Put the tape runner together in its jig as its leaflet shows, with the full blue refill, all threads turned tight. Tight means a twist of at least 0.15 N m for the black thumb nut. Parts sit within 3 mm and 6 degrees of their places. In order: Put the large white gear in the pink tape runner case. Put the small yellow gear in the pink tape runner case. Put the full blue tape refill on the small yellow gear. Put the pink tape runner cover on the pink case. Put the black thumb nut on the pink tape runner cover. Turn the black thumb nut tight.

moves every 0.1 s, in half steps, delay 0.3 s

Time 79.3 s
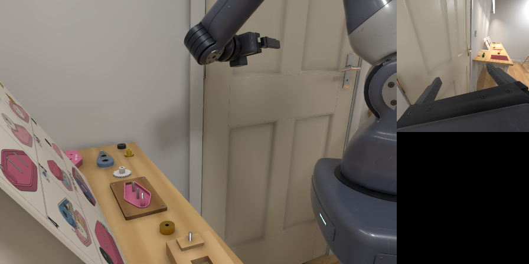C518 R544510459564507576575475439110e551440390

hold
R491506495496498502500
R477518488488494504500
R460528481481488505500
R450538474474484508465
R445542471472482511500
R445542471472480511460
R445542471470480510460
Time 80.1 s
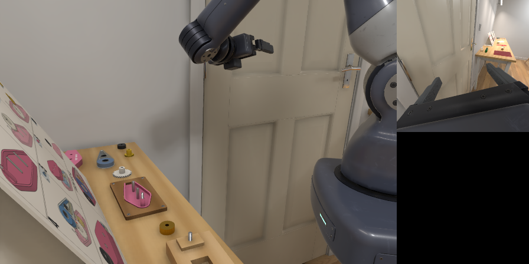C518 R536516455558520579581470449107e550439387

R446540470470480510460
R446540470472478511460
R445540471471478513500
R445540471473478514500
R443540467473478514500
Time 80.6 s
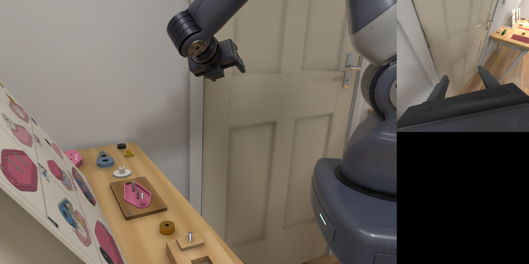C518 R521528447539546580591468474062e551438382

R443540467474476512500
R441540466476476513500
R439542465475476515500
R436544463476474516500
R431546460479474515500
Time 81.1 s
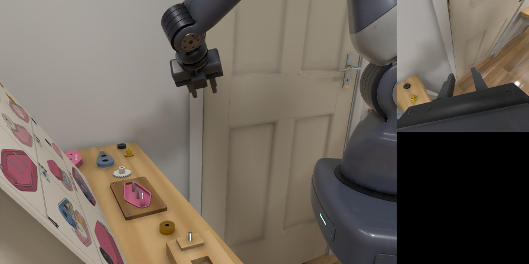C518 R505539438516568572597476501040e551438380

R425550457479474515500
R420552454479474515500
R419554453483476513500
R419552453489480510500
R422552455493482508500
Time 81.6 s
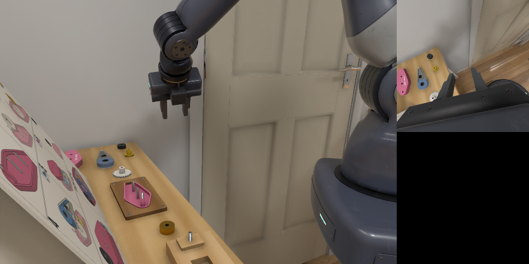C518 R485552427490581557596493527040e544441380

R428548456495486504500
R438542463499490502500
R452534471499492502500
R464526478499494502500
R478514489
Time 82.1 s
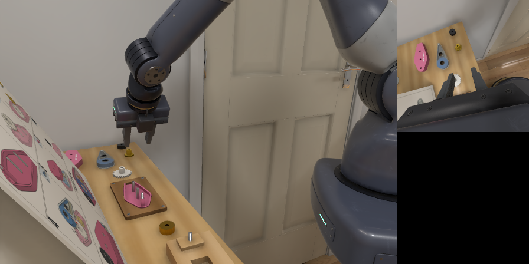C518 R464565415478584550591499541040e529451378

R491504495
hold
hold
hold
hold
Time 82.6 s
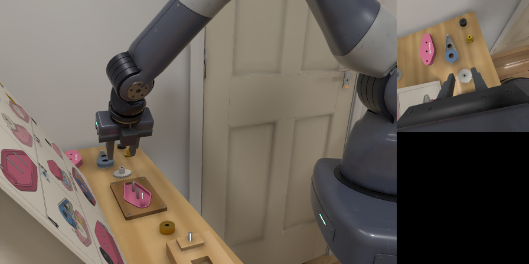C518 R459569412476584549590500544040e525455377

R503498502
hold
R503498502
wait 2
R502502501500500500492
R498518503
R494534506500500500486
R497540505
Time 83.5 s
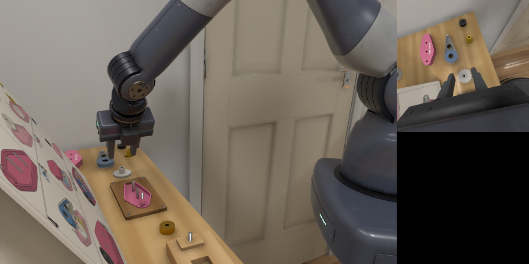C518 R459569412476584549590500544040e525455377

R499534502
R502520501
R502506501
hold
R502500501500498500475
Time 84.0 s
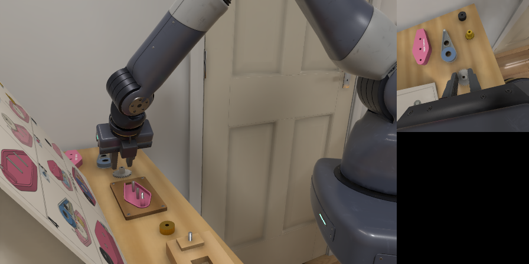C518 R458578413476584549590500544025e520460378

hold
R502498501500500500500
hold
hold
hold
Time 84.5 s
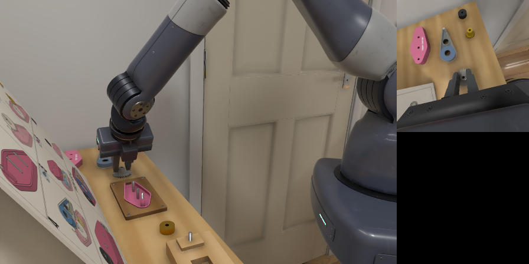C518 R458578413476584549590500544013e520460379

R503478499
R502458497
R508444486500496500500
R516442470500490500500
R528460442500486500500
R540482419500484500500
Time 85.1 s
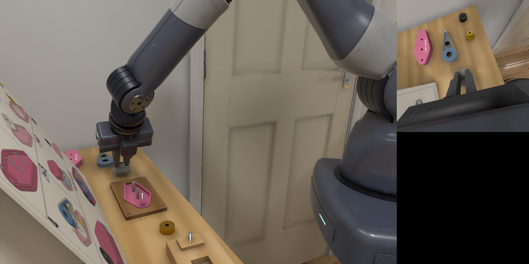C518 R458572413476584549590500545013e524456377

R545494410500484500500
R544498417500484500500
R538506430498486499500
R530514443498490499500
R518520466500494500500
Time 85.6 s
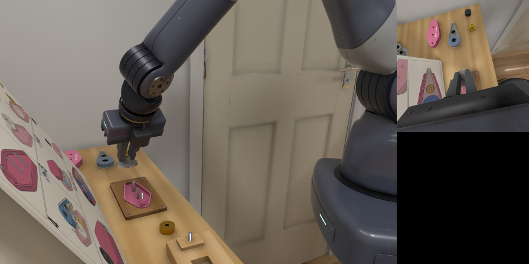C518 R467565394469583546583500556013e534447367

R509524485
R504516498
hold
hold
hold
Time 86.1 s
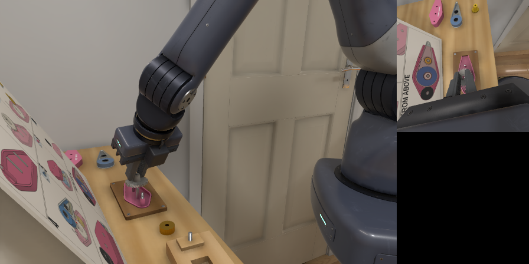C518 R472570383466583544578499562013e533448363

R502500501
R502502501
R501504503
R501506503498498499500
R502510501
R502510501
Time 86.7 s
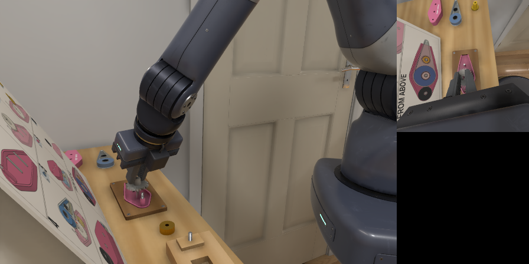C518 R472571384466583543579500562013e532448363

R502510501
R502510501
R502510501
R502508501
R502508501
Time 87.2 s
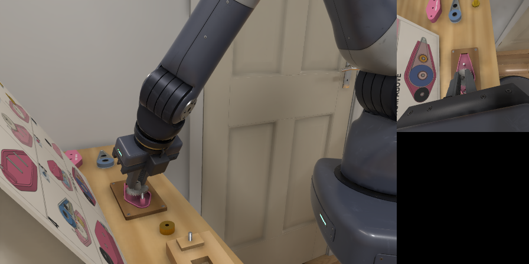C518 R472574384466584543578500563013e530450363

R502510501
R502510501
R502508501
R502508501
hold
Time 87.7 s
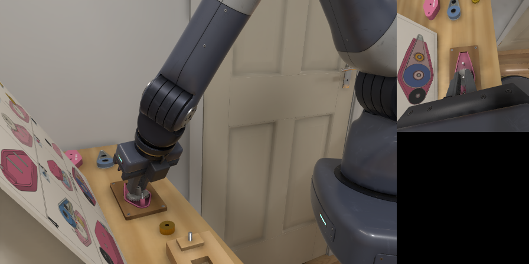C518 R472577384466584543578500563013e528452363

hold
hold
R502500501500500500510
R502500501500500500509
hold
hold
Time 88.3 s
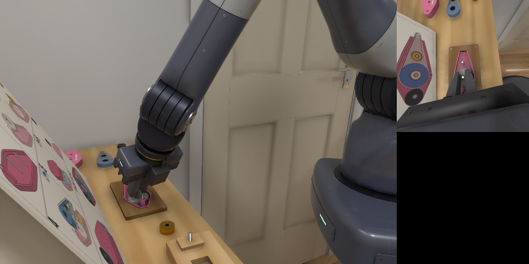C518 R472578384466584543578500563013e527452363

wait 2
R500480500
R501460503
R498446511499502502500
R495444523500506500503
R488458551500508500500
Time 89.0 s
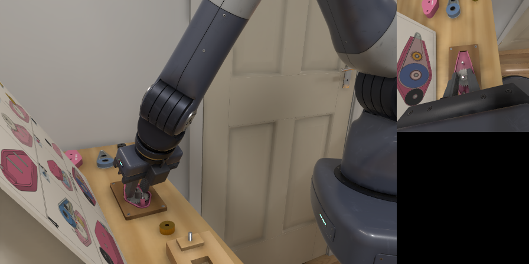C518 R472575384466584543578500563022e530450363

R480478579500508500500
R475492595500510500500
R474496597500510500503
R475498595500510500500
R474498597500510500500
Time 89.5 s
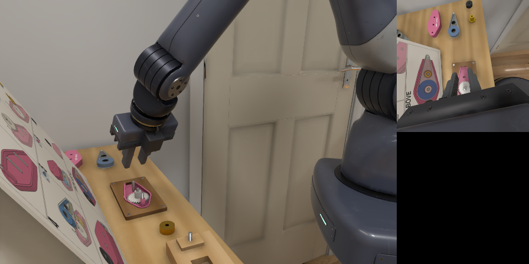C518 R469565397469584544582500558025e534447372

R474500597500508500500
R474500597502508501504
R475498595501510503500
R478500587499510502500
R481514573500508500500
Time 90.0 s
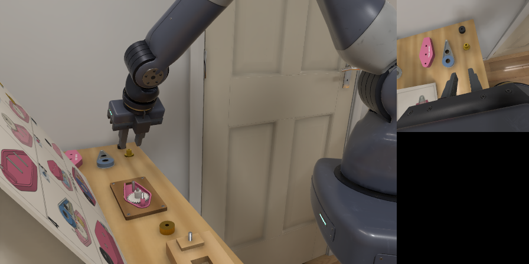C518 R461565423473584546586500550031e529452385

R486528554
R493534531500502500500
R500532512500502500503
R502520501
hold
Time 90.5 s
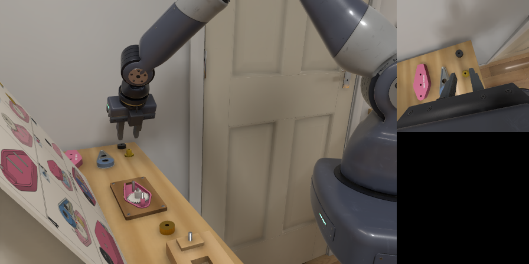C518 R456569443476585548589500545032e524460394

hold
hold
hold
hold
R502510501502500501495
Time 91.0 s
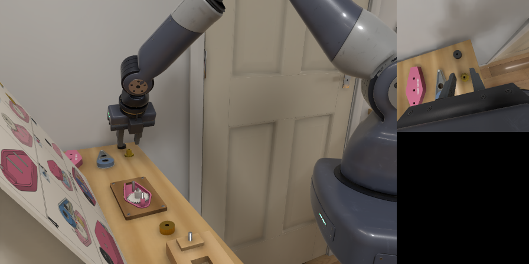C518 R456573443477585548590500544035e523462395

R500520500502500501490
R501522498
R501518498
R502510501
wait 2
R503498499499500502475
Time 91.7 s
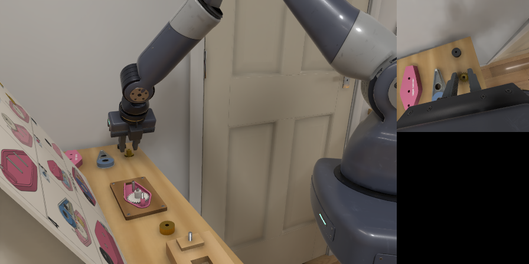C518 R456578443476584549590500544025e520465395

hold
hold
hold
hold
hold
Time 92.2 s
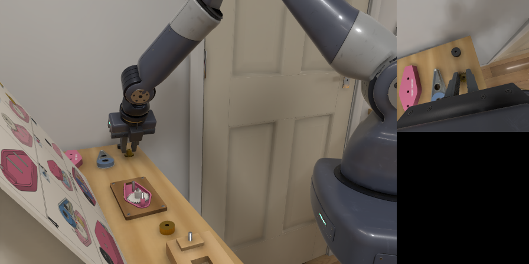C518 R456578443476584548590501544013e520464396

R500480500
R501458498
R505440489500496500500
R508438475500494500500
R515454444500492500500
R523478416500488500500
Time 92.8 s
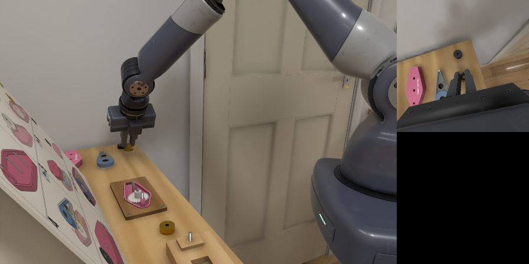C518 R456570442475584548589501545012e524460394

R526492399500486500500
R527498397500488500500
R526500399498488499500
R528500400498488499500
R527498402500488500500
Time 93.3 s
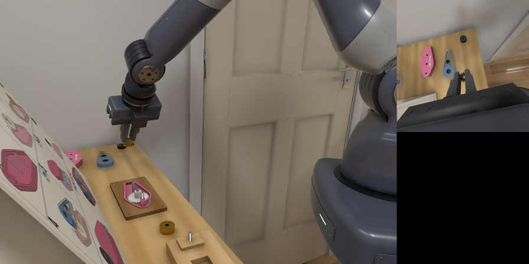C518 R461564420470584546584500554012e531450382

R525502410500490500500
R521512426498492499500
R517522445498492499500
R509528470
R505528489
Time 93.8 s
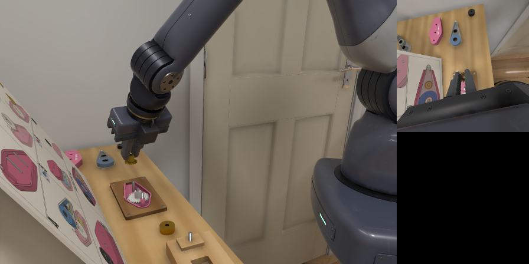C518 R468565395466584542578500562012e535447370

R503516499
R502504501
hold
hold
hold
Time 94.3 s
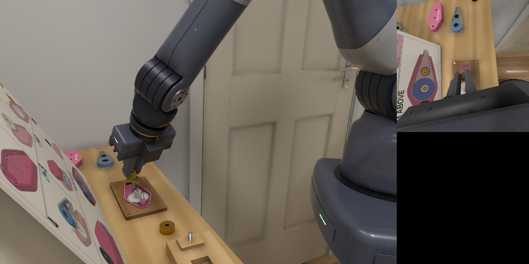C518 R469571391465584541577500564012e532449368

hold
R502500501
R502504501
R502508501
R502510501
R500510500
R500508500499498502500
R502508501
R503510502
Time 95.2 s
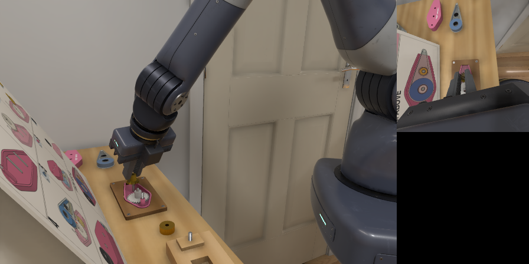C518 R469573391466584541577500564012e530450368

R502510501
R502510501
R502508501
R502508501
R502510501
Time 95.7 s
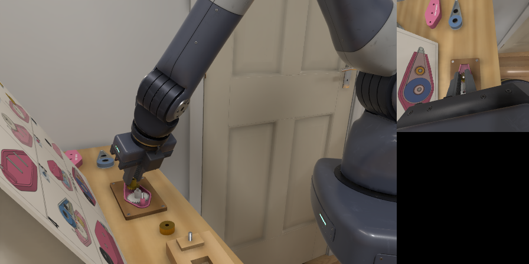C518 R468575391465584541577501564012e528452368

hold
hold
hold
hold
R502500501500500500510
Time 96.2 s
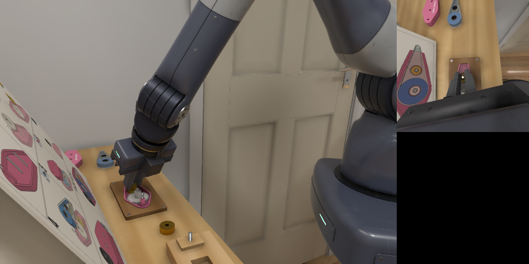C518 R469577391465584541577501564012e527453368

R502500501500500500508
hold
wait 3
R500480500
R499462502500502500500
R493452515500506500500
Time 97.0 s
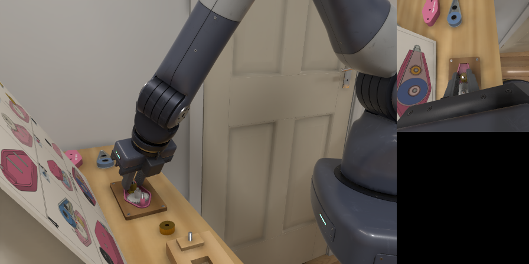C518 R469578391465584541577501564020e526453368

R480450532502510501511
R464466555502514501500
R452486571500516500518
R447498580500518500500
R445498583502518501513
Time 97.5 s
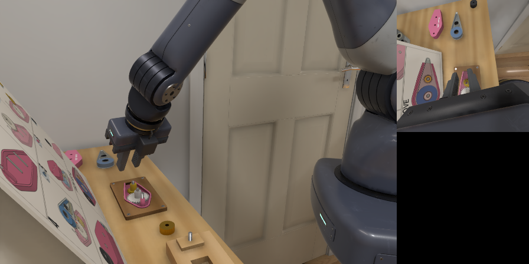C518 R464567398467584544581501559031e531449371

R447498580503518499500
R449500577503518499514
R458512566502514501500
R470524550502510501500
R483532527502506501500
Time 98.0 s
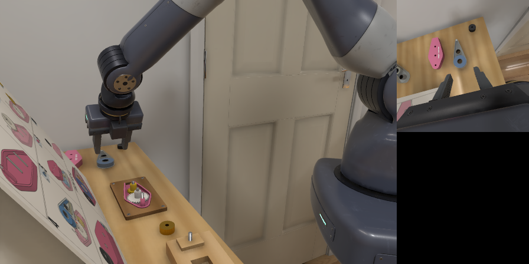C518 R449567419476584549590500544062e522458381

R494532510
R501520503
hold
hold
hold
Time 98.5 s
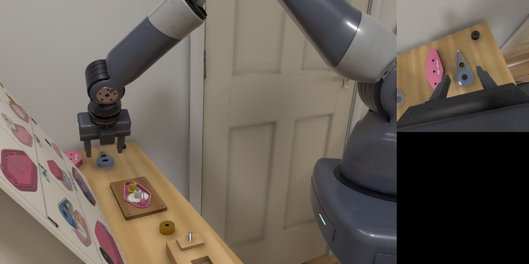C518 R444574426478583551592500540064e516466385

R500508500500500500495
R500518500500500500491
R501520498
R503518499
hold
R502502501
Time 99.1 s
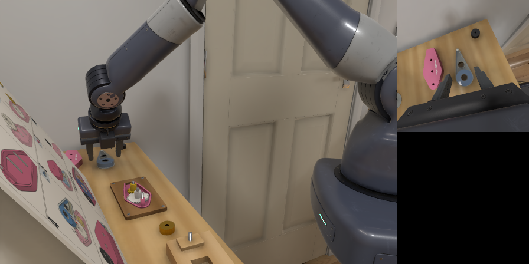C518 R444577426478583551592499540055e514468385

hold
R502498501499500502460
R502498501499500502460
R502498501500502500460
R503498499500500500490
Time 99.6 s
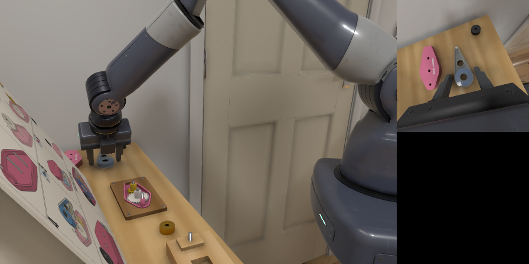C518 R444579426478583551592500540050e514469385

R503498499500500500490
R502498501500500500490
hold
hold
hold
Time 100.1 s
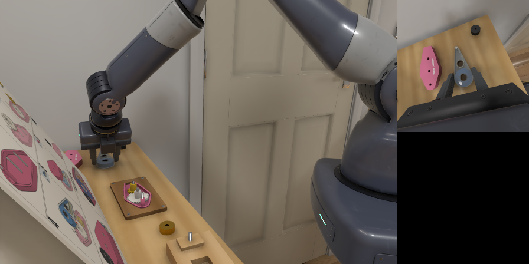C518 R444579426478583551592500539043e514469385

hold
R503480499
R503458499
R508442491
R515440479500498500500
R533456454
R550478430500498500500
R557492418500496500500
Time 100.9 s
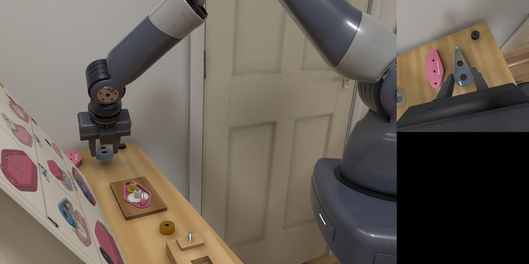C518 R445570425478583551592500540043e519462383

R558496416500496500500
R559498414
R559500414500498500500
R558500420498496499500
R552504426
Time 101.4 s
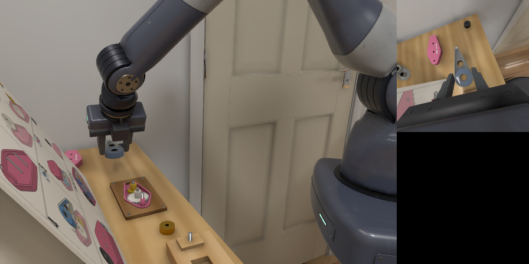C518 R458565405476583550590501543043e528452371

R541516443500498500500
R529530459
R515534479
R507528492498500499500
R502514501
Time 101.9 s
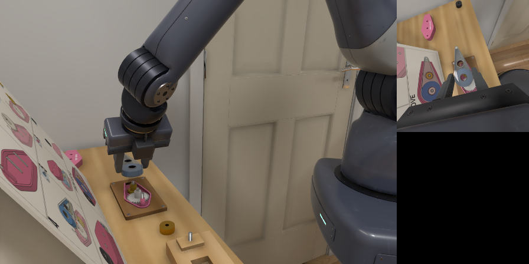C518 R471568386474583550589501545043e531449362

R502504501
hold
hold
hold
hold
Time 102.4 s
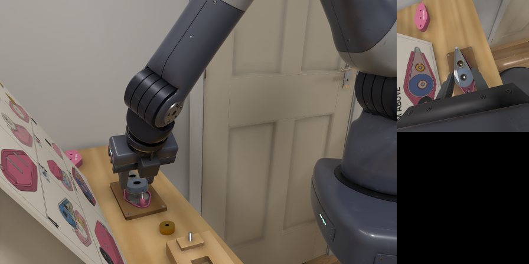C518 R473573384475583549589500545043e529451361

R501502503
R501506503
R502508501
R502508501
R502510501
R502510501
R502510501
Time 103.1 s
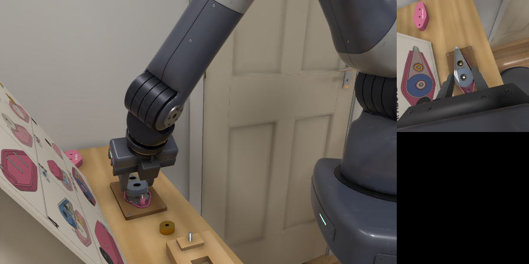C518 R472575384475583549589501545043e528452361

R502508501
R502506501
hold
hold
hold
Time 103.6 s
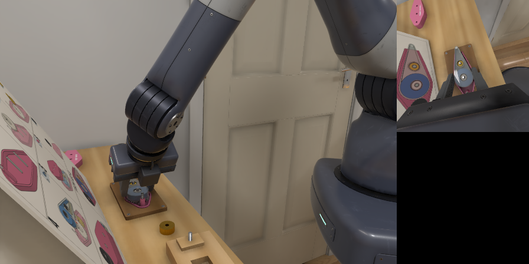C518 R472577384475583549589501545043e526454361

R502500501500500500510
R502500501500500500509
hold
hold
hold
hold
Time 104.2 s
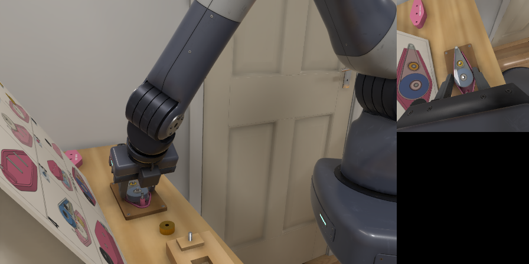C518 R472577384475583550589500545052e526454361

R502480501
R502460501
R498442508498500499500
R493436519498502499504
R481444547497504498500
R468460572497504498504
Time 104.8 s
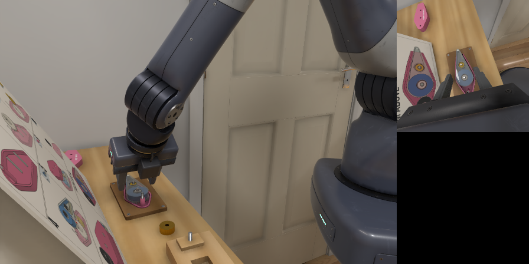C518 R472570384475583549589500545052e531450362

R459470587497504498500
R456476588494504499503
R451482585494504499500
R442486580497504498503
R432496569497506498500
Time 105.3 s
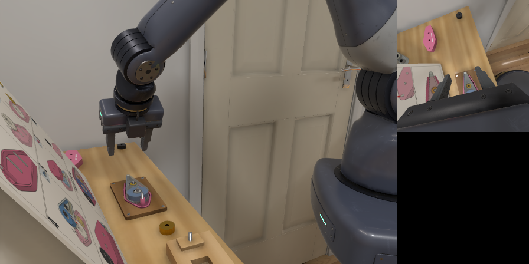C518 R463560403478586547591500542062e533448373

R421504560496506500504
R415512547496504500500
R413518536498504499503
R410522529498504499500
R416526526496504500504
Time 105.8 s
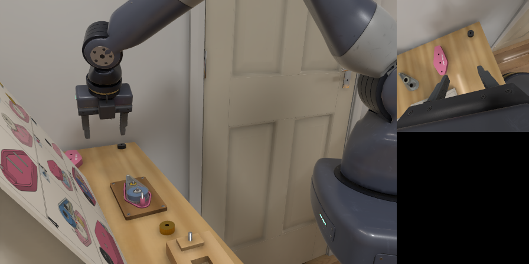C518 R444559420482588543593500537069e522459382

R434536521
R454546514497502501500
R478544505
R492538502
R500520500
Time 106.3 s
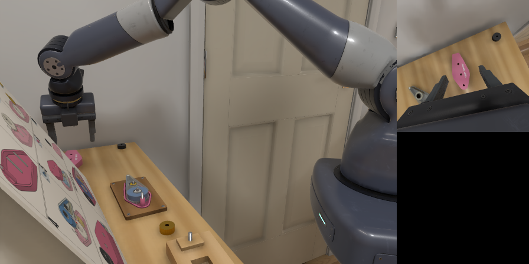C518 R424569427485590541594500534076e507481387

hold
R503498499
hold
hold
hold
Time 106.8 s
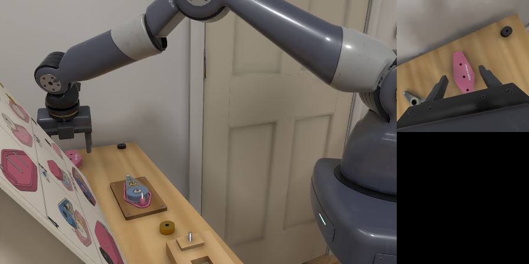C518 R422574427485590541594500534076e506484387

R502510501500500500495
R500522500500500500489
R500526500
R501520498
R503512499
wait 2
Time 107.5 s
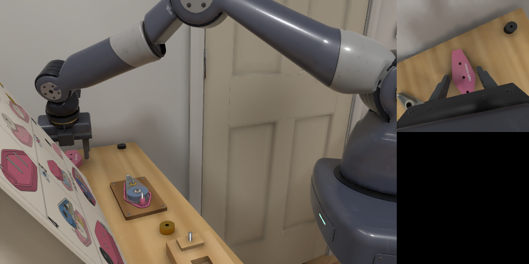C518 R422579427485590541594500534065e504487387

R502498501500500500460
R500498500500500500460
R503498499500500500460
R503498499500500500490
R502498501500500500490
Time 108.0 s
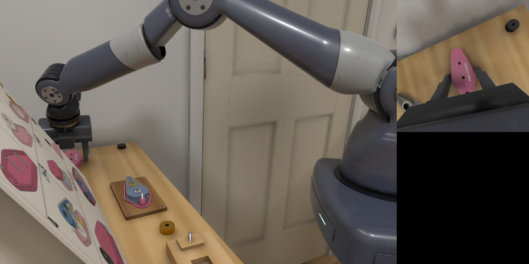C518 R422580427485590541594500534054e504488387

R502498501500500500490
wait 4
R500480500
R503458499
R508438498
R518430494500498500500
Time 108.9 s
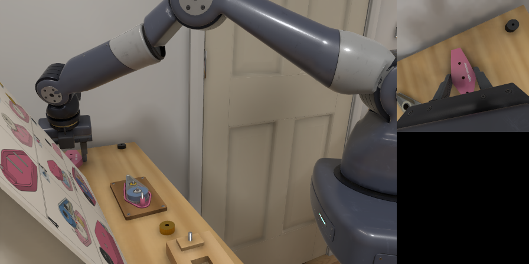C518 R422579427485590541594500534053e504487387

R545438488500496500500
R576450478500496500500
R593464474500496500500
R598472470500496500500
R596480462500496500500
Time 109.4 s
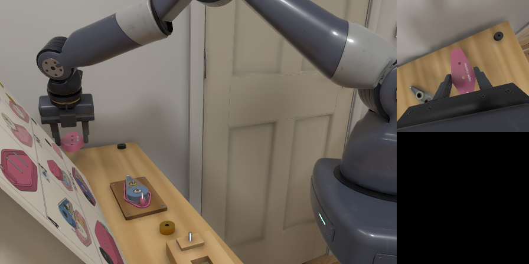C518 R429564425484590541593500536053e513470385

R593486451498496499500
R585496437499496497500
R573504425501496498500
R562512418500496500500
R553518413498496499500
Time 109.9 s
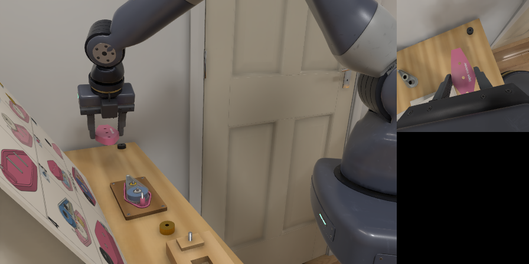C518 R454558414482590540592501540053e530451379

R545524415498496499500
R539528421
R529536440500498500500
R520544463
R510542483498498499500
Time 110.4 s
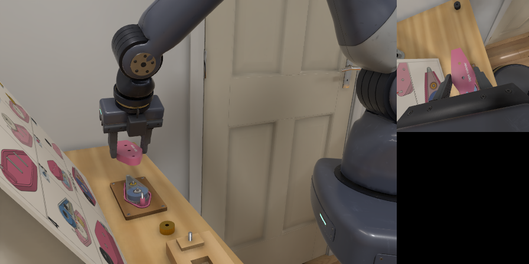C518 R469563391481590540590500544053e535447368

R503530495
R502516501
hold
hold
hold
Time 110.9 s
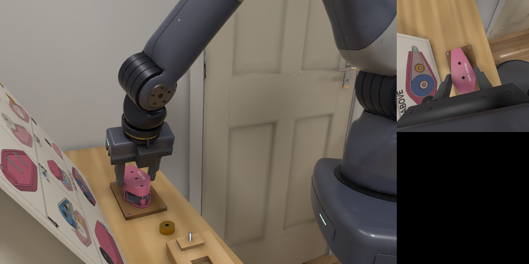C518 R472573384481590539589500545053e530450365

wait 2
R503502502
R503506502
R502508501
R500508500
R502508501
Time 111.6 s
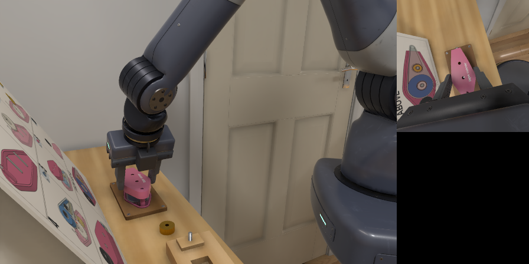C518 R473574384480590539589500545053e529451365

R502508501
R502508501
R502510501
hold
R502502501
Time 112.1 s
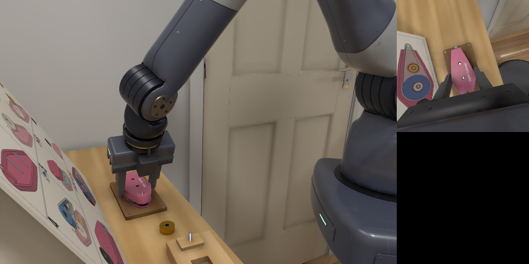C518 R473576384481590539589500545053e528452365

hold
hold
R502500501500500500510
hold
hold
hold
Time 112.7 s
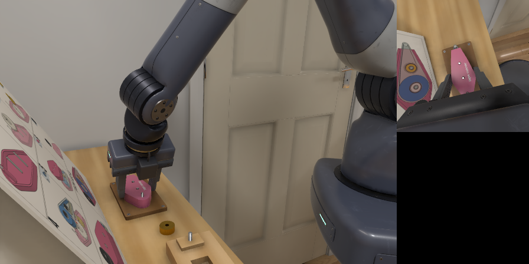C518 R473578384481590539589500545058e527453365

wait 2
R502478501
R501456503
R497440512502502501500
R492438528502504501481
R481456559503506502500
R472478588503508502500
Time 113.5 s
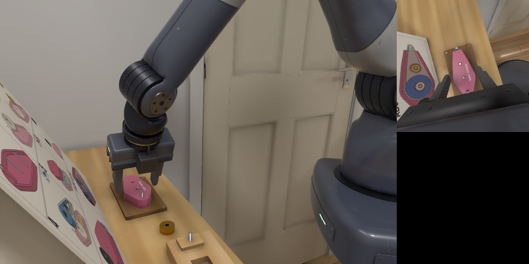C518 R472572385481590540589500545063e532449366

R466494601503508502500
R465498603503508502500
R465498603505508503500
R467498604505508503500
R468500602505508503500
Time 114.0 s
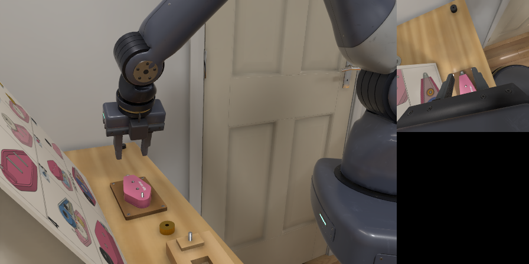C518 R466564404482588543592500539044e531450376

R467500604506510501500
R466498601504508500500
R466498601503508502500
R466498601505508503500
R470504596505508503500
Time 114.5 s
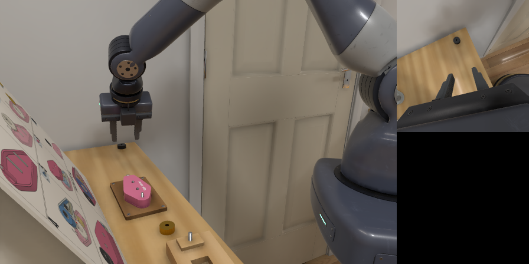C518 R456564433485586548595500531044e524458389

R477524573503506502500
R485544547503504502500
R493550524
R498542508
R503522499
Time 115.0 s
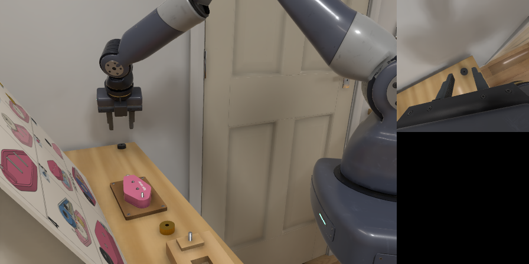C518 R448567456487585551597500525044e518470400

hold
R501498498
hold
R500500500500500500496
R501508498
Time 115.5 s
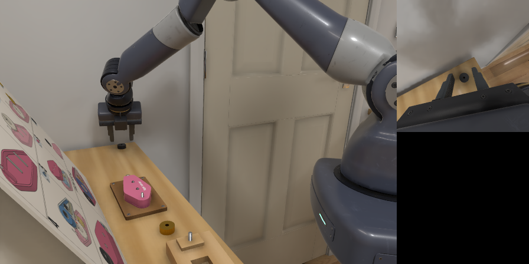C518 R448575458487584552597500524044e516474401

R501518498500500500493
R501520498
R500516500
R502508501
hold
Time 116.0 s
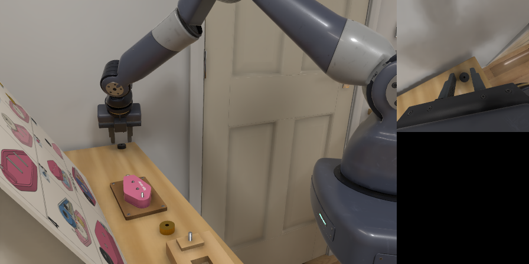C518 R447578458487584552597500524035e515476402

hold
R501498498500500500464
hold
hold
hold
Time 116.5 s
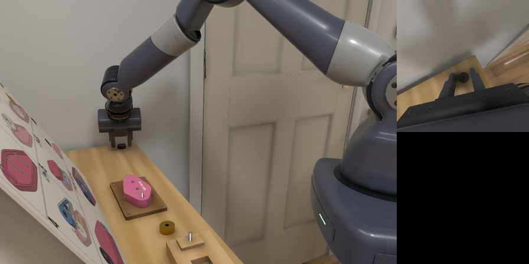C518 R447579458487584552597500524035e514476402

hold
hold
R502478501
R503458499
R503438495500498500500
R505430484500494500500
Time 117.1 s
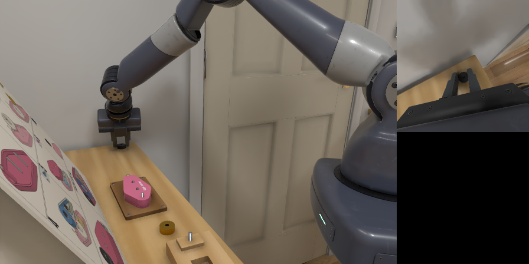C518 R447578458487584552597500524024e515476402

R517444452500490500500
R530468420500486500500
R535486404500486500500
R538494399500486500500
R537500401498486499500
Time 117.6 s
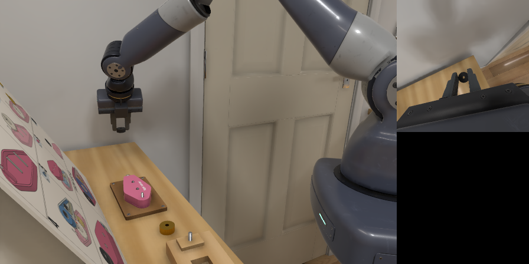C518 R451564449483584551595500531024e522463395

R537500401498486499500
R537498401500486500500
R538498399500486500500
R538500399498486499500
R538500399498486499500
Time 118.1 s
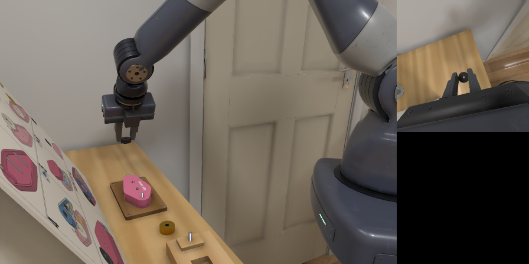C518 R460564421476584549590500544024e529452382

R538498399500486500500
R537498401500486500500
R534500406498488499500
R532502412498488499500
R528514428500490500500
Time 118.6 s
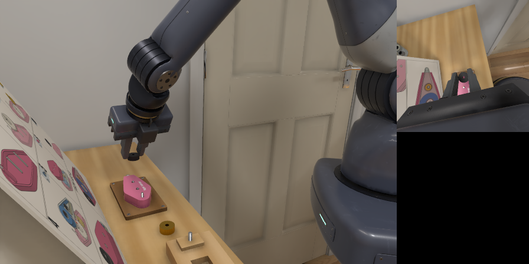C518 R470564393470584545583500555024e536446368

R520524449500494500500
R511530474
R505526491498498499500
R503516499
hold
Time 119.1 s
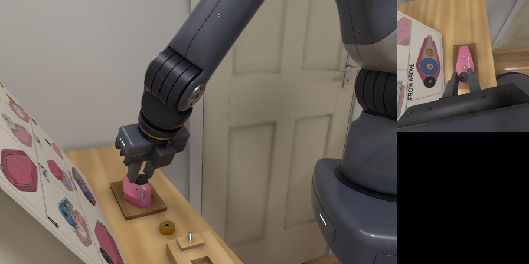C518 R476568376467584543579500561024e536446359

hold
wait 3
R501502503
R501506503
R502508501
R502506501499500502500
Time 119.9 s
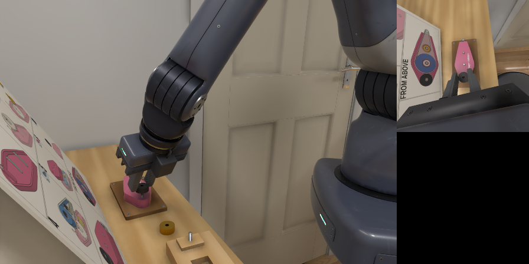C518 R476570376467584542579500562024e535447359

R502506501
R502506501
R502506501
hold
hold
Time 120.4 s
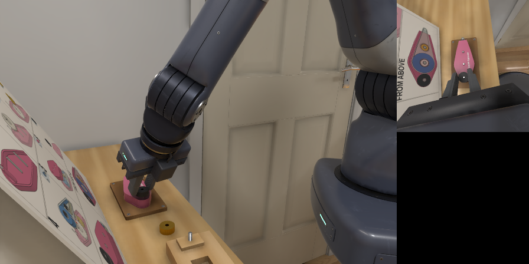C518 R476573376466584542579501562024e533448359

R502500501500500500510
R502500501500500500509
hold
hold
hold
R500498500497494498500
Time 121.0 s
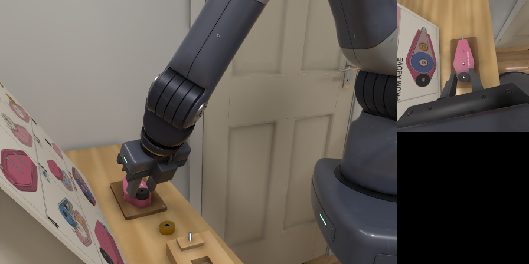C518 R476573376466584542579501562033e533449359

R500498500494486494500
R502500501489480491500
R502500501487478487500
R500500500486478484500
R501500498486480484500
R503500499488482486500
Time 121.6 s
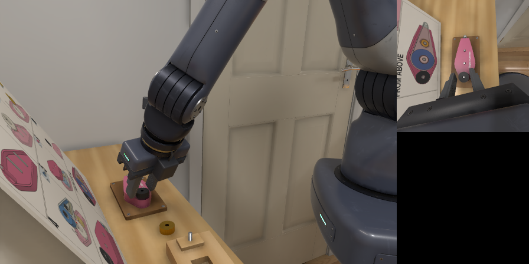C518 R476573376467588534571500570033e534447363

R503500499488480486500
R503500499487478483500
R503500499488478481500
R504502498487478478500
R504502498488476477500
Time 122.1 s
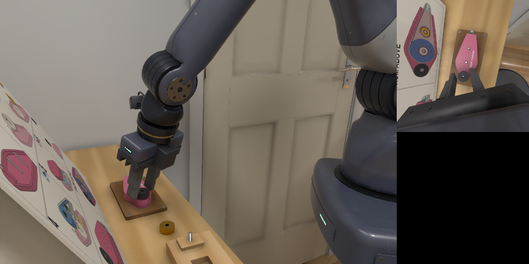C518 R476574376476596517557500582033e535446368

R504502498490474478500
R503500499491474480500
R504500500493478484500
R504500500495484490500
R502500501498490496500
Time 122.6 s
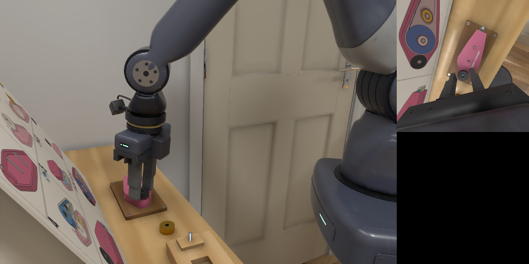C518 R477574375493600503537500593033e531449372

R502500501
hold
hold
hold
R503498499500508500467
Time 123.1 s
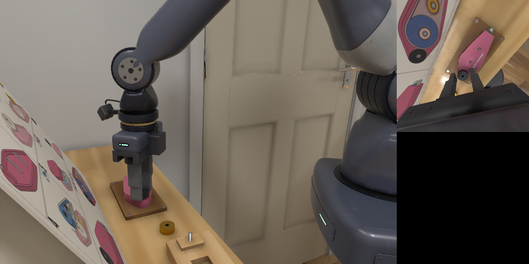C518 R477574375499600500527500596033e530450373

R503498499500546500500
R500498500500588500500
R500500500500608500500
R502500501500610500500
R502498501500610500500
R502498501500610500500
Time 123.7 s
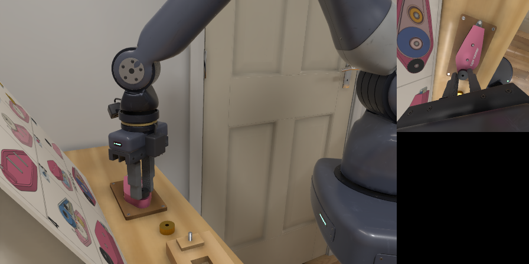C518 R477574374500600500566500575024e530450372

R502498501500612500500
R502500501500612500500
R502500501500612500500
R502498501500610500500
R502498501500612500500
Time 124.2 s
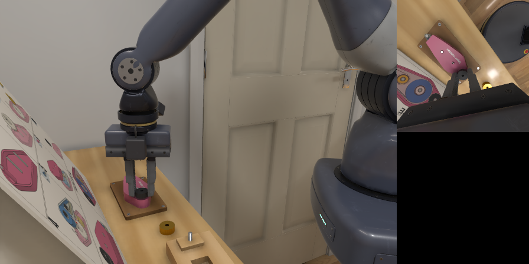C518 R477574374500600500598500481024e530450372

R502498501500612500500
R502498501499610502500
R502498501499610502500
R502498501500612500500
R502498501500610500500
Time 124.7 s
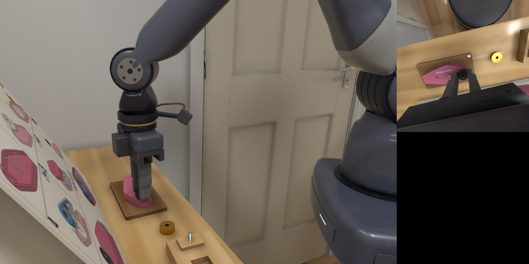C518 R477574374500600500533500406024e530450372

R503498499500612500500
R503498499500612500500
R502498501500610500500
R502500501500610500500
R502500501500612500500
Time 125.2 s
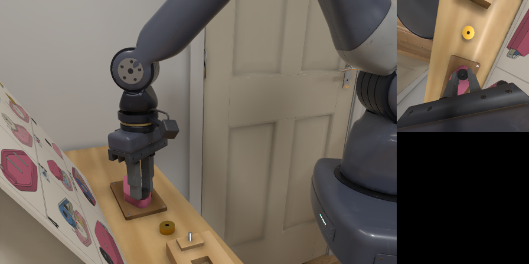C518 R477574374500600500435500424024e530450372

R502498501500610500500
R502498501500612500500
R502498501502612501500
R502498501502610501500
R502498501500610500500
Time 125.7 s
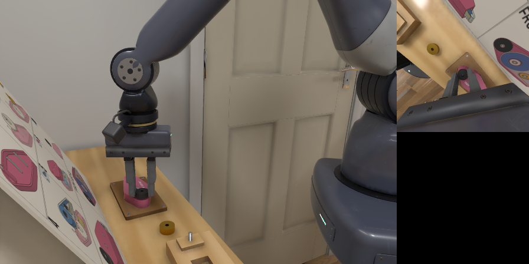C518 R477574374500600500402500518024e530450372

R502498501500612500500
R502498501500604500500
R502498501500564500500
hold
R502498501502504501500
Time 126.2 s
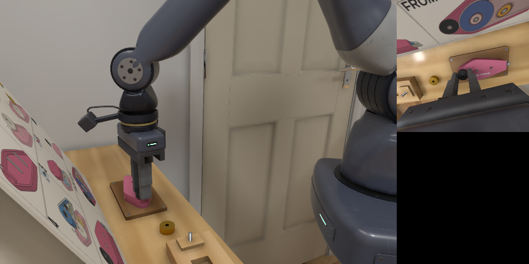C518 R477574374500600500466500594024e530450372

hold
hold
R502498501500456500510
R502498501500412500508
R500498500500396500500
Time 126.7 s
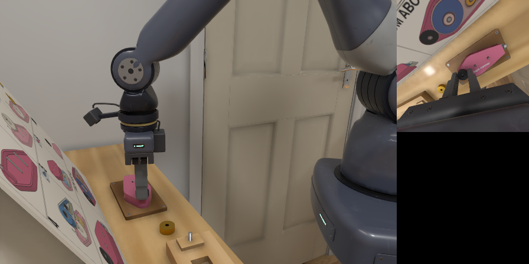C518 R477574374500600500485500599024e530450372

R500500500500398500500
R502500501500396500500
R502500501498396499500
R502498501498398499500
R502498501500398500500
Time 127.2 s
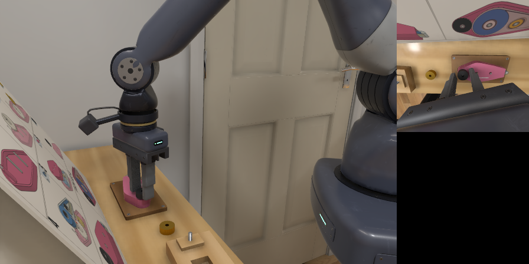C518 R477574374500600500418500557032e530450372

R502498501500396500500
R503500499500396500500
R502500501500396500500
R502498501500394500500
R502498501500396500500
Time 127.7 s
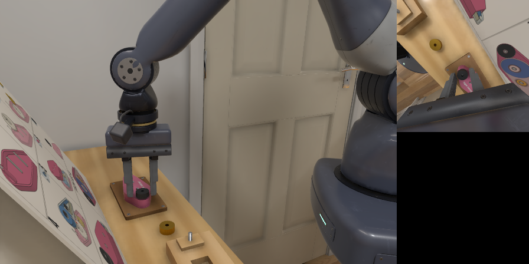C518 R477574374500600500407500464032e530450372

R502498501500396500500
R502500501500394500500
R502500501500398500500
R502498501500396500500
R502498501500396500500
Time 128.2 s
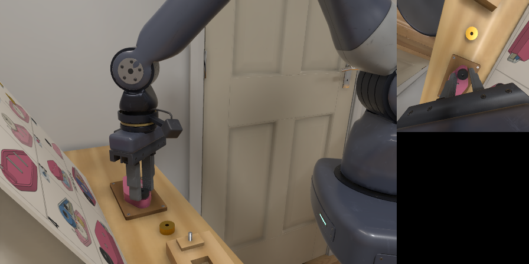C518 R477574374500600500478500402032e530450372

R502498501500396500500
R502500501500396500500
R502498501500396500500
R502498501500396500500
R502498501500396500500
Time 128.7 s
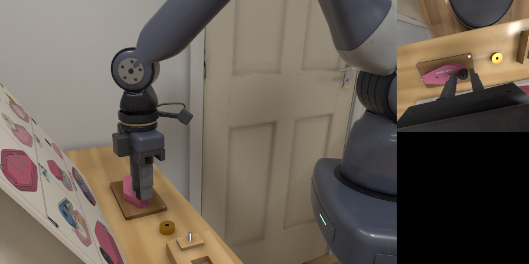C518 R477574375500600500568500427032e530450372

R502500501500396500500
R500500500500398500500
R500498500500396500500
R503498499500396500500
R503498499500396500500
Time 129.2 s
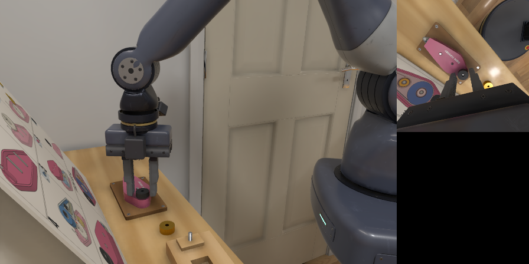C518 R477574375500600500599500516032e530450372

R502500501500398500500
R502500501500410500468
R502500501500484500500
R502498501499566502500
R502498501499606502500
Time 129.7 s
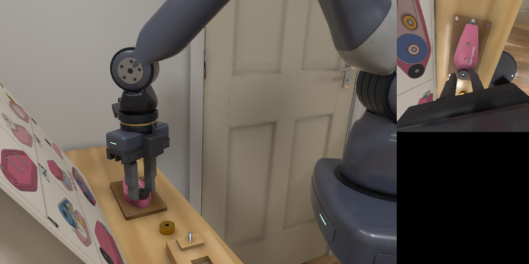C518 R477574374500600500544500590030e530450372

R502498501500614500500
R502498501500610500500
R502500501500612500500
R502498501500610500500
R502498501500612500500
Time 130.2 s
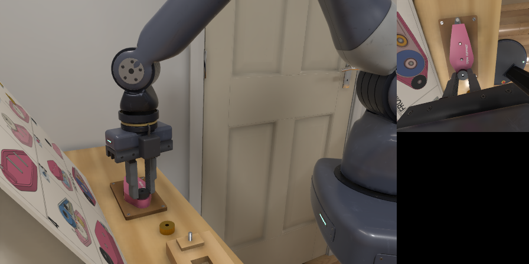C518 R477574374500600500590500543024e530450372

R502498501500610500500
R502500501500612500500
R502500501500612500500
R502498501500610500500
R502498501500612500500
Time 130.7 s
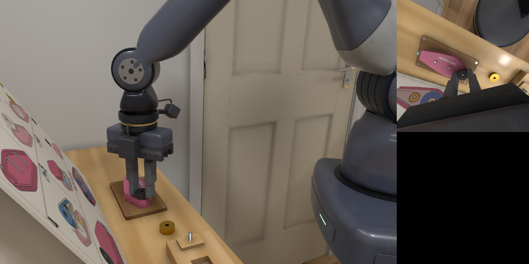C518 R477574374500600500583500444024e530450372

R502500501500612500500
R502500501500610500500
R502500501500612500500
R502500501500612500500
R502500501500612500500
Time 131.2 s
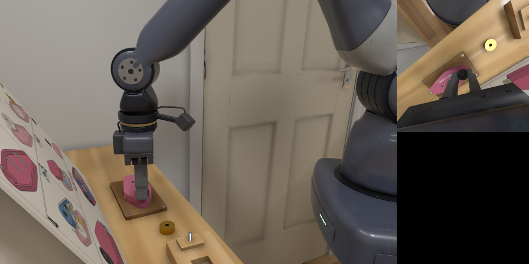C518 R477574374500600500493500400024e530450372

R502500501500610500500
R502500501500612500500
R502500501500610500500
R502500501500610500500
R502500501500610500500
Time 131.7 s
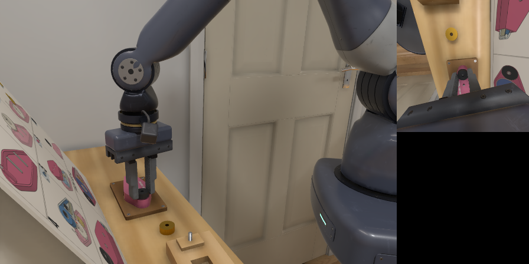C518 R477574374500600500410500456024e530450372

R502500501500612500500
R502500501500612500500
R502500501500610500500
R502500501500610500500
R502500501500602500500
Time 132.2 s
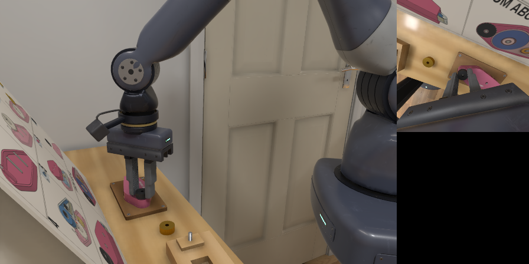C518 R477575375500600500417500556024e530450372

R502500501500564500500
R502500501500524500500
hold
hold
R502500501500500500510
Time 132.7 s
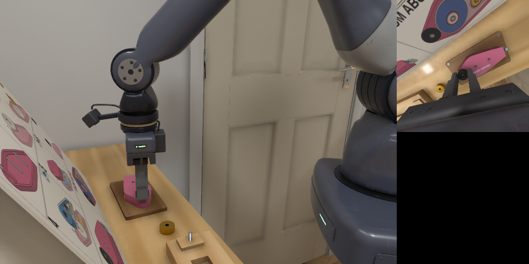C518 R477575375500600500482500598024e530450372

R502500501500500500508
hold
hold
R500498500499492502500
R500498500499454502500
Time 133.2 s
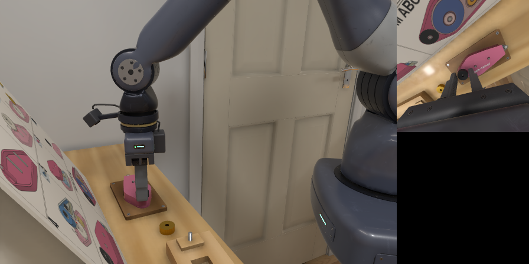C518 R477575375500600500483500599032e529450372

R502498501500414500500
R503498499500394500500
R503498499500388500500
R502498501500388500500
R502498501500400500468
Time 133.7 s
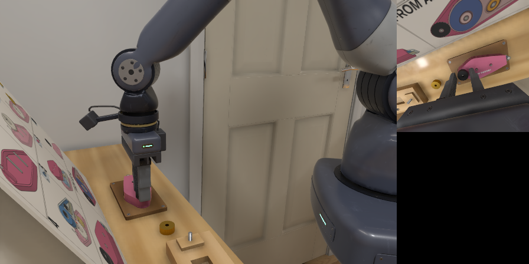C518 R477575375500600500443500582032e530450372

R502498501500452500500
R502498501500508500500
R502500501500536500500
R502500501500542500500
R502500501500542500500
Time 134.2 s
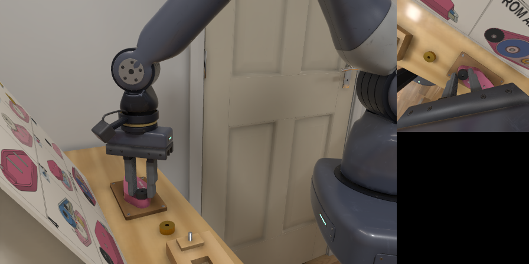C518 R477574374500600500403500524024e530450372

R502500501500538500500
R502500501500524500500
hold
hold
R502500501500458500510
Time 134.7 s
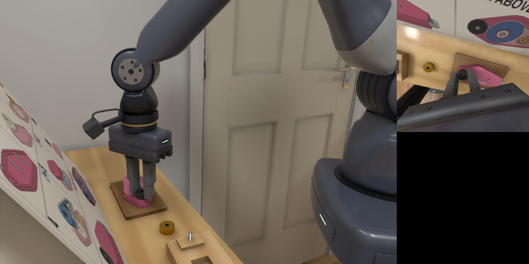C518 R477574374500600500417500556024e530450372

R502500501500414500508
R502500501500396500500
R502498501500396500500
R502498501500398500500
R502498501500396500500
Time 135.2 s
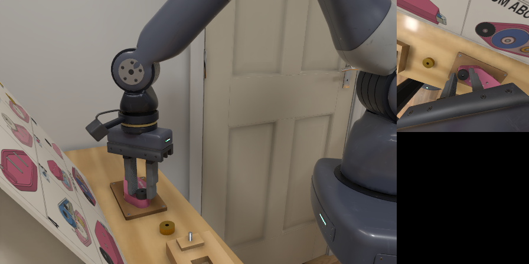C518 R477575375500600500402500520032e530450372

R502498501500396500500
R502498501500396500500
R500498500500396500500
R500500500501396498500
R502500501501396498500
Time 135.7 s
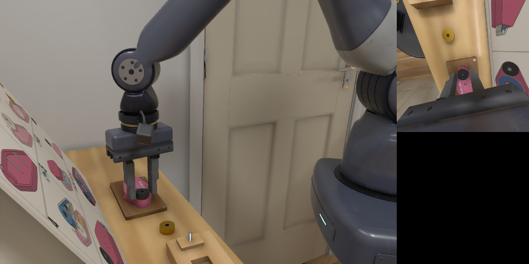C518 R477575375500600500428500430032e530450372

R502500501500398500500
R502498501500398500500
R502498501500396500500
R502498501500396500500
R502500501500398500500
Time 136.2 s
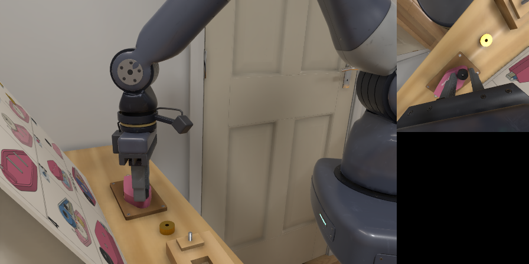C518 R477575375500600500517500401032e529450372

R502500501500398500500
R503498499500398500500
R503498499500396500500
R502498501500396500500
R502500501500396500500
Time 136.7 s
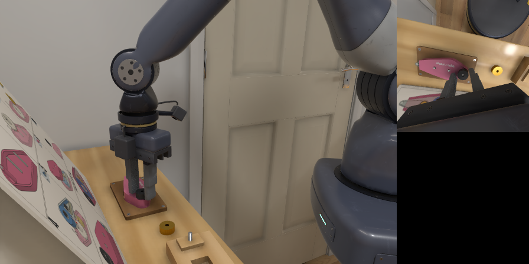C518 R477575375500600500591500458032e530450372

R502498501500396500500
R502498501500398500500
R500498500500396500500
R500500500500398500500
R502500501500410500468
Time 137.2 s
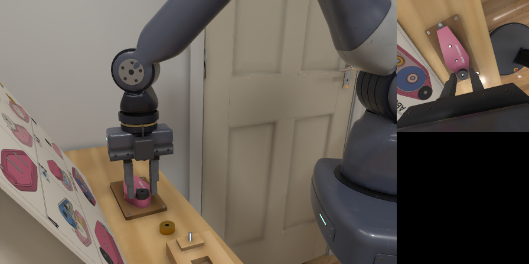C518 R477575374500600500586500552032e530450372

R502498501500486500500
R502498501500568500500
R502498501499606502500
R502500501499612502500
R502500501500610500500
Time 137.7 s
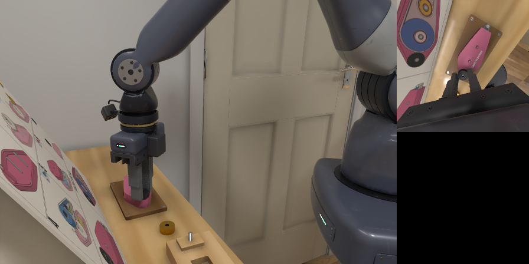C518 R477575374500600500548500588024e530450372

R502500501500612500500
R502498501500610500500
R502498501500610500500
R502500501500612500500
R502500501500612500500
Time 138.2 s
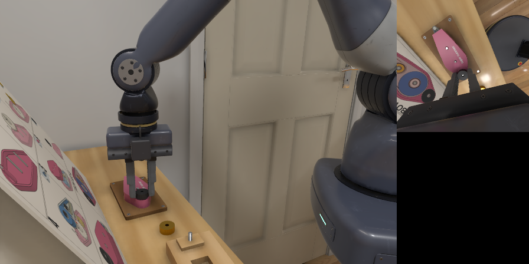C518 R477575374500600500600500502023e530450372

R502500501500612500500
R502500501500612500500
R502500501500610500500
R502500501500610500500
R502500501500612500500
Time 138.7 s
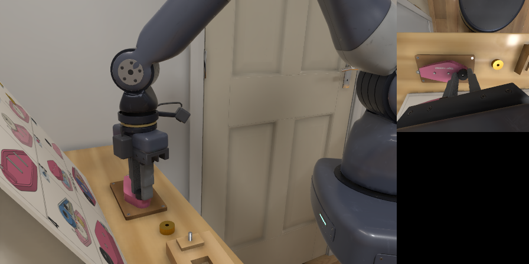C518 R477575374500600500552500415023e529451372

R502500501500614500500
R502500501502612501500
R502500501502612501500
R502500501500612500500
R502500501500612500500
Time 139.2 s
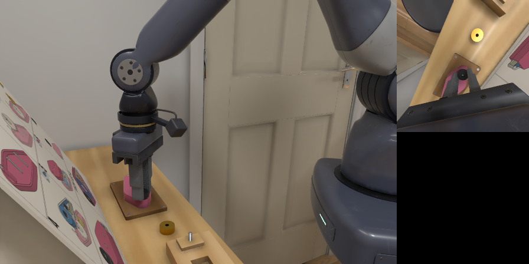C518 R477575374500600500453500412023e529451372

R502500501500610500500
R502500501500612500500
R502500501500612500500
R502500501500612500500
R502500501500612500500
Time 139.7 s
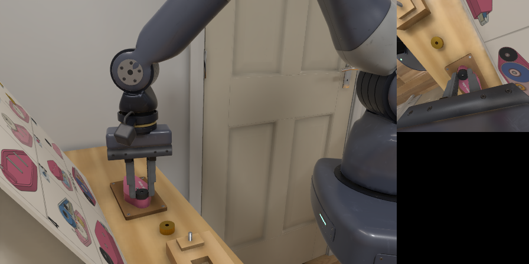C518 R477575374500600500400500497023e529451372

R502500501500610500500
R503500499500612500500
R503500499500602500500
R502500501500564500500
R502500501500522500500
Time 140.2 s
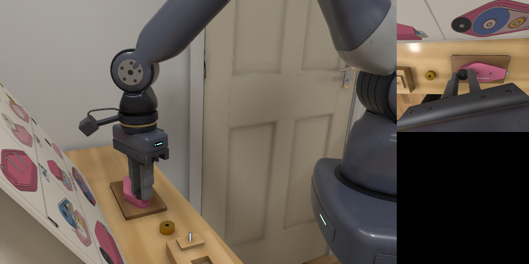C518 R477575375500600500447500585023e529451372

hold
hold
R502500501500500500510
R502500501500500500508
hold
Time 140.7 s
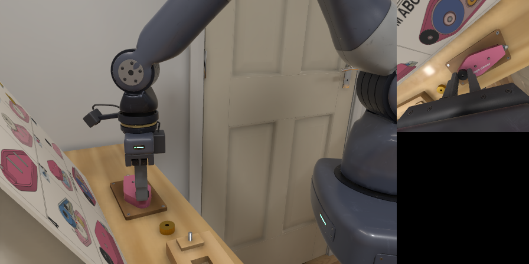C518 R477575374500600500483500599023e529451372

hold
R502498501500476500500
R502498501500432500500
R502498501500400500500
R502498501500388500500
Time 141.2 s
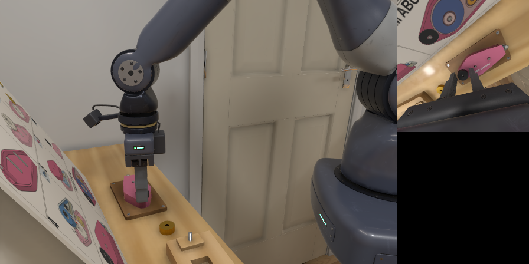C518 R477575374500600500477500597031e529451372

R502498501498388499500
R502498501498390499500
R500498500500424500469
R500498500500484500500
R502500501500526500500
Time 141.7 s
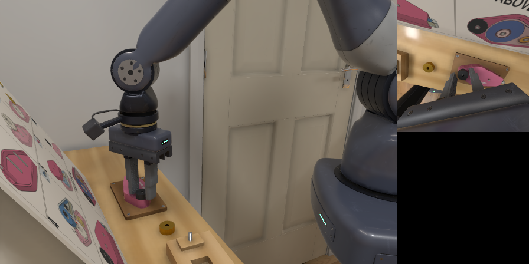C518 R477575375500600500406500533031e529451372

R503500502500540500500
R502500501500542500500
R502500501500542500500
R502500501500532500500
R502500501499516502500
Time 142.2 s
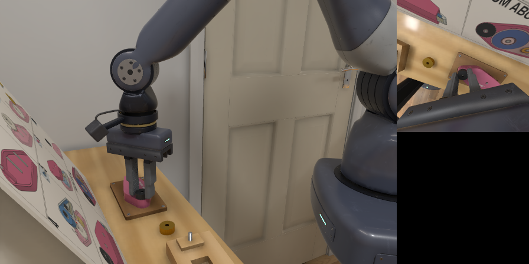C518 R477575375500600500411500546023e529451372

hold
R502500501500500500500
hold
hold
R502500501500454500510
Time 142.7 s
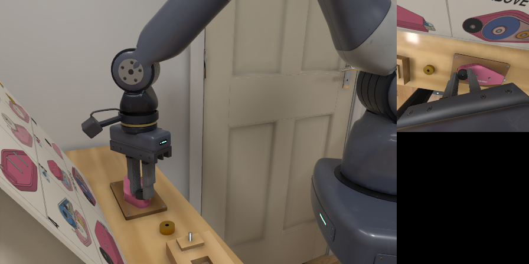C518 R477575375500600500419500558023e529450372

R502500501500408500508
R502500501500392500500
R502498501500390500500
R502498501500390500500
R500498500500392500500
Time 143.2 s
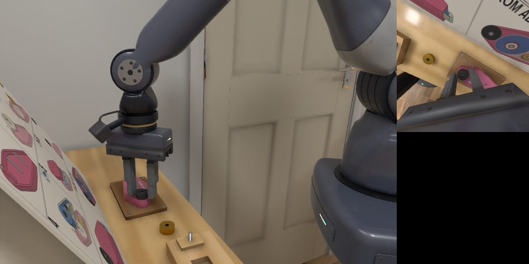C518 R477575375500600500400500508031e529451372

R501500498500390500500
R503500499500390500500
R502498501500390500500
R501498503500390500500
R502498501500390500500
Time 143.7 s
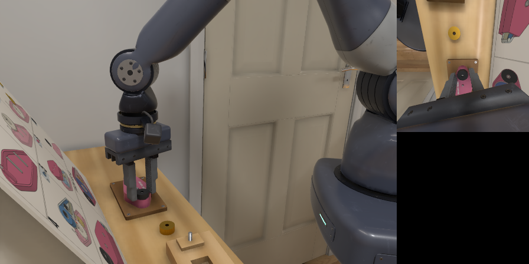C518 R477575374500600500442500418031e529451372

R502500501500390500500
R502500501500390500500
R502498501500390500500
R502498501500390500500
R502498501500390500500
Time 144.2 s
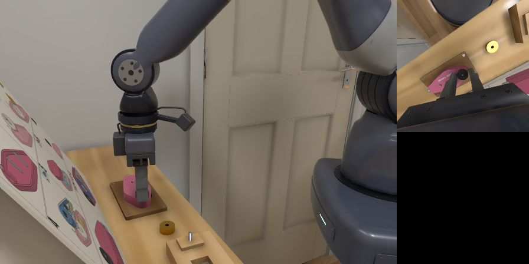C518 R477575375500600500540501409031e529451372

R502500501500390500500
R502500501500390500500
R502498501500390500500
R502498501500390500500
R502498501500392500500
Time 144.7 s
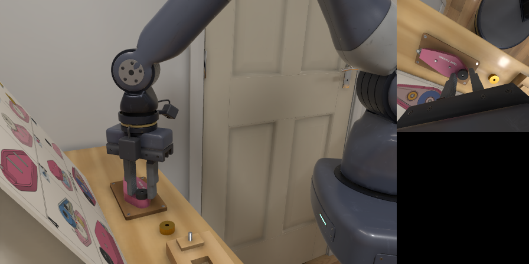C518 R477575375500600500599500487031e529451372

R502500501500390500500
R500500500500388500500
R501498498500406500469
R503498499500482500500
R502498501500564500500
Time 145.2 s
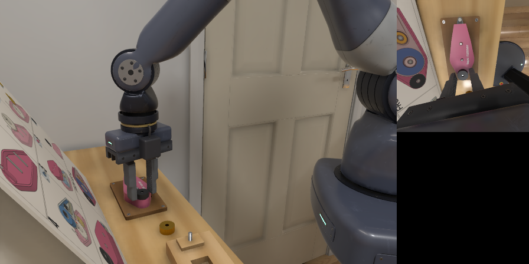C518 R477575375500600500561500579031e529451372

R502500501500602500500
R502500501502610501500
R502500501502610501500
R502500501500608500500
R502500501500608500500
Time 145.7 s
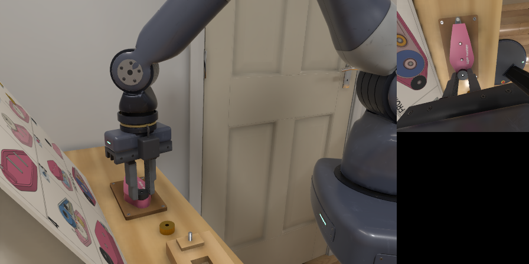C518 R477575374500600500590500543024e529451372

R502500501500608500500
R502500501500608500500
R503500502500610500500
R503500502500610500500
R502500501500610500500
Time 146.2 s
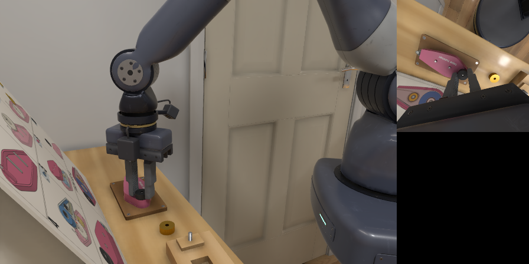C518 R477575374500600500584500446024e529451372

R502500501500610500500
R502500501500610500500
R502500501500610500500
R502500501500610500500
R502500501500610500500
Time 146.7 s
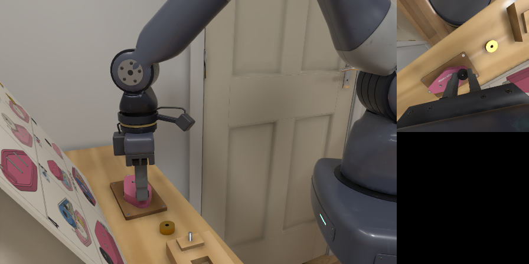C518 R477575375500600500498500400024e529451372

R502500501500608500500
R502500501500610500500
R502500501500608500500
R502500501500608500500
R502500501500608500500
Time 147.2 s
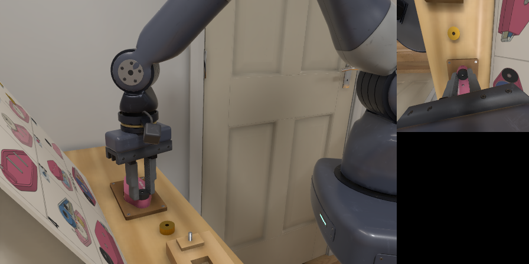C518 R477575375500600500413500451024e529451372

R502500501500610500500
R500500500500610500500
R500500500500610500500
R502500501500608500500
R502500501500610500500
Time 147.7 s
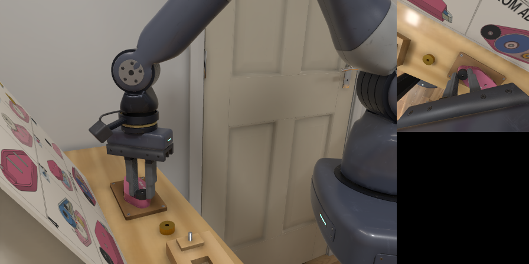C518 R477575375500600500413500549024e529451372

R502500501500600500500
R502500501500564500500
hold
R502500501500504500500
hold
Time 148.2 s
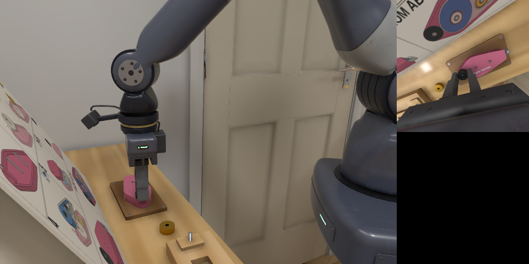C518 R477575374500600500482500598024e529451372

hold
R502500501500500500510
R502500501500500500508
hold
hold
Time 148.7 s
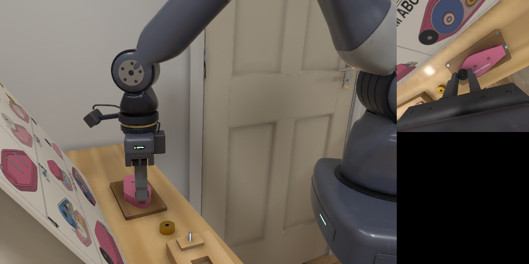C518 R477575375500600500484500599028e529451372

R502498501500492500500
R502498501500454500500
R502498501500412500500
R502500501500392500500
R502500501500388500500
R503498499500388500500
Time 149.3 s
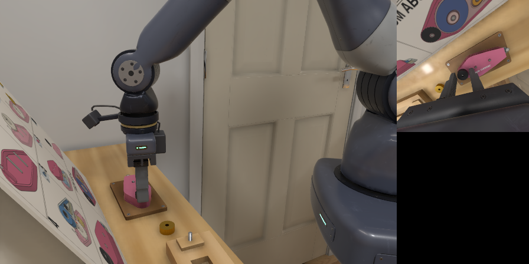C518 R477575375500600500462500592032e529451372

R503498499500400500468
R500498500500452500500
R500498500500510500500
R502500501500536500500
R502500501500542500500
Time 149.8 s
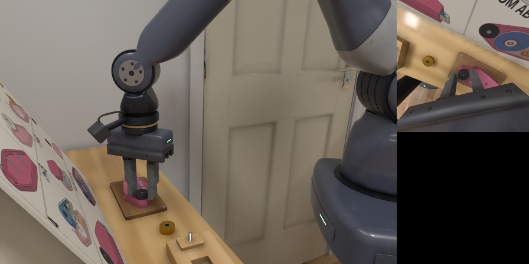C518 R477575374500600500402500522025e529451372

R502500501500544500500
R502500501500540500500
R502500501500524500500
hold
hold
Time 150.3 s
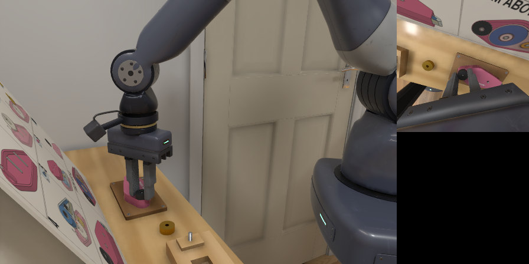C518 R477575374500600500415500553024e529451372

R502498501500454500510
R502498501500408500508
R502498501500392500500
R502498501500392500500
R502498501500390500500
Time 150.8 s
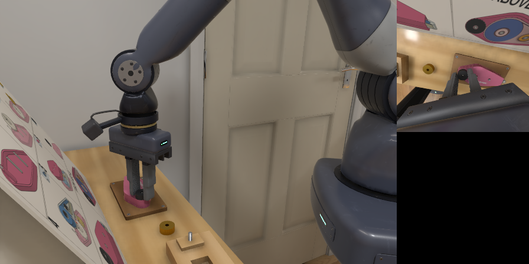C518 R477575374500600500407500538033e529451372

R502498501500392500500
R502498501500390500500
R502498501501404498468
R502498501501462498500
R502500501500526500500
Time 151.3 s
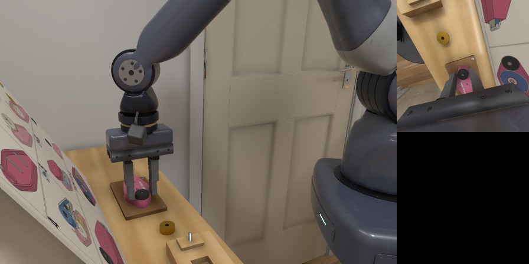C518 R477575374500600500419500441032e530450372

R502500501499556502500
R502500501500564500500
R502500501500562500500
R502500501500556500500
R502500501499554502500
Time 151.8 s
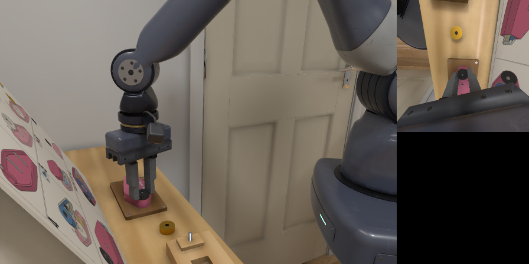C518 R477575375500600500421500439024e529450372

R502500501500554500500
R502500501500556500500
R500500500500556500500
R500500500499556502500
R502500501499556502500
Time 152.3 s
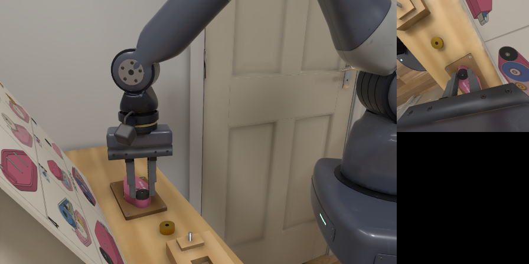C518 R477575375500600500401501488024e529451372

R502500501500556500500
R502500501500556500500
R502500501500556500500
R503500502500552500500
R504500500500534500500
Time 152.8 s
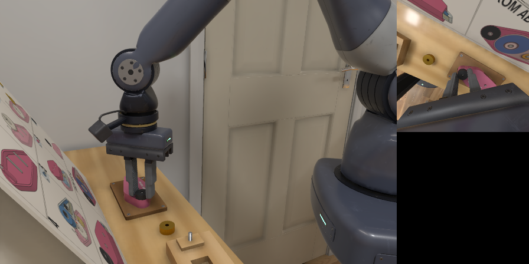C518 R477575374500600500408500539024e529451372

R503500499
hold
hold
R502500501500516500500
R502500501500532500500
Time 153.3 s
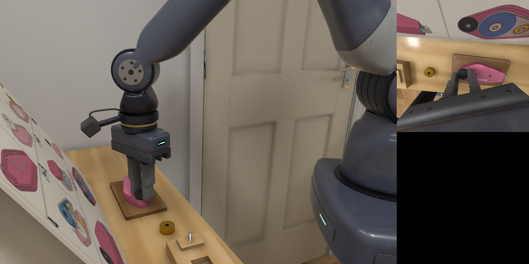C518 R477575375500600500424500565023e529450372

R502500501500538500500
R502498501500542500500
R500498500500540500500
R500498500500538500500
R500498500500524500500
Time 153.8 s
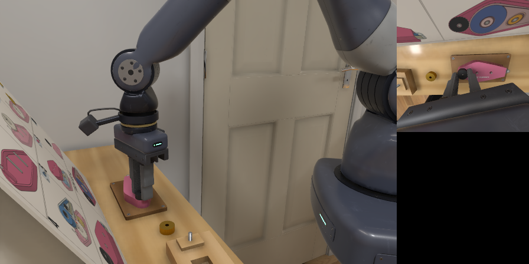C518 R477575375500600500440500580023e529451372

R502500501499510502500
hold
hold
hold
hold
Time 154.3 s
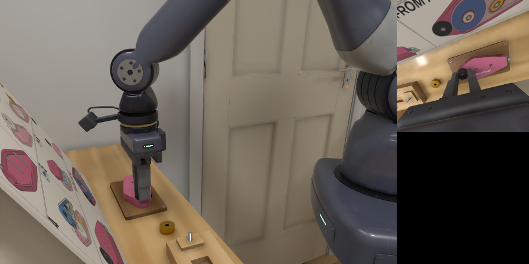C518 R477575374500600500458500591023e529450372

R502498501500502500517
hold
hold
hold
hold
hold
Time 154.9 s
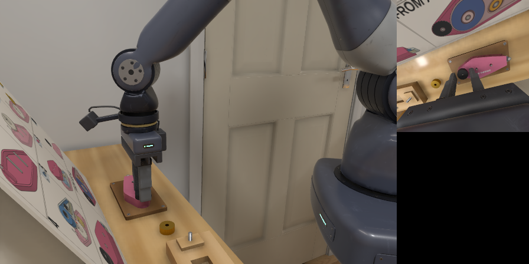C518 R477575374500600500459500591040e530450372

R500490500
R500476500
R502458501
R502444501
R502436501
R502434501
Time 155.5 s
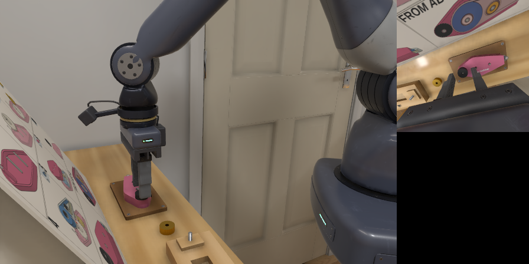C518 R477570374500600500459500591040e533448372

R502440501
R502452501
R502468501
hold
R500496500
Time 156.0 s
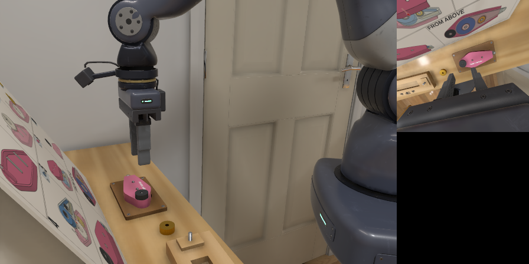C518 R477554374500600500459500591040e542442372

hold
hold
hold
hold
hold
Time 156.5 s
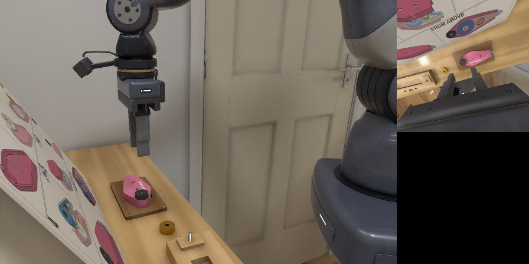C518 R477552374500600500459500591040e543441372

hold
hold
hold
hold
hold
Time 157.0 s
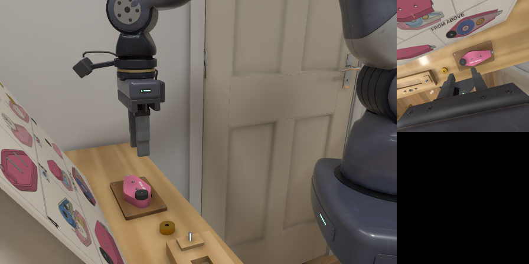C518 R477552374500600500459500591040e543441372

hold
hold
hold
hold
hold
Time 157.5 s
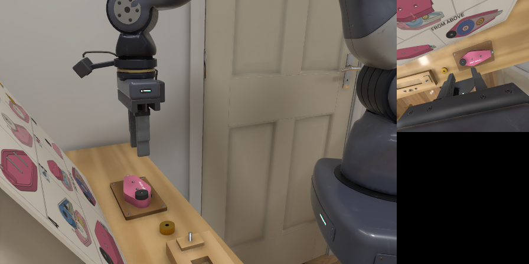C518 R477552374500600500459500591040e543441372

done
